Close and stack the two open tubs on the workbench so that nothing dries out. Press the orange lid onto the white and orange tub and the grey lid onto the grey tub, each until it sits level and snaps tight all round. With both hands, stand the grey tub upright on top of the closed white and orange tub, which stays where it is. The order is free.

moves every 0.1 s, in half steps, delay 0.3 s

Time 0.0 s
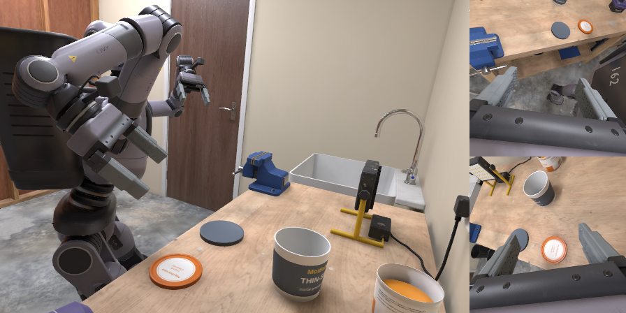C515 R470545374575564515494529405094e457482426 L465529545533566433416489447094e428546627

hold
R500494500 L500494500
R500482500e500482500 L500482500e500482500
R500466500e500464500 L500466500e500466500
R500454500e500456500 L500454500e500456500
R500448500e499456503 L500450500e504452498
R500452500e499456503 L500452500e502454499
R500458500e500458500 L500458500e500458500
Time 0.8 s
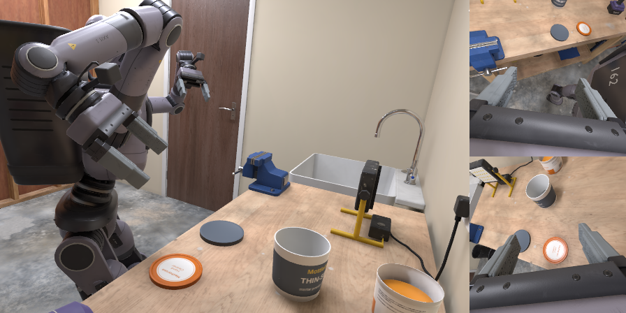C515 R470537374575564515494529405094e457475426 L465521545534566433416489447094e428539627

R500464500e501460497 L500462500e498460501
R500474500e502462495 L500474500e495468503
L500490500
hold
hold
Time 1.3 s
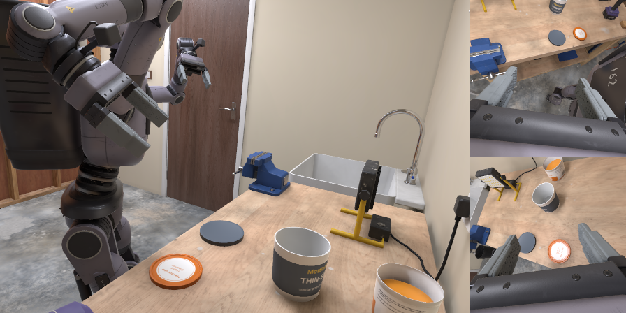C515 R470527374575564515494529405094e457466426 L465511545533566433416489447094e429529627

hold
hold
hold
R501498497
R502496495499504503500
R502496492498508505500
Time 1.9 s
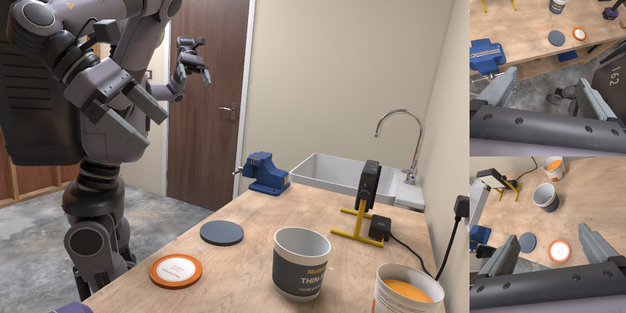C515 R470526374575564515494529405094e457463426 L465510545533566433416489447094e428527627

R504494486498512508500e524510514
R505490481497516511500e532514517
R509486479496518514500e535516522
R512484477494522515500e540520526
R516480475493526516500e546526529
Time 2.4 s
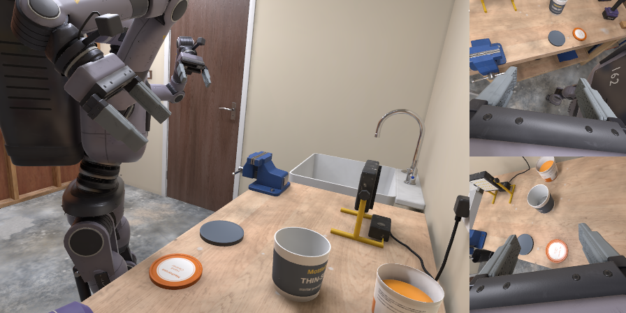C515 R471525372573568509486527405094e460464427 L465510545533566433416489447094e428527627

R519476473490528515500e550532532
R525474475489528513500e551540534
R533470477488530511500e552548535
R541468480486530512500e553554537
R550470484485530510500e552562540
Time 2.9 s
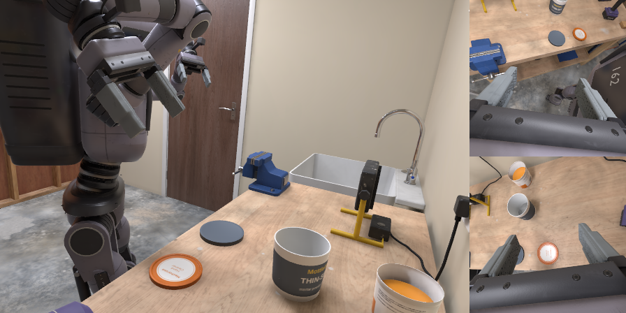C515 R475519365562578488461517410094e472471435 L465510545533566433416489447094e428527627

R560472489483528507500e550570541
R569474496481526503500e547578540
R577480503480524502500e543586540
R585490513481522499500e537594539
R591500520482518496500e529596536
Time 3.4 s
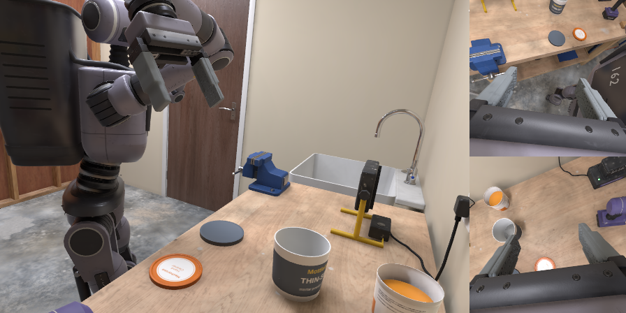C515 R489511361547579461436501423094e486487445 L465510545533567433416489447094e428527627

R595510527484516495500e522600531
R599524534485512494500e513600532
R598540542487508493500e506602531
R595552548492506493500e497602524
R589564549493504492500e489600522
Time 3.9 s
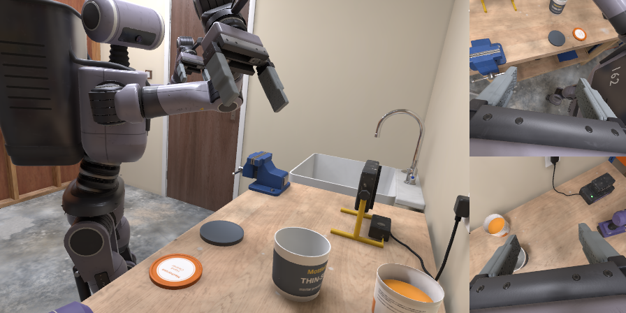C515 R514511366539571441423490437094e495513455 L465510545533567433416489447094e428527627

R582576553496500493500e483596519
R571584554502500495500e477586517
R562590555503500494500e474580515
R551592552504500495500e470574512
R543594549505498497500e468568508
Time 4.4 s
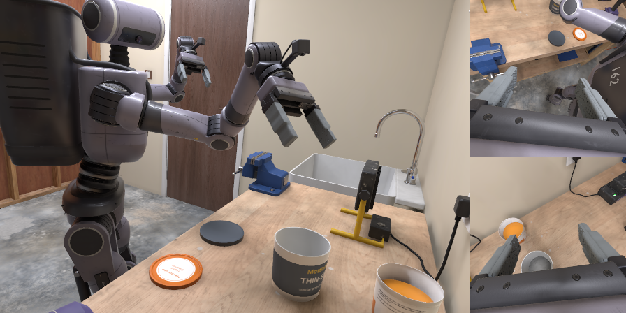C515 R540531381541565435420491441094e493545463 L465510545533567433416489447094e428527627

R533588543505498497500e469560506
R522582540508500498500e471552505
R516574537509500500500e472542504
R510564531507500501500e477534504
R506554524504500500500e480528504
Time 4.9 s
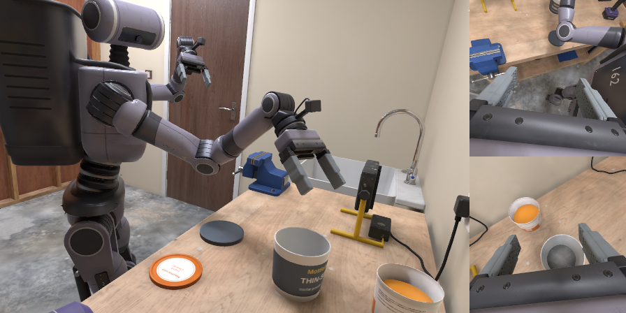C515 R551557394543567439419497441094e484564465 L465510545533567433416489447094e428527627

R505540518504500500500e485520502
R501524511e491512500
R500510504
hold
R500500500
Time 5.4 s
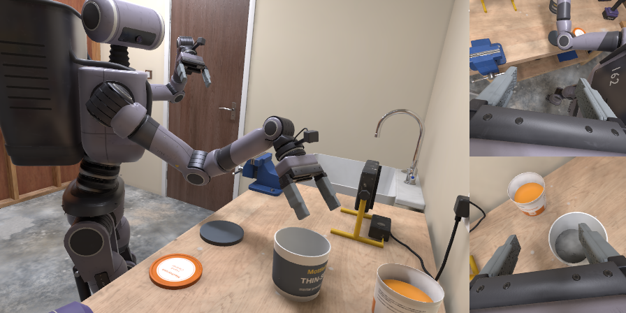C515 R553570400542569442419500441094e479570466 L465510545533566433416489447094e428527627

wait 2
R502516495500500500460
R506532490500500500460
R508536489500500500460
R506536490500500500460
R506538490500500500478
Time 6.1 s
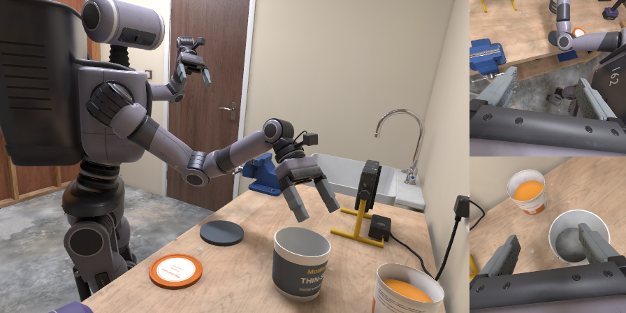C515 R553573400542570442419500441094e478572465 L465510545533566433416489447094e428527627

R505536493500500500471
R504528495
R503520496
R501510497
hold
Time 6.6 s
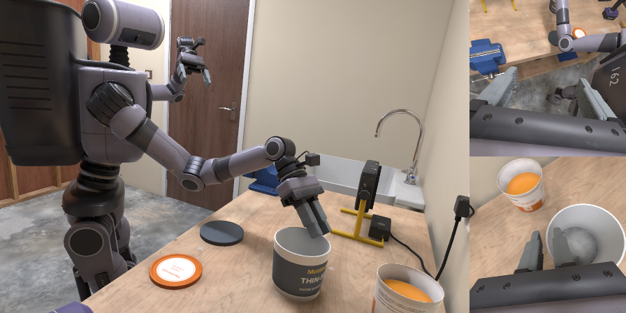C515 R555582398542570442419500441017e476574464 L465510545533566433416489447094e428527627

hold
R501500502500500500489
hold
hold
hold
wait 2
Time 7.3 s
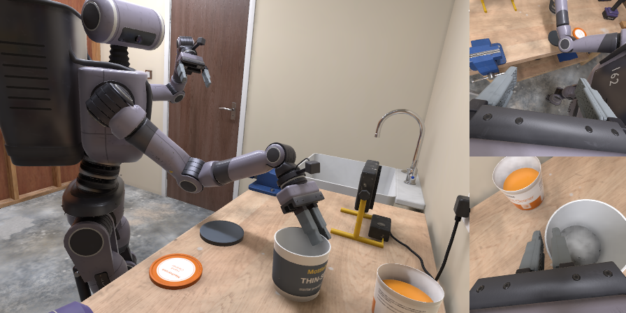C515 R555585397542570442419500441017e476575463 L465510545533566433416489447094e428527627

R501500502
R500502512500498500497
R499504523500494500500
R500506541500492500500
R501506559500490500500
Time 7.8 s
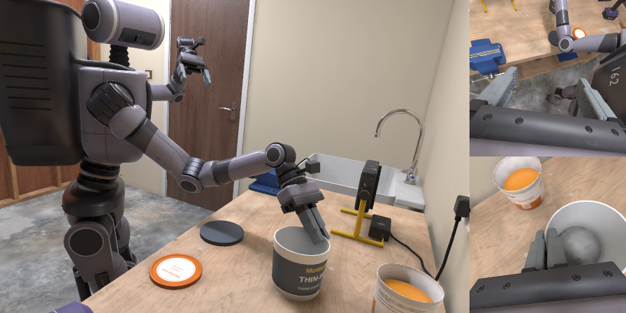C515 R555584398542570442419500441008e476575464 L465510545533567433416489447094e428527627

R499506581500486500500e470512537
R499506594500482500500e464514538
R501506600500482500500e464520522
R501506600502482499500e465530499
R498506599503482501500e469530490
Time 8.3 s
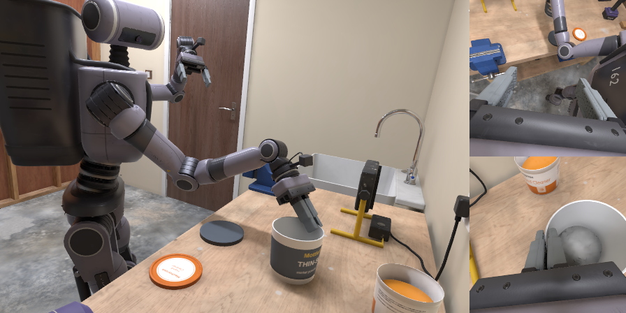C515 R555584413548569446426500433008e471577470 L465510545533567433416489447094e428527627

R499506601501480502500e473518501
R499506601500480500500e477514504
R499506601502482499500e484514495
R499506601503482501500e487510498
R499506601501480502500e491504500
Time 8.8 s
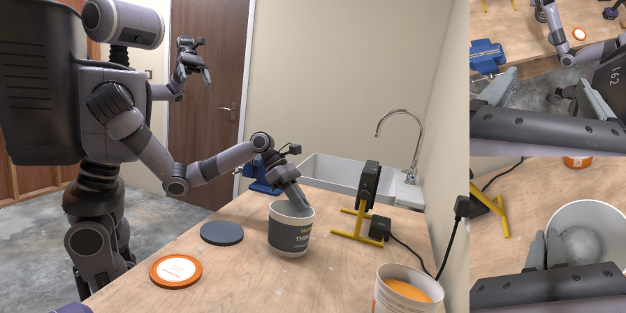C515 R555584444558569457441500420008e461583473 L465510545533566433416489447094e428527627

R497506602501480502500e493502504
R496506600501482502500e498502501
R497506602501482502500e502498504
R497506602502480499500e505496504
R494506601503480501500e506492506
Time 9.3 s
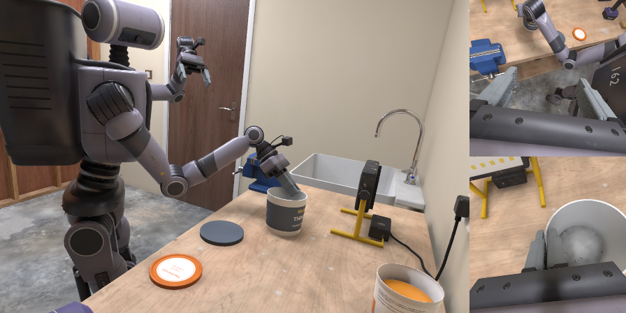C515 R554584471564569468455500410008e460585473 L465510545534566433416489447094e428527627

R497506598501480502500e506488515
R497506586501484502500e511488508
R496506566501488502522e511492503
R499506544502490499500e505494504
R499504528
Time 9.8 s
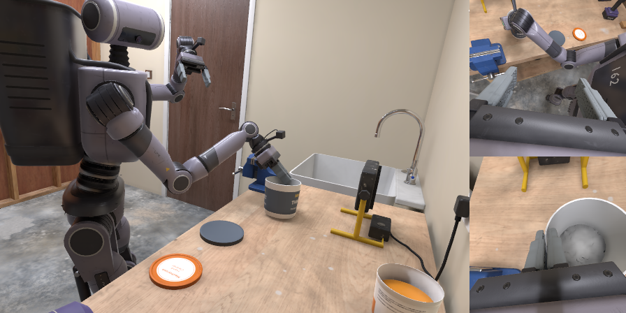C515 R553584496569569478471499404008e461583475 L465510545533566433416489447094e428527627

R501504513
R500502504
hold
hold
hold
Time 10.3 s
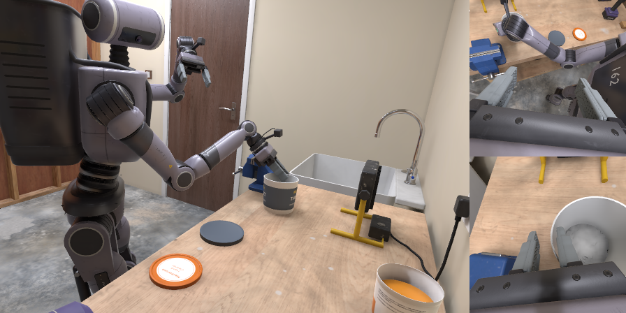C515 R553585504570569482476500403030e462581477 L465510545533566433416489447094e428527627

hold
hold
hold
R500498500
R496484497
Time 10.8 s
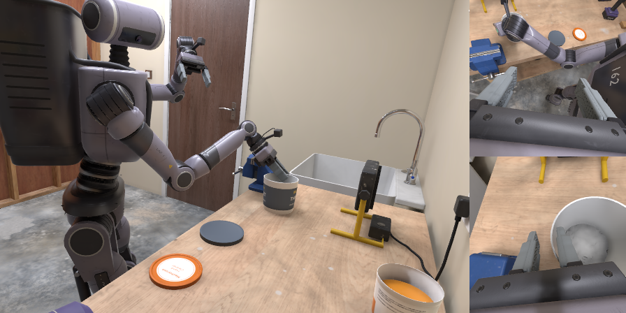C515 R553585504570569483476500403030e462581477 L465510545533566433416489447094e428527627

R490466494
R481452495499498498500
R474450489493494492503
R461458467483484477500e477542454
R450470443473472463506e455570406
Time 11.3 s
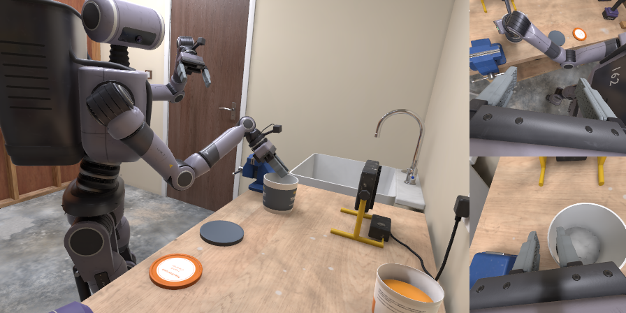C515 R550578503571569483476500403030e462580478 L465510545533566433416489447094e428527627

R444482432466466459500e440572378
R443492433463466459508e432558357
R443504433462464460500
R442516432461462462500
R441528430463460466500
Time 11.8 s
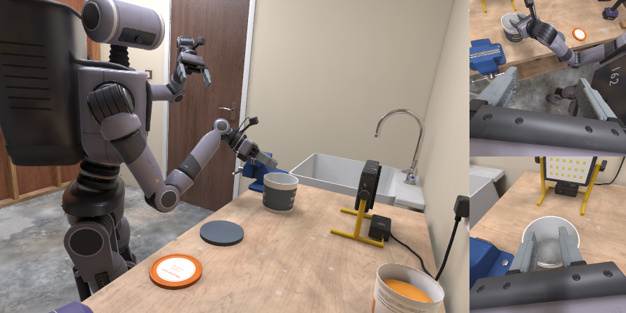C515 R538571491589543488496483402038e454592460 L465510545533566433416489447094e428527627

R442534427465458469500
R446532427466456475500
R451528429468456479503e432380343
R456522433469458481500e440378383
R460516440467460482500e428406432
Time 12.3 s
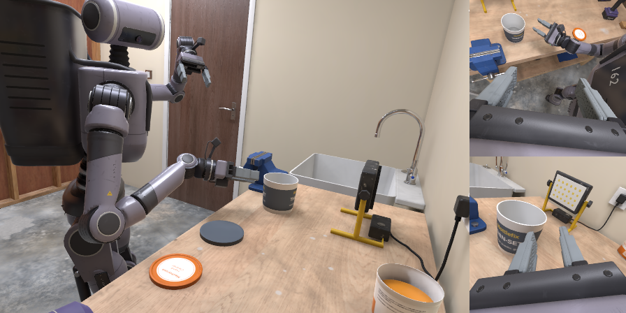C515 R522577471598511515519448417038e430591410 L465510545533566433416489447094e428527627

R465514449468466483500e412456482
R476514461474478489500e417502519
R485512472478486494500e415548561
R489512476480488497500e423566584
R486510478482488496500e448546567
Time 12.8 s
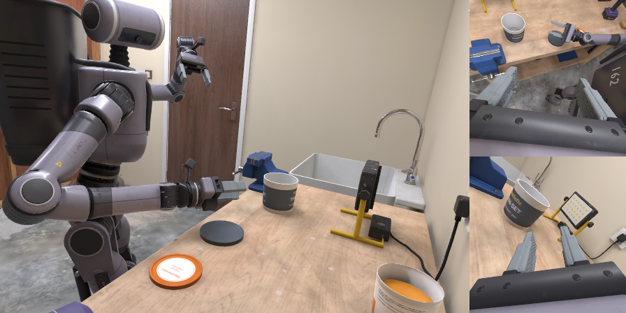C515 R511582454588505548533422447041e409565384 L465510545533566433416489447094e428527627

R486514478479488495500e473518533
R482518476465482494500e489490497
R479528470449478494500e500466466
R481536474442482498500e509446447
R485540481439486502500e514456458
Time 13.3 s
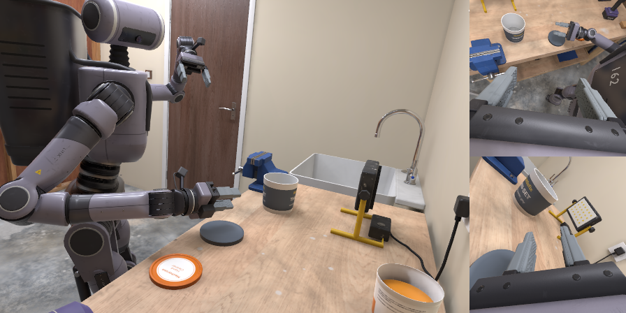C515 R507585447580514558535410474041e392574398 L465510545533566433416489447094e428527627

R491534489450492505500e512480480
R495524491463496504500
R499514494479498503500
hold
hold
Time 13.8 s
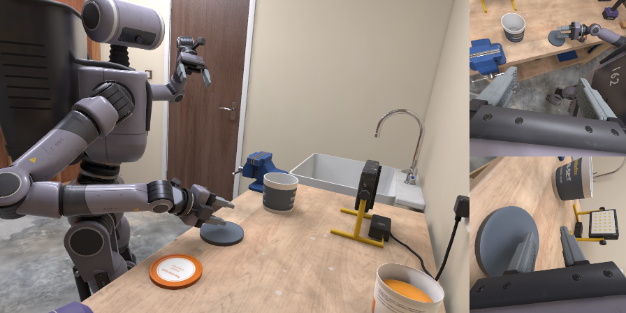C515 R503594442573542554536409521041e394566390 L465510545533566433416489447094e428527627

hold
R503510501
R504522500
R503524501
R501518502
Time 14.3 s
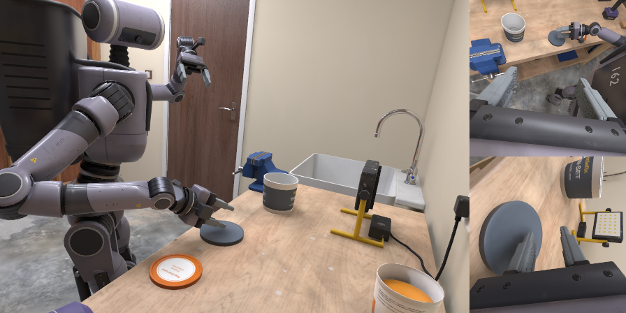C515 R503595442572546552537411527041e395566389 L465510545533566433416489447094e428527627

R501514513
R500512530
R499512551
R498514567
R498514574
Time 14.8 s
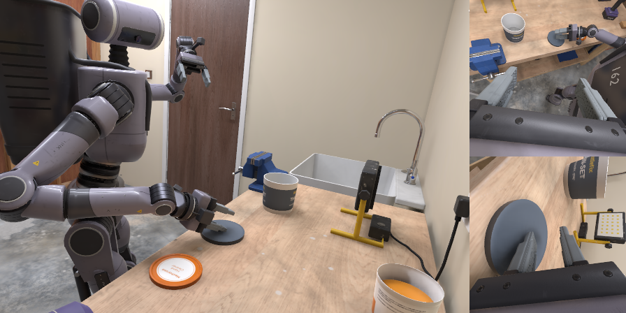C515 R504599444573544552536410526038e396570392 L464510545534566433416489447094e428527627

R500514575
R500514575
R500514575
R499514576
R499514573500500504500
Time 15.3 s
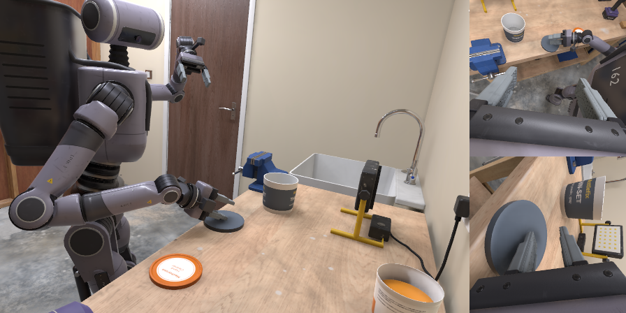C515 R504598463573544552535410526038e398585407 L464510545534567433416489447094e428527627

R500514562
R498512547
R498498526
R499486510
R500486504
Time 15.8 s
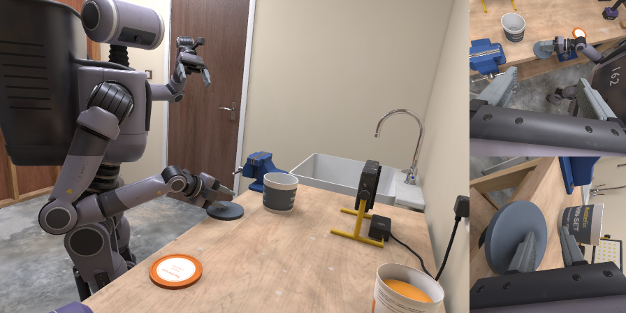C515 R504598480573544552536410526039e400594424 L464510545534567433416489447094e428527627

hold
R500498500
hold
R496500497
R475502491505500493500
R453502485510500485500
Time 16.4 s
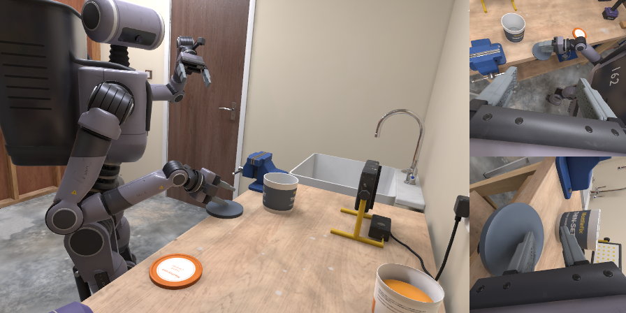C515 R504596481573545552537411526041e402595425 L465510545533566433416489447094e428527627

R444500481513500482500
R442500482513500482500
R441502480511500483500
R445506480512498484500
R462520485509498491500
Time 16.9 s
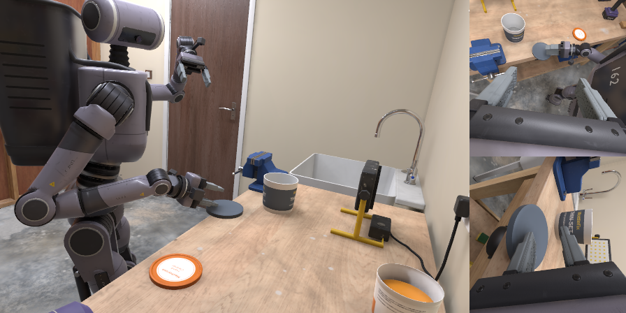C515 R494596478577533554527406519041e388587419 L465510545533566433416489447094e428527627

R484534491503500496500
R498538501
R508532507
R522518515
R532506521
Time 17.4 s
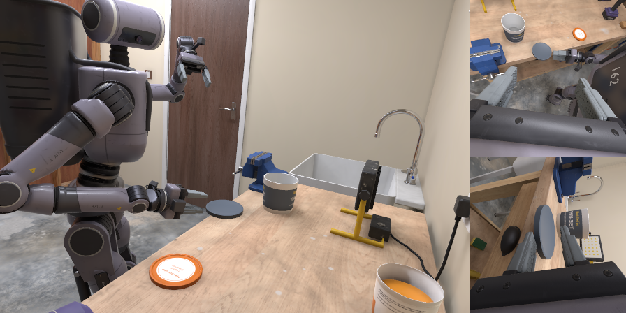C515 R484602474579523556519403513041e381572404 L465510545533566433416489447094e428527627

R528502521
R518498513500500500483
R511484508
R507470505
R504478503
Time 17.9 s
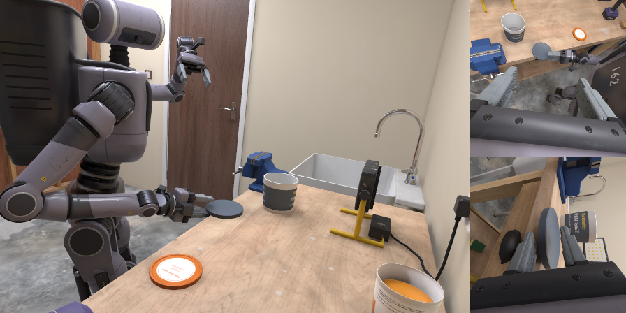C515 R490605478579522557518403513041e386579409 L465510545533567433416489447094e428527627

hold
hold
hold
R500500500500500500483
hold
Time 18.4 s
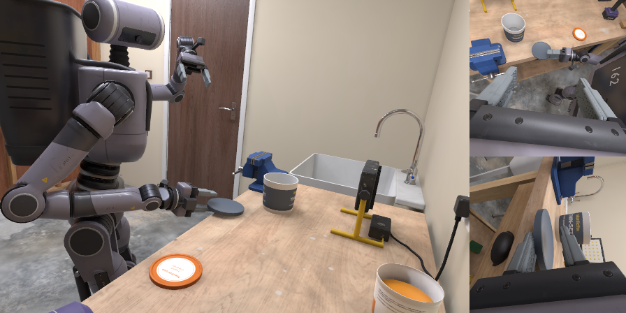C515 R491601479579522557518403513036e385581412 L465510545533566433416489447094e428527627

hold
R500498500
R500480500
R501464502
R501474502
hold
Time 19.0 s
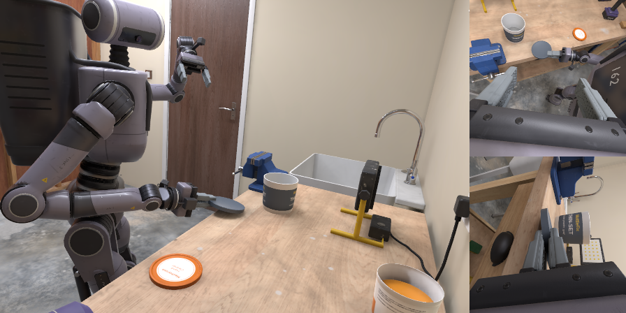C515 R491601479579522557518402513011e385581412 L465510545533566433416489447094e428527627

R502498499
hold
hold
hold
R496488534501484497500
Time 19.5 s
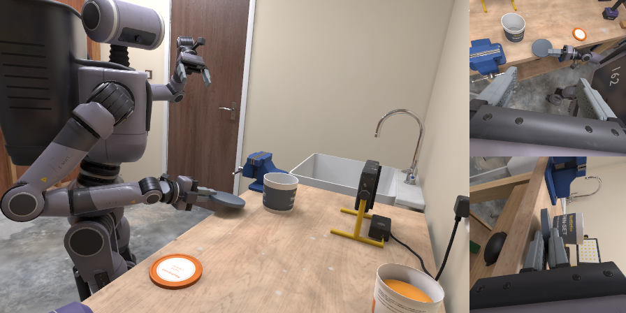C515 R491596479579522557518403513011e384581414 L465510545533566433416489447094e428527627

R497472568504468495500
R514446579506454499500
R535420572508446502500e694506418
R557410546508450507500
R578414517507462512500
R599428493505480513500e649440468
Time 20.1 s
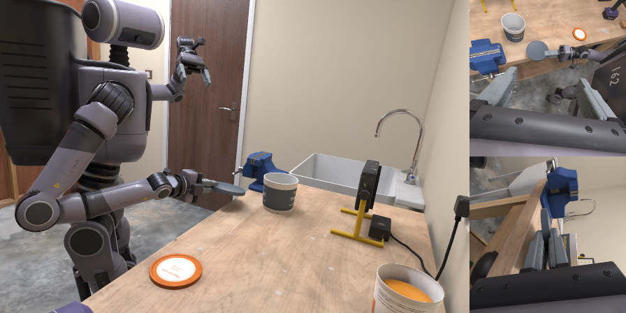C515 R493586493562518577513402513011e412585402 L465510545534566433416489447094e428527627

R614448476504494511500e602462499
R620470461498500508500e577474512
R617486451489502506500e566478516
R591496454486502503500
R562502463488500502500
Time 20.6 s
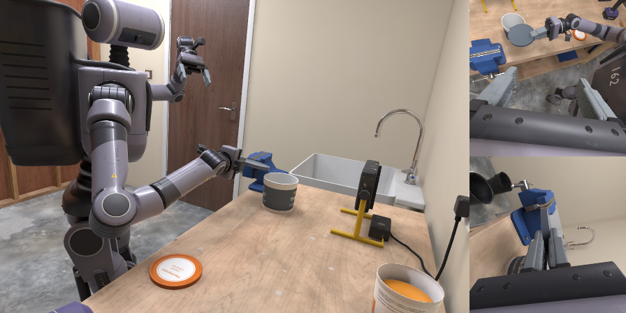C515 R518568494540520590520403513011e450573394 L465510545534566433416489447094e428527627

R532502480
R509502495497502499500
R500502500
R499500498500500500500
hold
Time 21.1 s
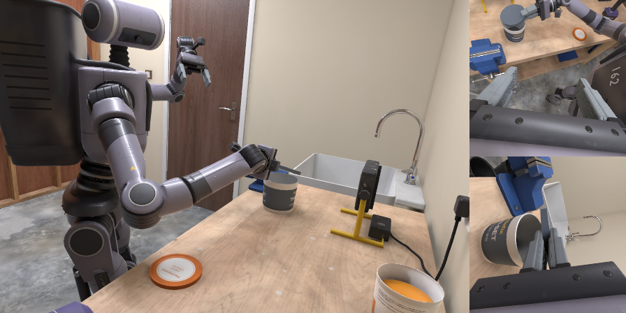C515 R537567485539529588522405521011e458570397 L465510545533567433416489447094e428527627

R500500500
R499502503
R503508510
R507514517
R507518517
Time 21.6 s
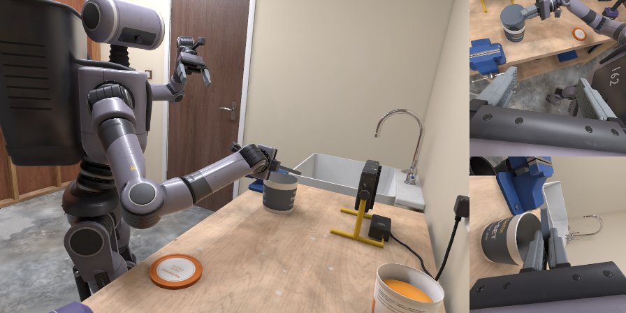C515 R537568485540529587522405522011e458570397 L465510545533566433416489447094e428527627

R504520511
R500520504
R500516500500500500515
hold
hold
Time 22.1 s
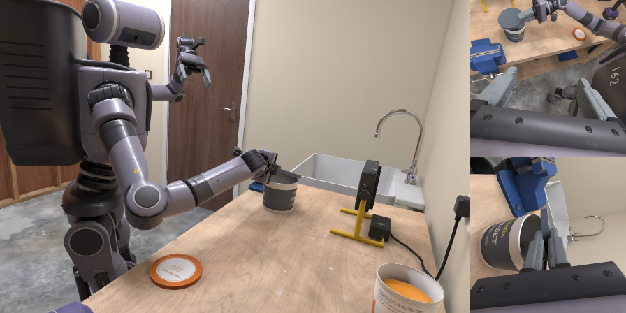C515 R538572488540529587522405521011e459572400 L465510545533566433416489447094e428527627

hold
hold
hold
R498500501502500499500
R498498501510500490500
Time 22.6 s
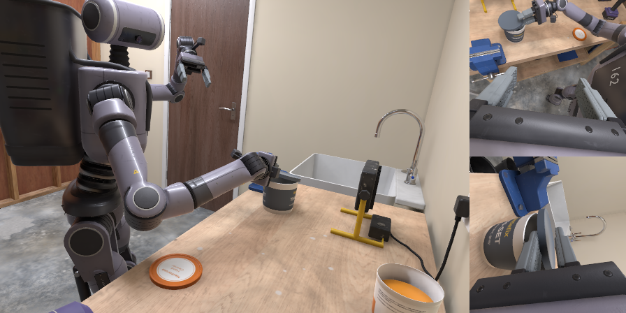C515 R538574488540529587522405521026e458573400 L465510545533566433416489447094e428527627

R497496499521500479500
R494496497523500476500
R492496493523500476500
R490496490520500478500
R487498489517500481500
R485500485512500489500
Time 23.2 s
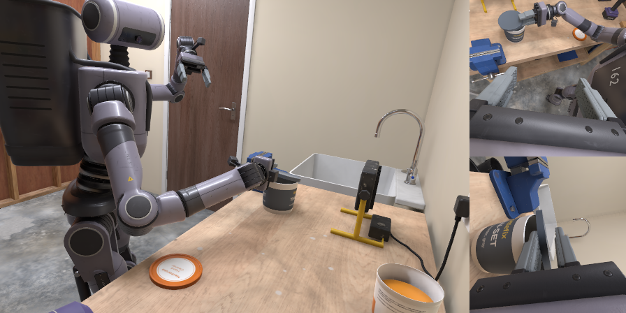C515 R537573488543510590507401507026e450582405 L465510545533566433416489447094e428527627

R480504481
R468506472
R462504464496498502488
R475494475482500508500
R494484494468500516481
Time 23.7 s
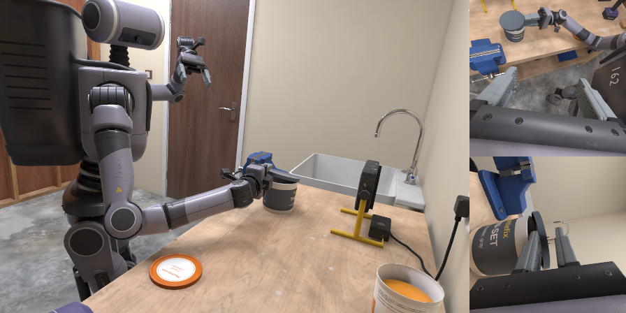C515 R533573484543495590496400496026e443588409 L465510545533566433416489447094e428527627

R508482507461500520500
R516486512459500520474
R528496517460502522500
R540506523461502521500
R549510530461502520500
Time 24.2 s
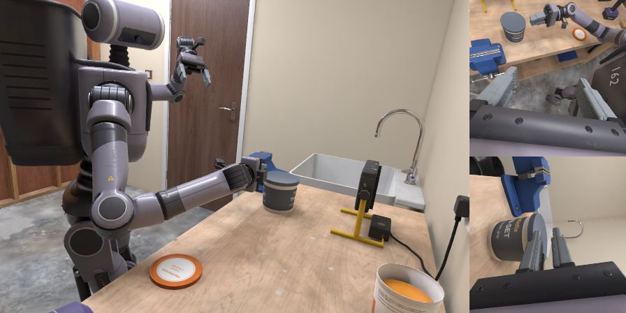C515 R529571480542518589506402517004e445574393 L465510545533566433416489447094e428527627

R551512534462502519500
R544510530470502516500
R532508526477500513500
R517504514487500505500
R505500504
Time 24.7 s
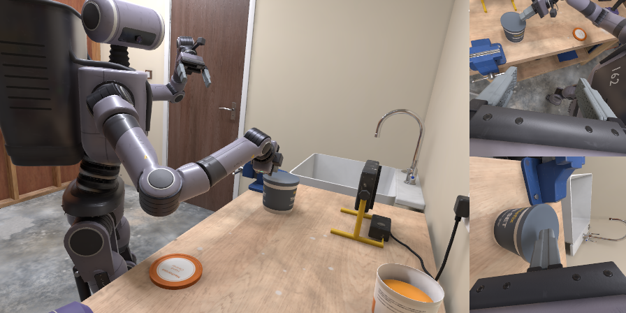C515 R541572488534560572525420554000e473561403 L465510545534567433416489447094e428527627

hold
hold
R507514508
R512528514
R510528510
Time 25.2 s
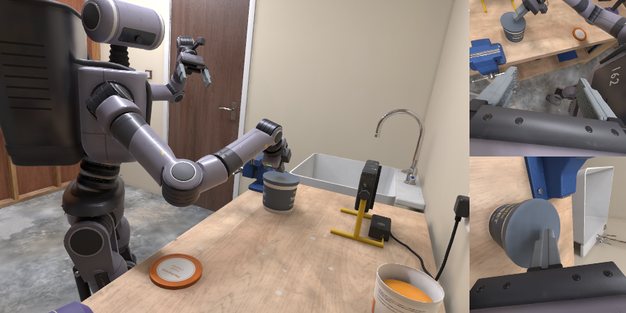C515 R544573490532567567528426561000e476560407 L465510545533566433416489447094e428527627

R504518503
R499516498
R499522498
R496530497
R496536497
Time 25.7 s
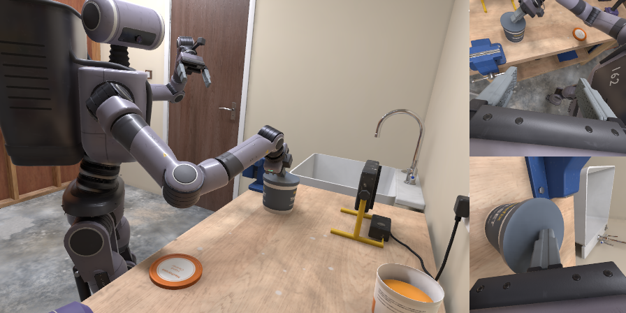C515 R546578492532566567528425560000e476562409 L465510545533566433416489447094e428527627

R498540496
R498544496
hold
hold
R498524496
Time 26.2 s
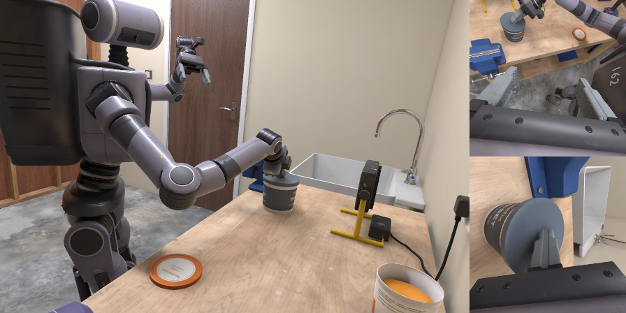C515 R546579492534564569526423558000e475563409 L464510545534566433416489447094e428527627

R498502496
R498474496
R501450493497504504510
R517454472510524506508
R535480447522544511511
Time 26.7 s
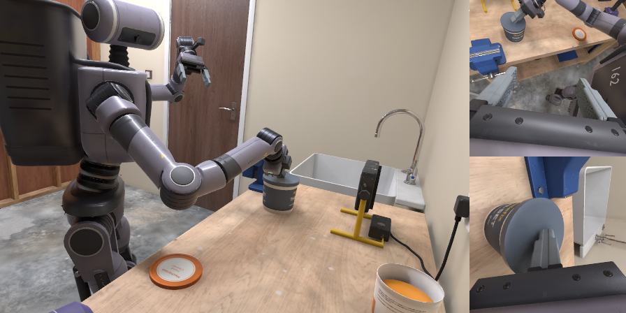C515 R546578492533565568528424559000e476563409 L465510546534566433416489447094e428528627

R546494431528554514500
R549498427528556514509
R548498426528554514500e475500471
R548498421529554516520
R550500413530556518500
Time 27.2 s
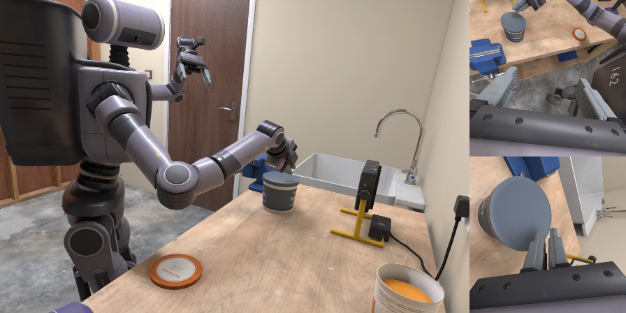C515 R554570480549559564552421533006e472562403 L465510545533567433416489447094e428527627

R551500406529556520527
R553500398529554520500
R554500390530552518520
R551502385530552518500
R544504382530550518500
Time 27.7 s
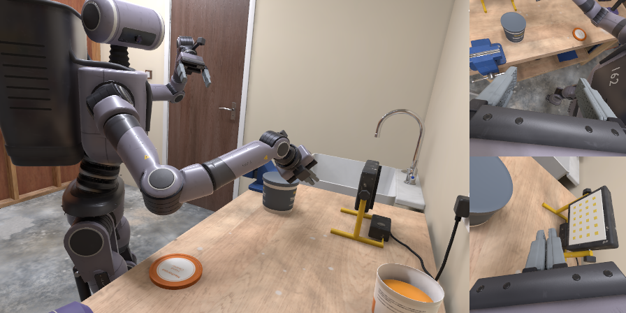C515 R566570459568554550568429485014e468562398 L465510545533566433416489447094e428527627

R537506381531550515500e499490494
R532508380535550513500e499490494
R526508381536550512500e501494497
R520512384539550513500e504494500
R517514381539550513500e513488502
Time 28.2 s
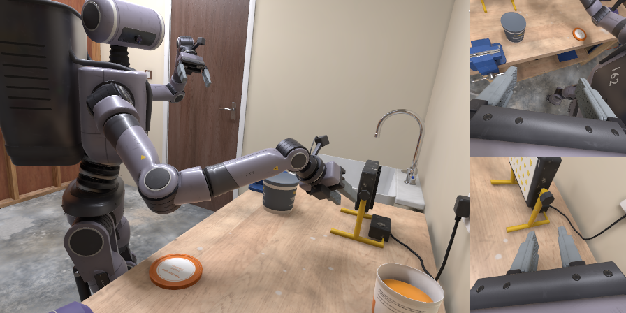C515 R579571427578554530558453434034e468560397 L465510545533566433416489447094e428527627

R516514384537548514500e520480507
R512512406529538511500
R509508433520526507500
R504504466509514504500
R501502490503504501500
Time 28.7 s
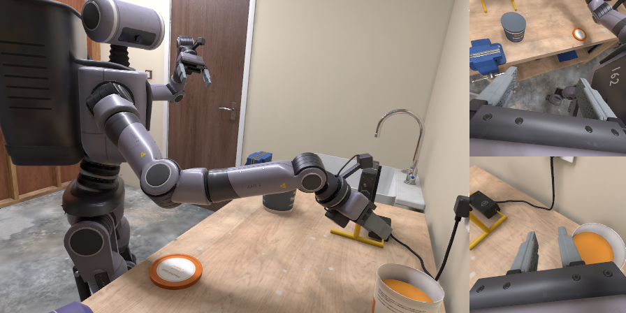C515 R585574393581557513522490403034e470557398 L465510545533566433416489447094e428527627

R500500500500500500500
hold
R503502501
R515518498
R528536501
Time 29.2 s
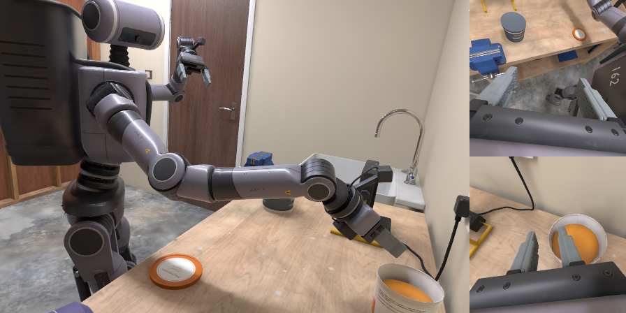C515 R586575384581559509511501401034e473554399 L465510545533566433416489447094e428527627

R527548503
R520550503500500500483
R512542500
R505528502
R503514501
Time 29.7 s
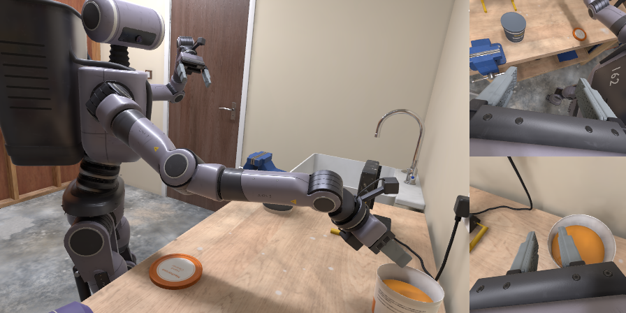C515 R591582384580559509511500401034e479552404 L465510545533566433416489447094e428527627

hold
hold
R500500500500500500489
hold
hold
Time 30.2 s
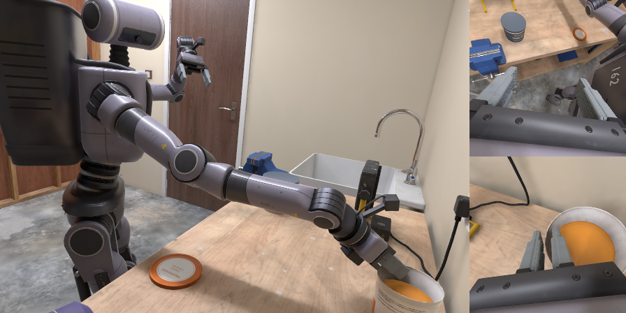C515 R593589385581559509511500401017e482550408 L465510545533566433416489447094e428527627

hold
hold
R494504506
R485506518498496501500
R472506532498492501500
R459506546500490500500
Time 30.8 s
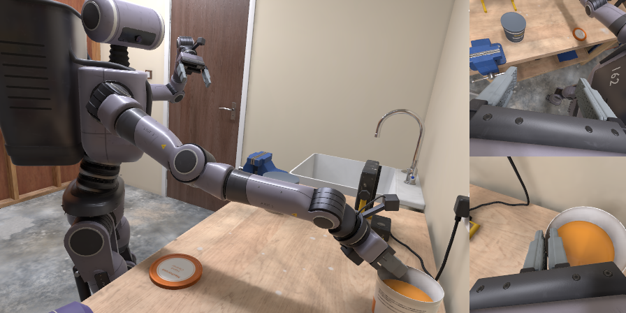C515 R592589385581559509511500401010e482550408 L465510545533566433416489447094e428527627

R447506561500488500500
R438506573500486500500e428538457
R433506578501484502500
R433506581501484502500
R433506581501484502500e446538493
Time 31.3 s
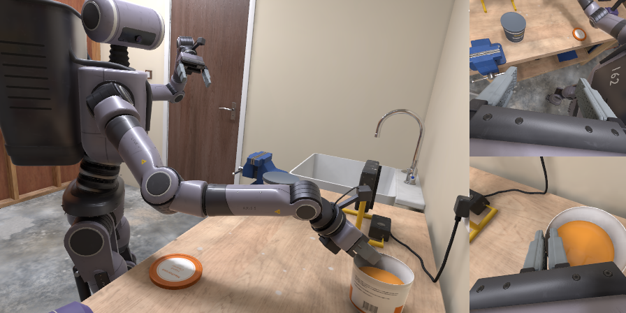C515 R580589398580558515519499402010e465565398 L465510545533566433416489447094e428527627

R432506579501482502500e452558520
R432506579500482500500e455568539
R433506578500484500500e459568550
R433506578503486501500e462566560
R433508578503484501500e464562570
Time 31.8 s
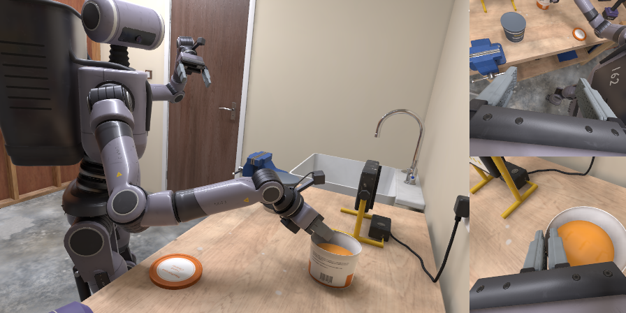C515 R561589420576559527534499406010e450577398 L465510545533566433416489447094e428527627

R432508576500484500500e466558578
R431508577501484502500e465550581
R432508579501484502500e462536560
R432508579501484502500e460528552
R432508579501484502500e461526554
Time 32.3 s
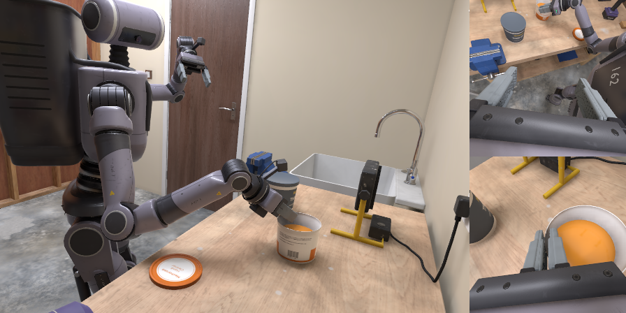C515 R542589440572558538547499412010e440593417 L465510545533567433416489447094e428527627

R435506577501484502500e459518541
R443506566501486502500
R454506553501488502520
R467506536501492502500
R480504522501494502500e491506521
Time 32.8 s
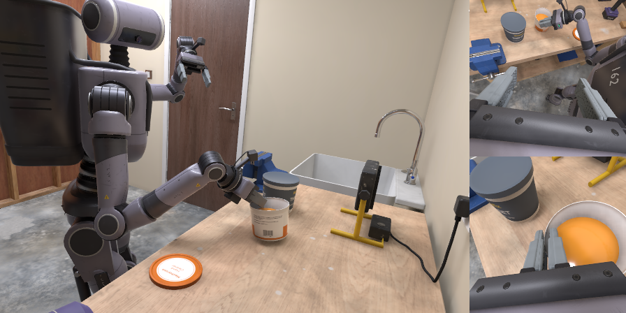C515 R525589460566558547558499419010e430598428 L465510545533566433416489447094e428527627

R491504512e496504518
hold
hold
hold
hold
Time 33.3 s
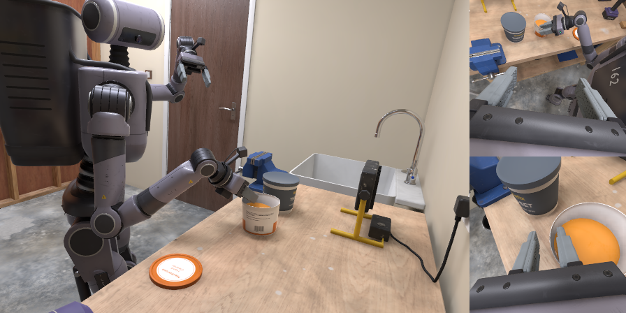C515 R520589465564558550562499421030e427599432 L465510545533566433416489447094e428527627

hold
hold
hold
hold
R498502501
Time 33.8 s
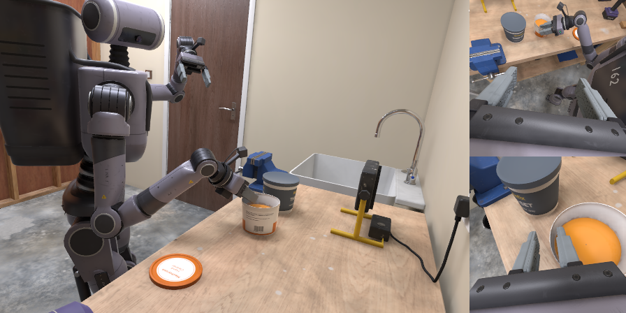C515 R520589465564558550562500421030e427599432 L465510545533566433416489447094e428527627

R497488499
R494470497e519500514
R486456487497500499500e522502520
R477454471493496495503e514498497
R464472442482482485500
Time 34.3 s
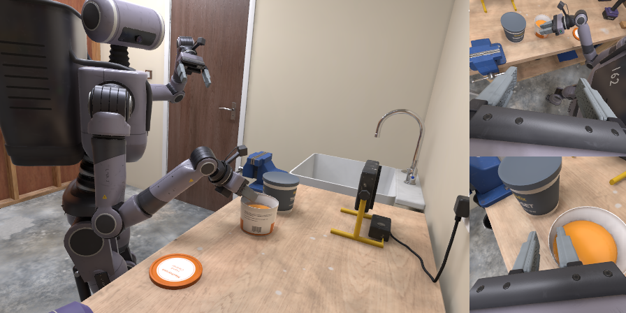C515 R520586465564559550562500422030e429599433 L465510545533567433416489447094e428527627

R454494416468470474504
R449502403460466469500
R448504401460466469503
R448506401461466471500
R445512400460466474503
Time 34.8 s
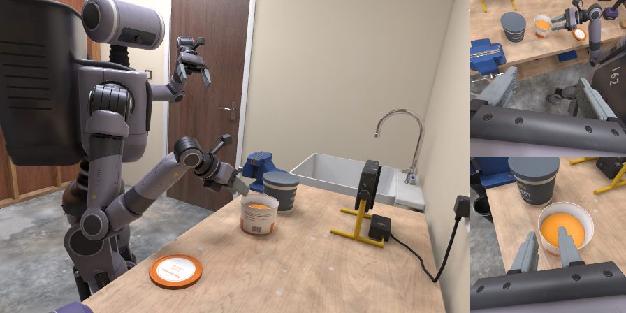C515 R509580447565559549573472437034e420596421 L465510545533566433416489447094e428527627

R445518400458466478500
R447524404455466481500
R451536411454464482500
R456546419454464482500e460482497
R460546424456464479500e466486505
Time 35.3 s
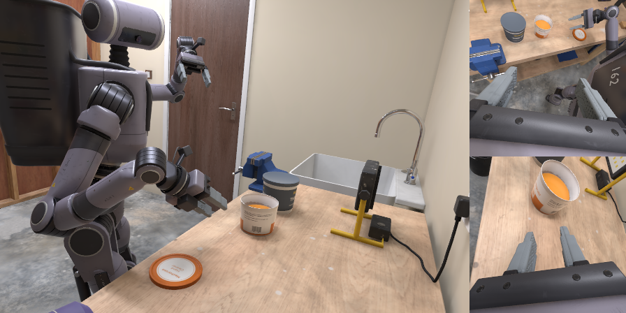C515 R494584420564562546575437481040e400588411 L465510545533566433416489447094e428527627

R462540427462462477500e470486503
R469530444470468482500
R479520466477476488500
R490510485487486493500
hold
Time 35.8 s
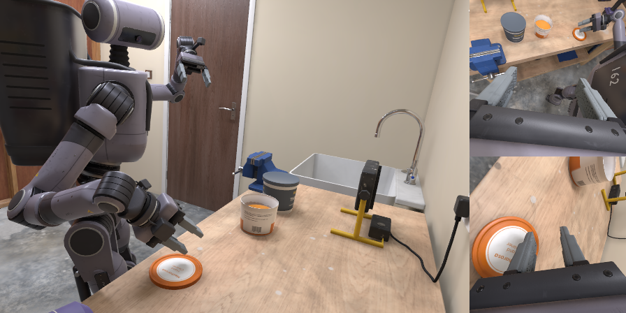C515 R483594400562566542559425530040e391583410 L465510545533566433416489447094e428527627

hold
hold
R501518502
R501534502
R501532502
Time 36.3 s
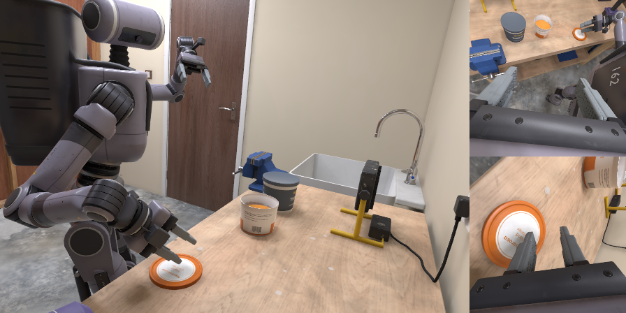C515 R481596398561567542555426538040e390583410 L465510545533566433416489447094e428527627

R499522503
R491516505
R479514512
R463514520
R451516527
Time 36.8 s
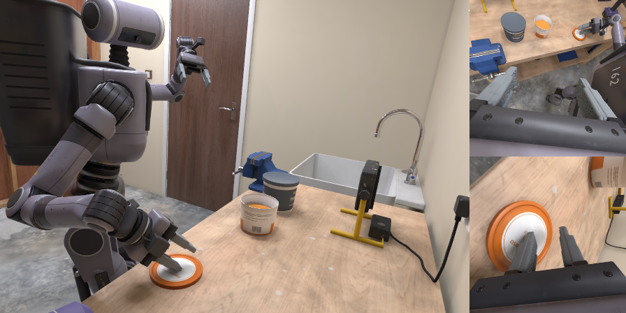C515 R481601398562566542554425539037e390584412 L464510546534566433416489447094e428527627

R446516530
R447516529
R456516524
R465512519
R479500512
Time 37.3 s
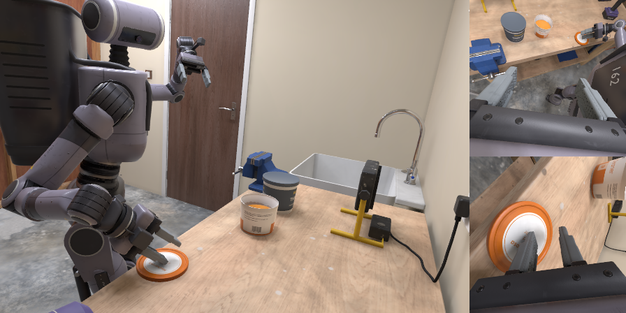C515 R470601404563566541554425539037e379582422 L465510546533566433416489447094e428527627

R491488505
R498486501
hold
hold
hold
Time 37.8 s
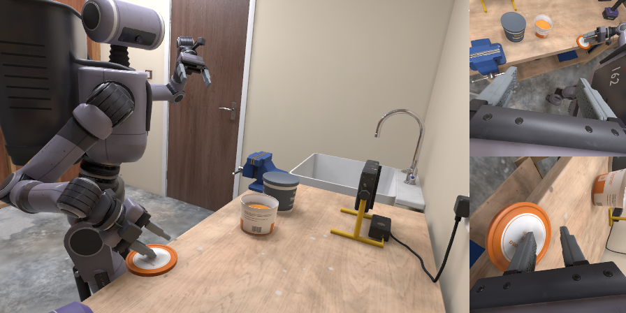C515 R465599407561567542555426538040e376580425 L465510545533567433416489447094e428527627

R476500493509500488500
R451498486519500476500
R443498484520500471500
R443500484519500471500
R445500483519500471500
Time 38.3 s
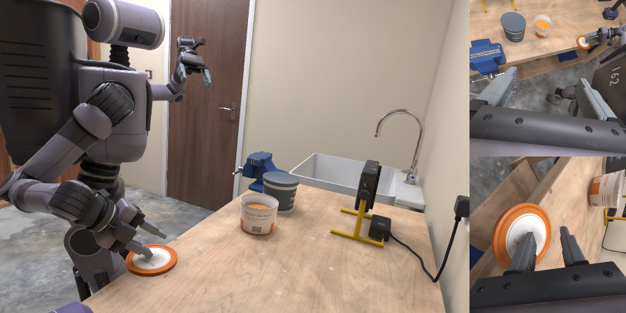C515 R462599406565561545550421534040e375580427 L465510545533567433416489447094e428527627

R447502483519498473500e486490508
R463518486512498484500e489490497
R481534490
R499538498
R510534506e502500499
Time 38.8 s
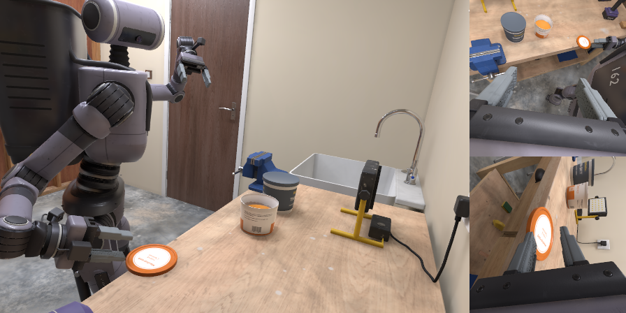C515 R446600401578532554526405519040e370578435 L465510545533566433416489447094e428527627

R522520515e494492497
R530506522e495496503
R527500519e497500504
R519498514500500500484e496496500
R511484508e492492498
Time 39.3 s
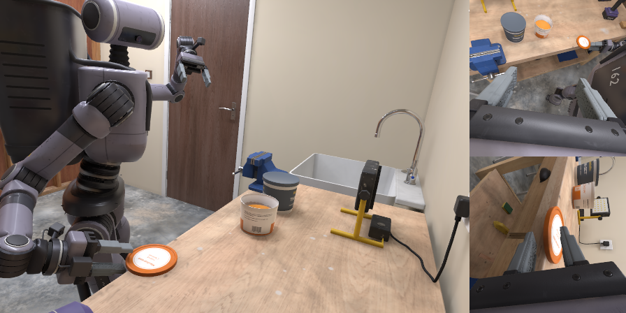C515 R450607403578532554526405519040e371578434 L465510545533566433416489447094e428527627

R507472505
R504480503
hold
hold
R500500500500500500476
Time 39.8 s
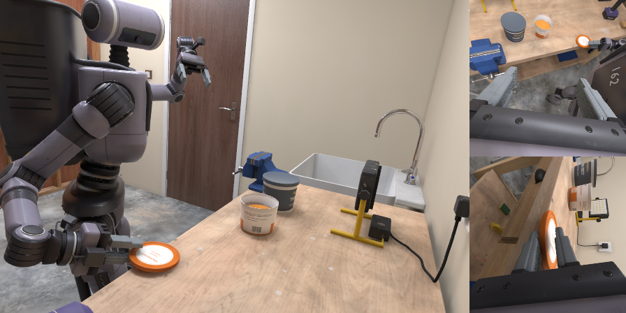C515 R453603406577533554527405519024e369577434 L465510545533566433416489447094e428527627

hold
hold
R499504498
R499500498
R499484498
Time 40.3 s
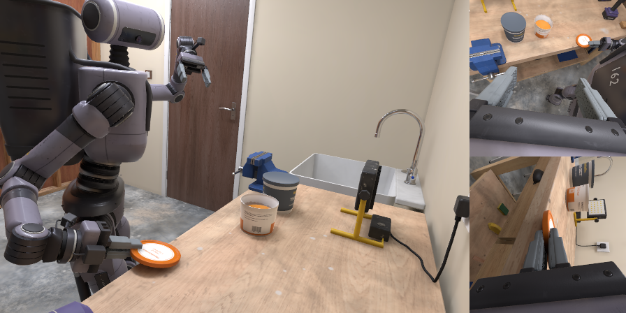C515 R453602406578531554525405519011e369577434 L465510546533566433416489447094e428527627

R500470500
R500476500499502503500
hold
hold
hold
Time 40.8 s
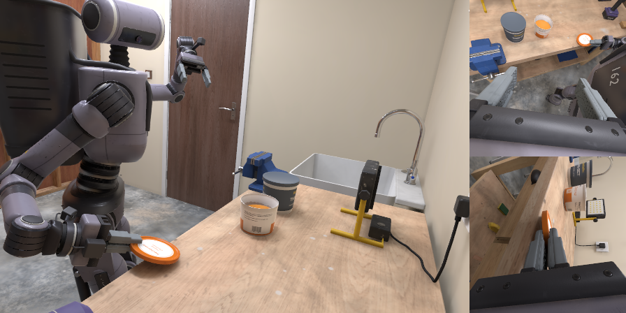C515 R453597406578533554527406519009e368575434 L465510545533566433416489447094e428527627

R526480506500494500500
R556460515498488501500
R582446524498486501500
R595436535500484500500
R599434546501486502500
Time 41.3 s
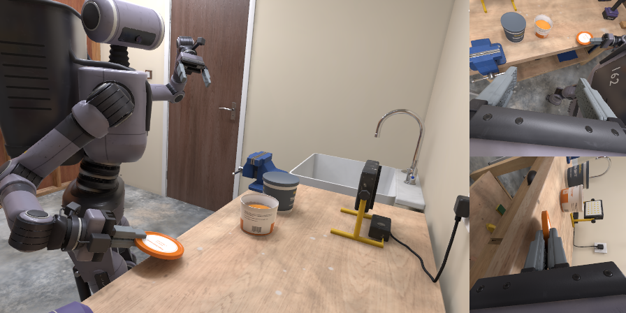C515 R457594407576533556526406519009e368575432 L465510545533566433416489447094e428527627

R598438558505488504500
R595444569508490502500
R593450574510492501500
R595460578507494501500
R597472581504496500500
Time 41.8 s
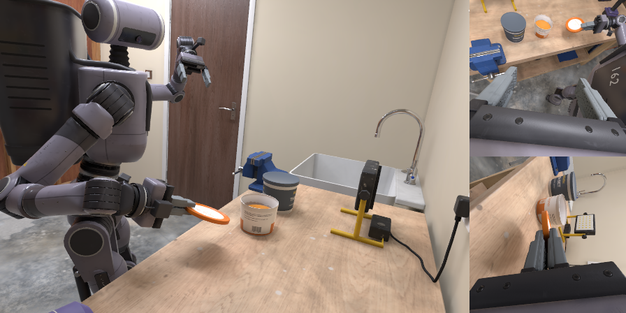C515 R483577419566534567526406521009e381578412 L465510545533566433416489447094e428527627

R597488584504498500500
R591504582505500502500
R570518569505502502500
R545524548504502503500
R521516525
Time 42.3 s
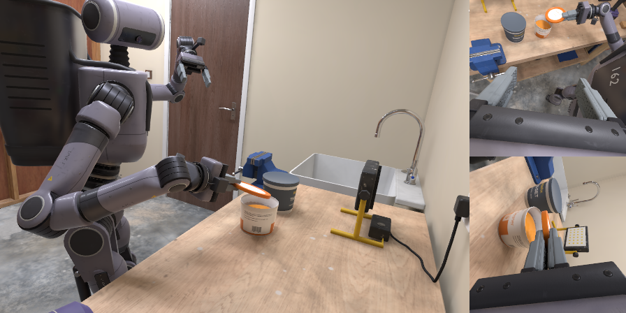C515 R510570442562530572526405517009e406581398 L465510545534567433416489447094e428527627

hold
R500502500
hold
hold
hold
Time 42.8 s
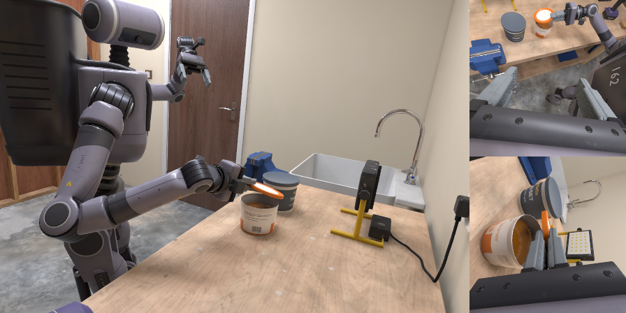C515 R518573451562529573528405515009e418583397 L465510545533567433416489447094e428527627

R497512504502500499500
R492524507
R494524506
R496518502500500500517
hold
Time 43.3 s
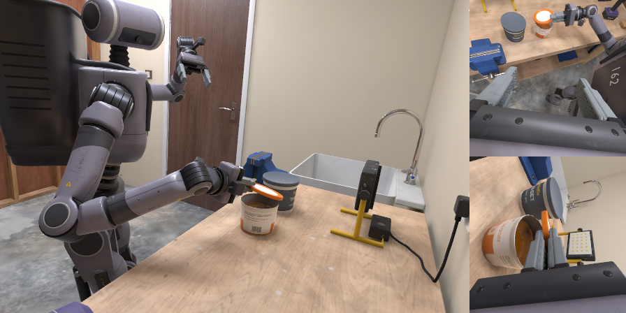C515 R517576451562529573527405514009e416584399 L465510545533566433416489447094e428527627

hold
hold
hold
hold
R500500500501500497500
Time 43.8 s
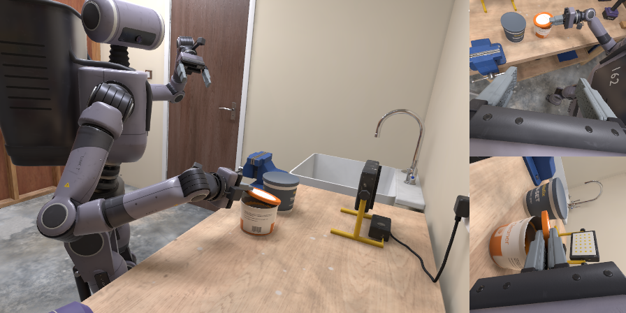C515 R517578452562528573527405514020e415584400 L465510545533566433416489447094e428527627

R499500498507500487500
R496500497513498474500
R492498498516498471500
R491498496516500471500
R487498493513500474500
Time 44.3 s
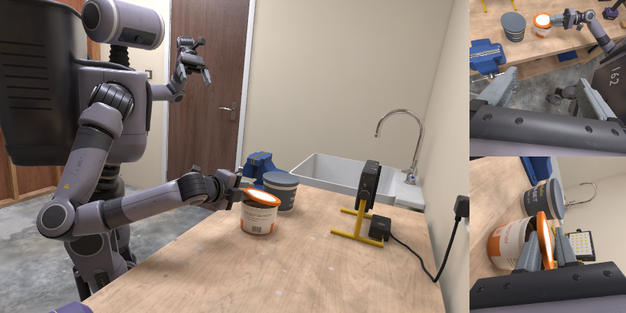C515 R516578451564518574517402509026e412587405 L465510545533566433416489447094e428527627

R484498493512500477500
R481500490507500484500
R475504488
R463506482
R453504478497500504487
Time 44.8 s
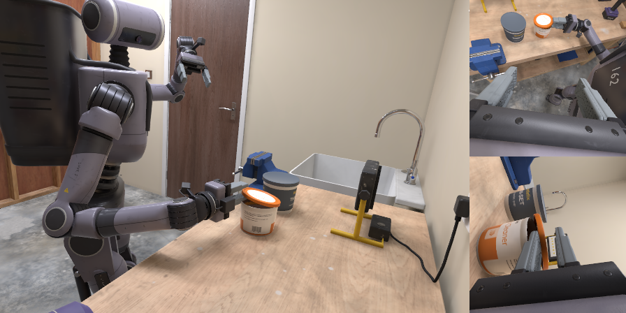C515 R513578450566495575496400497026e407593416 L465510545533567433416489447094e428527627

R468494483485500515500
R493484495473500526481
R508484502468500529500
R518488504466500530495
R534496511466500530500
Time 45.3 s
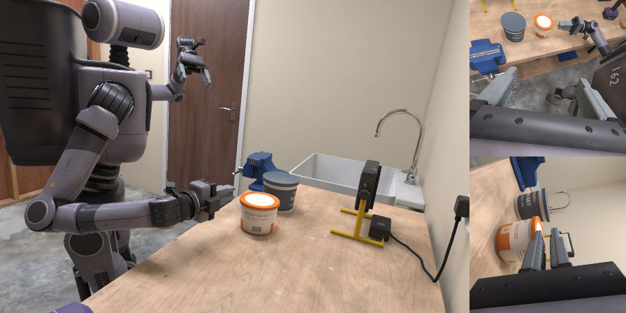C515 R504578445566506575503400505004e398589415 L465510545533566433416489447094e428527627

R546504518467502532500
R557508521468502529500
R559512520470502528500
R552512515474502523500
R540508510482502517500
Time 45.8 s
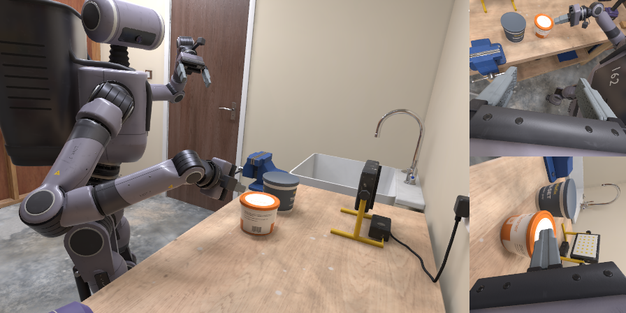C515 R513576449558547566531412536000e414574390 L465510545533566433416489447094e428527627

R521504505491502509500
hold
hold
R510514506500500500500
R519528510
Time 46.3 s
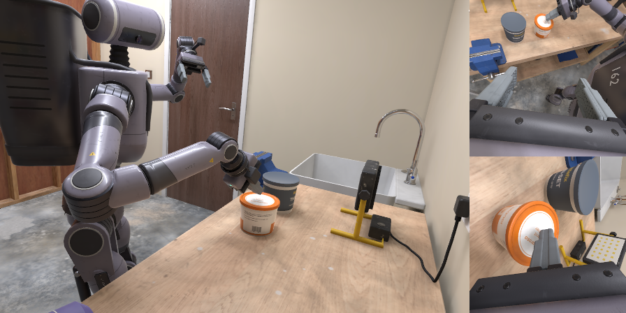C515 R523579452549567556544426550000e439559381 L465510545534567433416489447094e428527627

R515526506
R503520501
R497518499
R496526497
R496534497
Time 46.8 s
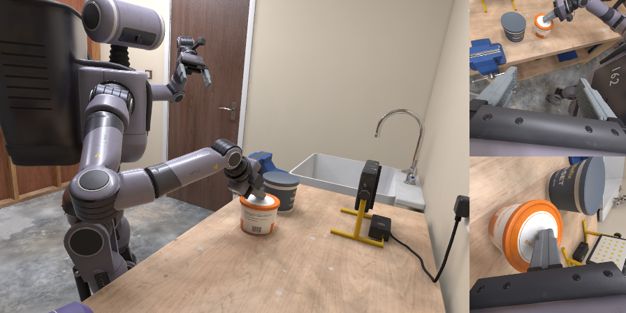C515 R526583453550567556544425550000e441560382 L465510545533567433416489447094e428527627

R496540497
R496544497
R496548497
hold
hold
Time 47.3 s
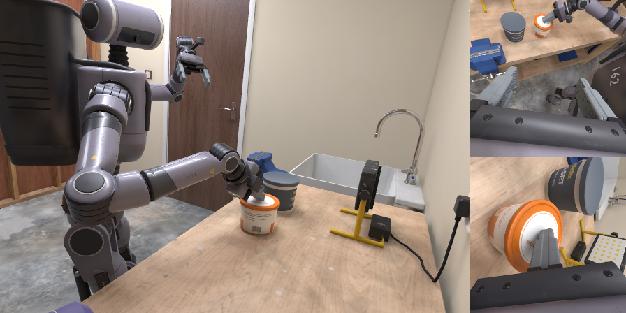C515 R526584453552564557542423548000e439562382 L464510546534566433416489447094e428527627

R496534497 L527520483504486500496
R496518497 L549542464507472501489
R496498497 L566560450510462501500
R499476498496500509512 L574572443512454500482
R514452501495504512500 L576578442511456499500
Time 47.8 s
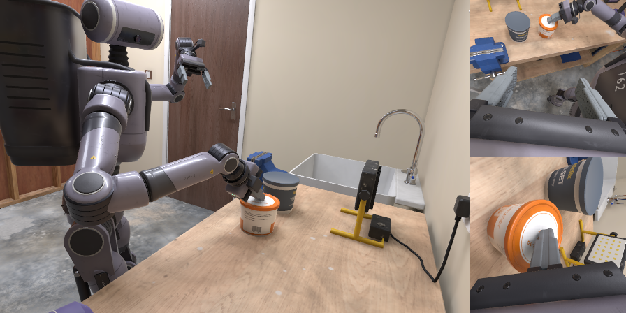C515 R526584453552564557542423548000e439562382 L467513543539568437420491441094e429527627

R531442503495510516535 L573578446510462497488
R544458505498514522500 L563570456504474495500
R549476505499516523500e570510539 L550560463502484495500
R549480510501514522534e571536559 L546558468502490495500
R555484520507512528500e581528572 L555568463503492494500
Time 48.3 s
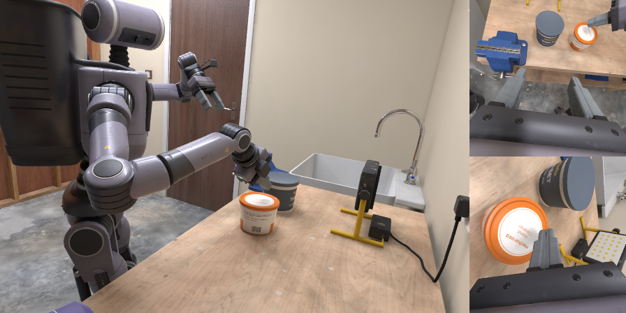C515 R532574454545573552556432548031e452553383 L489535527559572463449497414068e444527612

R567490530511512537500e589510583 L564584458502494492500
R569500535513512541500 L569594455501498493500
R561512537514512542500 L568596458501498493500
R544528535511512544500 L565596457501498493500
R526546534506510545500 L565596457498498492500
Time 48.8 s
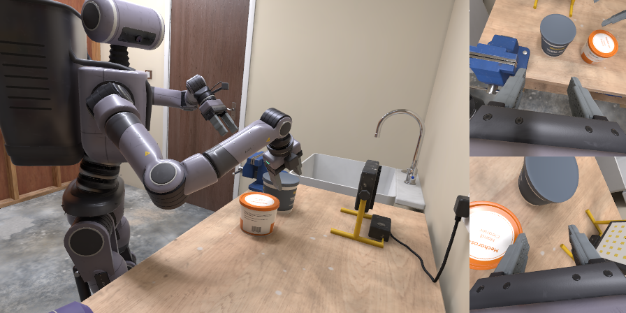C515 R548571460526581552579451536065e475558403 L505555517565569468455502411068e450537601

R507560533505508543500 L567598461493504492500
R491564530505506543500 L567596463491510491500
R486554524505504538500 L554580470490510490500
R484540516506502527500 L539560479491510491500
R489522509503500514500 L521534488
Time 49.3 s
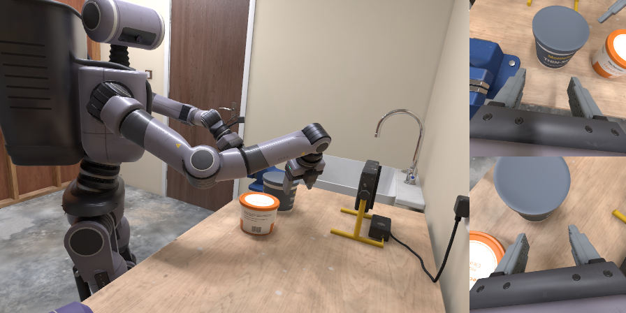C515 R554584469495582557596488527065e488554423 L524582505569564465453502412068e452551588

L507512496497502499500
hold
hold
hold
hold
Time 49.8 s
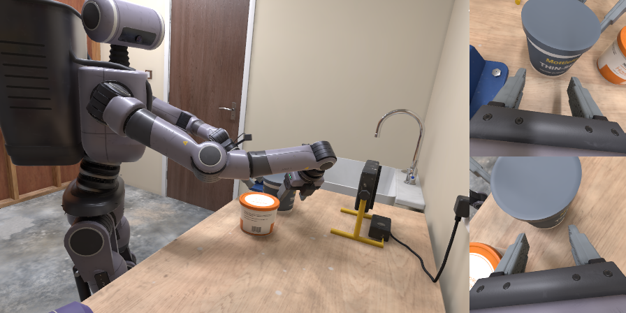C515 R552589472484579560597500526065e489553428 L529590502569559459449500414068e451556585

Le504490503
Le509478504
L502500499e512468505
R499502503 L505502497500500500497e511472499
R500506516500504500500 L519502489500496500500e510486481
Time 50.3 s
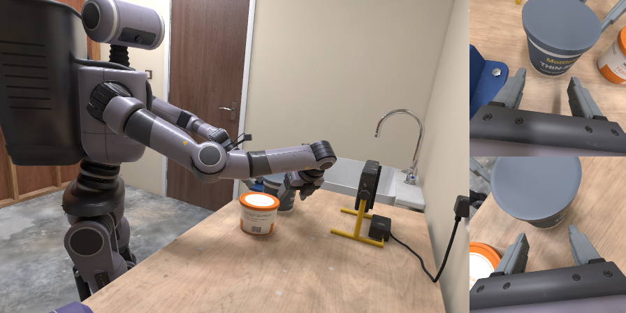C515 R552589472484579559597500526065e489554428 L529590502569559459449500414068e452554586

R499512528500508500500 L532504483500494500500e511498462
R500514525500508500500 L532506483500494500500e509498463
R497510520 L524504485500494500500
R494504517500502500500 L516502487
R490502515 L513500486
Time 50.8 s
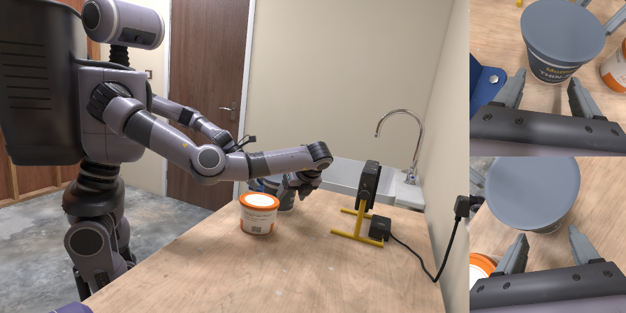C515 R551591476487579560598500522065e488556428 L535591499570559461452499412065e455550579

R492500511 L509500488
R492498511 L508498489
R491492512 L506492490
R491482512 L504482491
R491466512503496501500 L504466491
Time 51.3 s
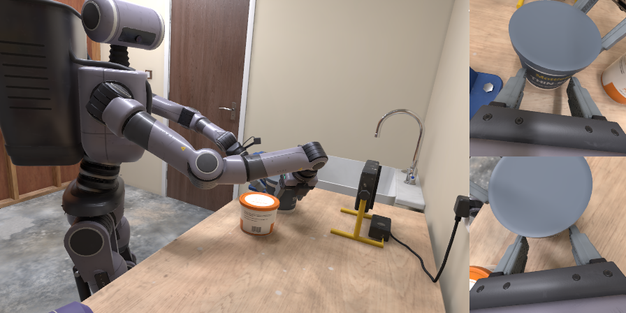C515 R551592478489579560598500519066e487558428 L537591497571560463454500411066e456550575

R490450510503496501500 L505450493498506496500
R489432509501498502500 L504434491
R487420505502498504500 L504424491499506498500
R479418495504500503500 L501420486499508498500
R471424484503504501500 L498422480499510498500
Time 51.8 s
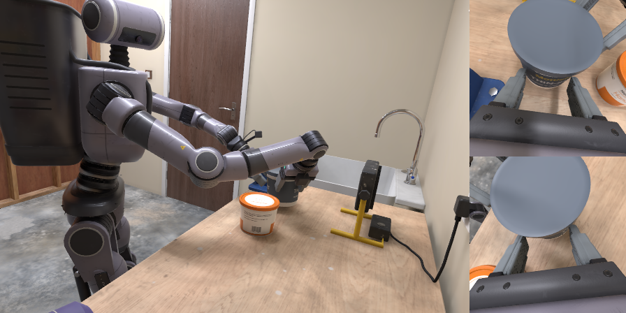C515 R550581478491580560599499516066e488556426 L538582497571560462453500411067e457545577

R460442465501508502500e481492442 L489430463499514498500
R452462451501512502500e468496422 L480442447499518498500
R447480440502512504500e456506421 L473460435498522496500
R446492439504512503500 L467478427498524496500
R446498439503514501500 L464490422499524498500
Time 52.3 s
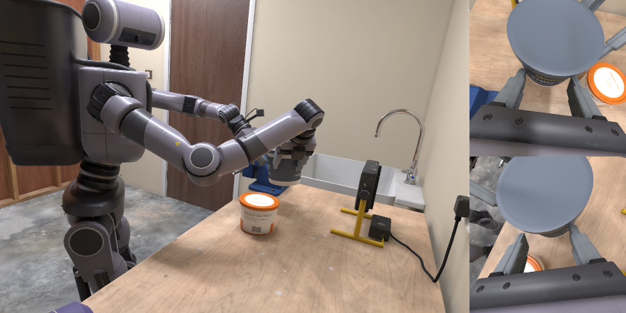C515 R543563469498580560600499505066e484552414 L535564490567560456445500416067e459535576

R446500439503514501500 L460496419499522498500e505490459
R446504439501512502500 L459500418497524499500e501496461
R448508442501512502500 L459502422497524499500
R453510453503510501500 L464506431497520499500
R462510464503506501500 L469508440499518498500
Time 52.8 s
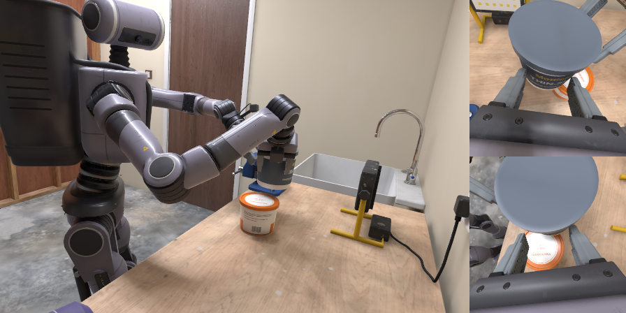C515 R531562452507579561599499489066e471554396 L526562474559560446432500427067e460533569

R471508477503502501500 L476506452499516498500
R480506488503498501500 L480504463497512499500
hold
hold
R494502510 L491498484
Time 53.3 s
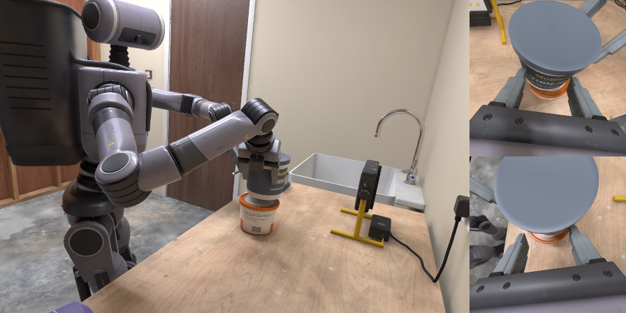C515 R522565439514579559597500477066e454551383 L520564462552560439424500435067e460534561

R488508507 L484504479
R482512505 L478510478
R485514506 L482512480
R491516509 L489512483
R495516512 L491512484
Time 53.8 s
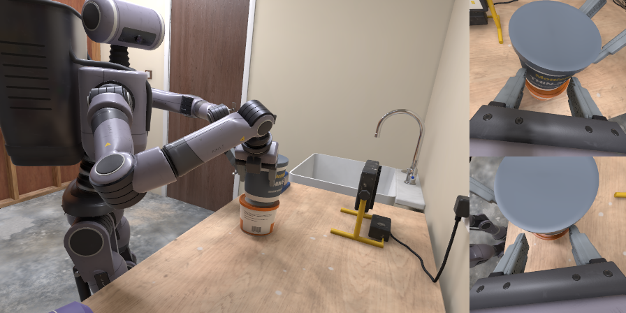C515 R520566437514580559597500477066e451552382 L518566460552560439424500435067e459536560

R497512511503494501514 L492508486497508499513
R505506502 L495504496
R512504493 L499502507
R509502484 L497500520
R501494470 L486496528
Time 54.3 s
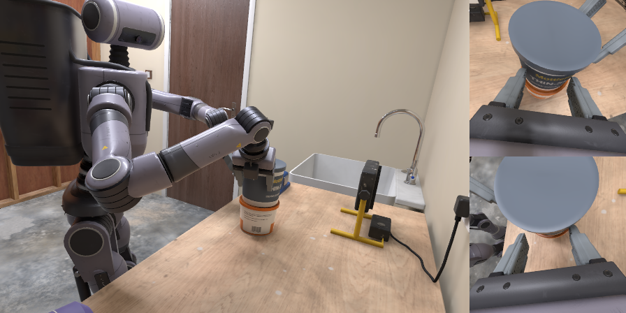C515 R520569437514579559597500477065e450554382 L517568460551559438423500436066e459537560

R492486456 L474486535
R492482452 L472482541
R496488468 L481488529
R499496489
hold
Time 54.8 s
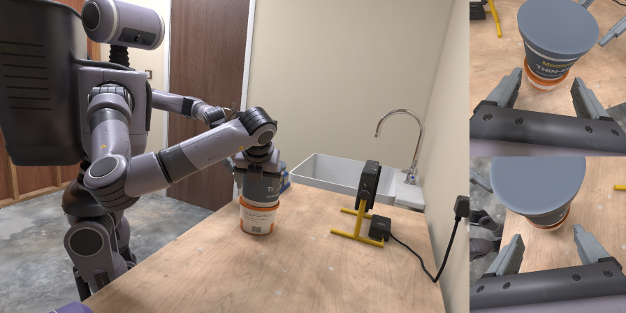C515 R520567429513579560598500479080e449553382 L513567467550559436421500438080e459538568

hold
R494510476513492507500 L478496526500500500504
R489520451527484512500 L455494555500500500509
R491530443535482517500e509492500 L446494571e481500581
R496536443537482521500e525472500 L441494576e477496583
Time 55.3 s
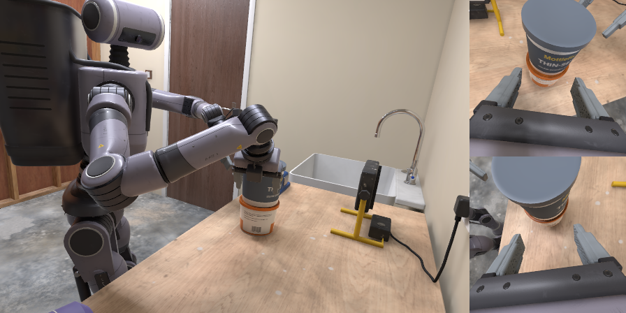C515 R520567426511578561598501480080e449553381 L511566470550559436421500438080e459537572

R501544447540488519500e538482511 L441494583501500502504e473496588
R508562466544500514500e540514526 L438494594502500504500e460494593
R515570485543510511500e541536537 L443492591504498503500e455492589
R510546497524508507500e525522525 L466496555
Re510498501 L489500517501500502500
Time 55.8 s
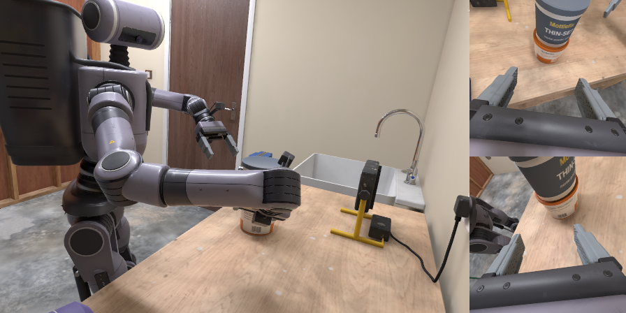C515 R519579410491547588598522498080e456552384 L494563494550559437422500438093e451537599

hold
R500510509499508498500e477494483 L496498514501500502500
R498522522501518493500 L487496535504500503500
R494526531500522491500 L481494549504498503500
R495524532500524491500 L479494553504498503500
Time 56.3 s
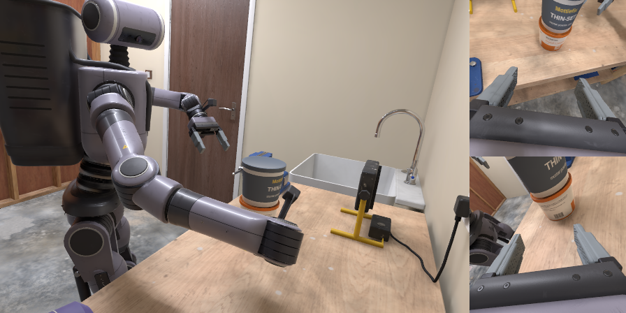C515 R521585411495537593597524495080e457554386 L489563502550561438422499437093e447536607

R497526531501524490500e438518486 L481494552504498503500
R493524536502528487500e423540497 L479494562505498504500
R486520542501534486500e403550503 L477492574506498506500
R481514545500538484500e396546510 L475490582506496506500
R477512549501544481500e384546521 L477492579506496506500
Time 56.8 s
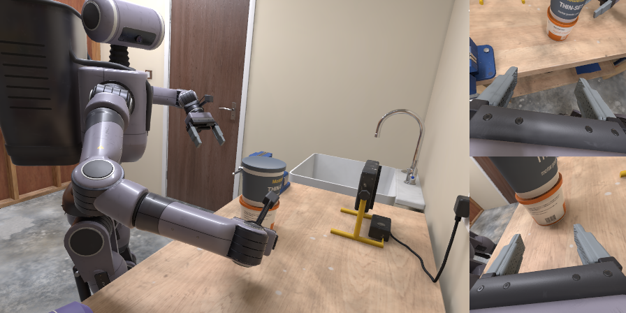C515 R519592419517536592596517476080e443555380 L484561515549564441423500436093e440534616

R471508555502554478500 L481494570507498505500
R466502555504560477500 L488494548
R465494553507562480500e383522553 L493498520
R473494547508556486500e418500534
R482494537507546492500e463478500 L502502499501498502500
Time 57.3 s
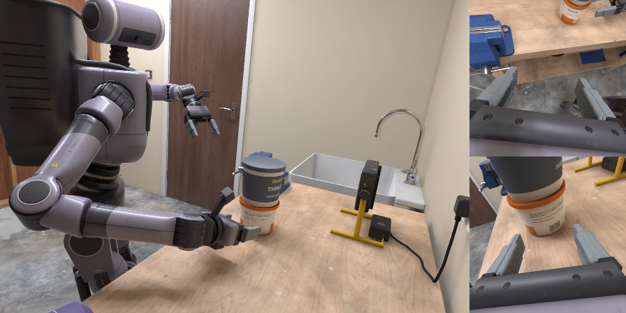C515 R512595433565527571573500432080e405570388 L478559537548569446425500434093e421528631

R485494531506540494500e504462470
R488494532505540497500e534468463 L502500499500500500500
R494500531505544504500e548502483
R498506529503548510500e541544516
R503512530500552516500e539586554 L500500500
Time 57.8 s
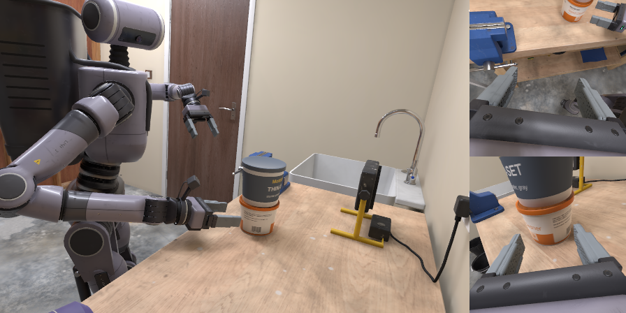C515 R506594443590518539539501408080e395565389 L478559537548570446425500433093e421528632

R508518535497556524500
R510520535497548527500
R509516529495534523500
R506512515497520515500
hold
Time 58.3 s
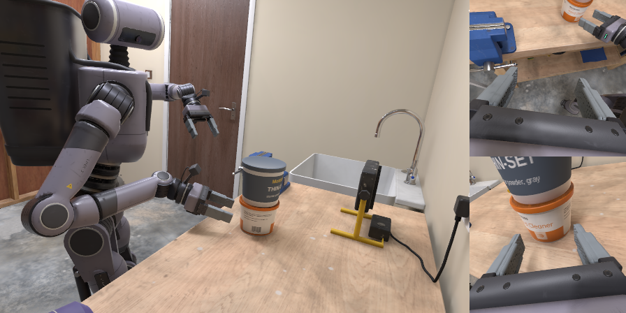C515 R507597454593534490488503401080e409587405 L478559537547570446425500434093e421528632

hold
hold
hold
R511504496
R523510492
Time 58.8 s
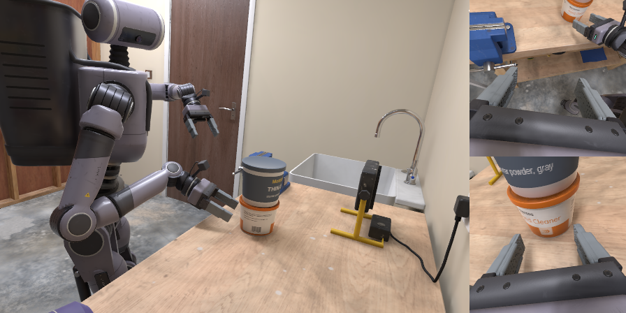C515 R508599456589541481479500402080e412592414 L478559537548570446425500434093e421528632

R526514490
R525514491
R520510491
R517506493
R515504494
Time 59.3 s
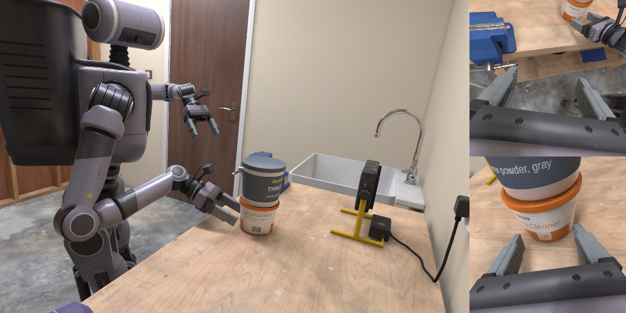C515 R513601454589541481479500402080e415592413 L478559537547570446425500434093e421528632

R515502494
R519500489500504500500
R526500481500506500500e522500499
R534500474500506500500e528498496
R543500467500508500500e531500499
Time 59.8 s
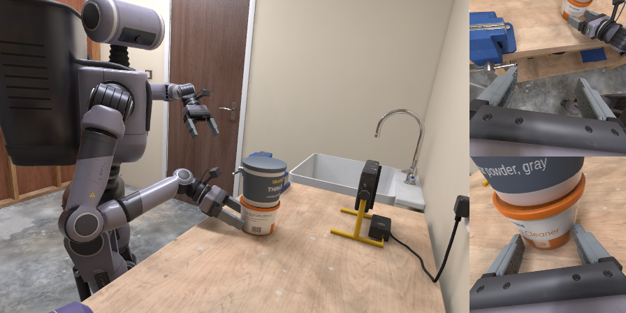C515 R518602452589540480478500402080e418593413 L478559537548570446425500434093e421528632

R556500457500512500500e540500503
R566500450500514500500
R569498446500514500500
R569498446500514500500
R568498444500514500500
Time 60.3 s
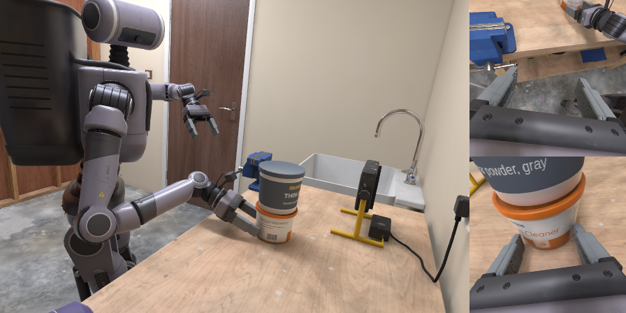C515 R529602443587541473471500404080e425593412 L478559537548570446425500434093e421528632

R565498444499514498500
R561498441499514498500e548488501
R560498439500514500500
R558498436500514500500
R555500433500514500500
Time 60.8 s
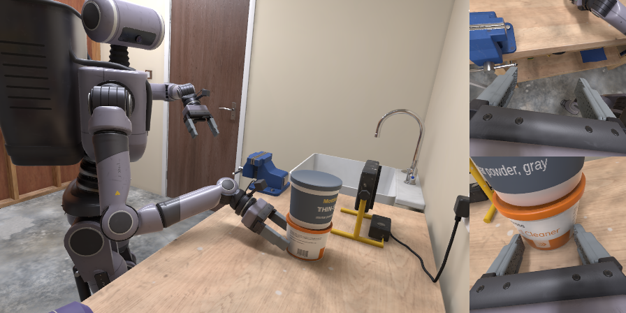C515 R548602428583541462458500409080e439592415 L478559537548570446425500434093e421528632

R551500431500514500500
R550500429500514500500e542478497
R547500428500514500500e544476496
R544500426500514500500e544476501
R542498427499514498500e543474504
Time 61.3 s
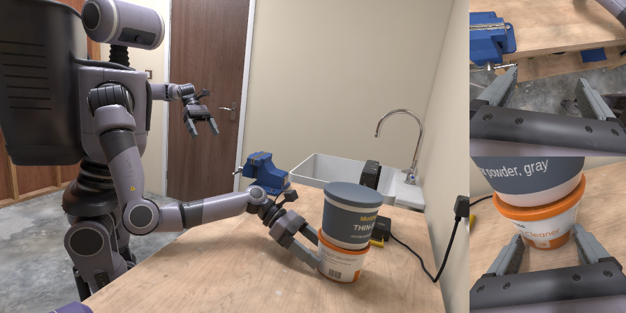C515 R564602409577541451446500416080e452588416 L478559537548570446425500434093e421528632

R541498425499514498500e544474514
R537498434500512500500e543478524
R530500447500510500500
R523502460500506500500
R517502468500506500500
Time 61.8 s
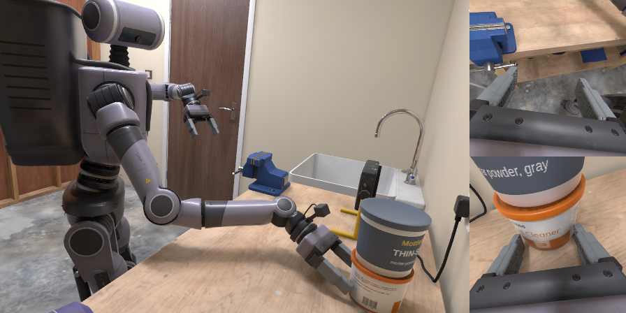C515 R576602389570541441435500424080e465580417 L478559537548570446425500434093e421528632

R511500478
R508500486500502500500
hold
hold
hold
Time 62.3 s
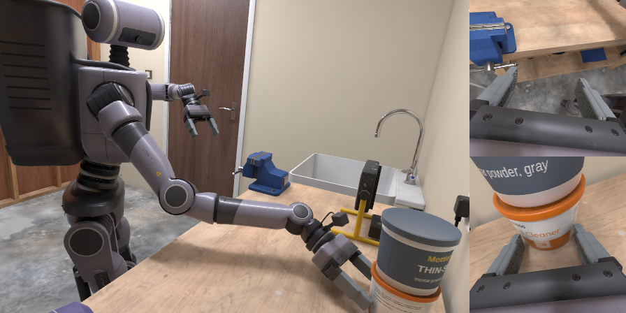C515 R581602379566541437431500428080e473574420 L478559537548570446425500434093e421528632

R490500510500500500514
R477498524e475530512
R459492541e457546513
R445478553e447548504
R445458553e452536499
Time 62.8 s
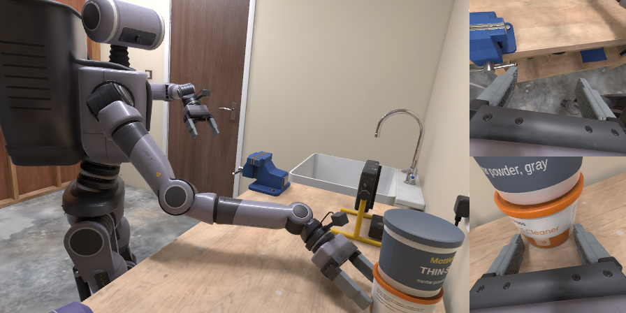C515 R580602380566541437431500428080e473575420 L478559537547570446425500434093e421528632

R453442547e466522500
R461444537e480514502
R473456529e489508501
R485476515
hold
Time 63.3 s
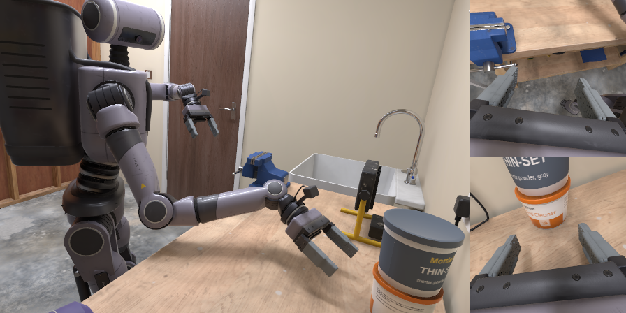C515 R567592393566541437431500428094e461585421 L478559537547570446425500434093e421528632

hold
hold
hold
hold
hold
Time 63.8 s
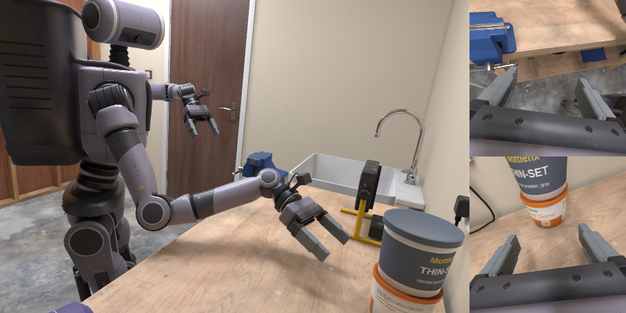C515 R564587396566541437431500428094e459586422 L478559537547570446425500434093e421528632

hold
hold
hold
hold
hold
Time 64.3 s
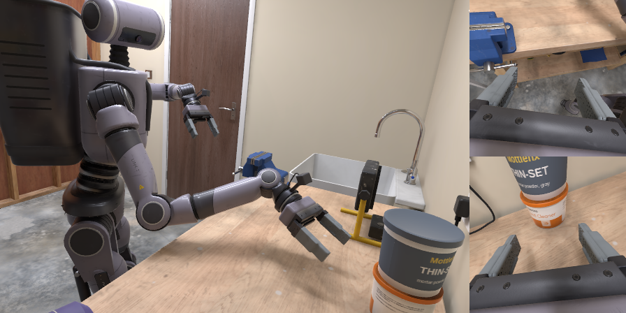C515 R564587396566541437431500428094e459586422 L478559537547570446425500434093e421528632

hold
hold
hold
hold
hold
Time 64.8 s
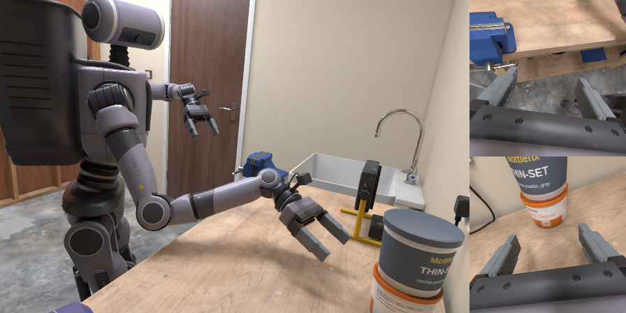C515 R564587396566541437431500428094e459586422 L478559537547570446425500434093e421528632

hold
hold
hold
hold
hold
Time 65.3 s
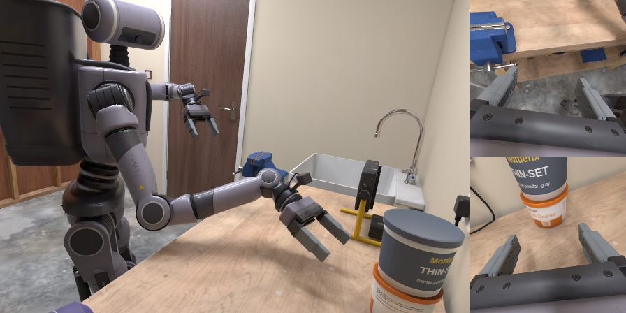C515 R564587396566541437431500428094e459586422 L478559537547570446425500434093e421528632

done
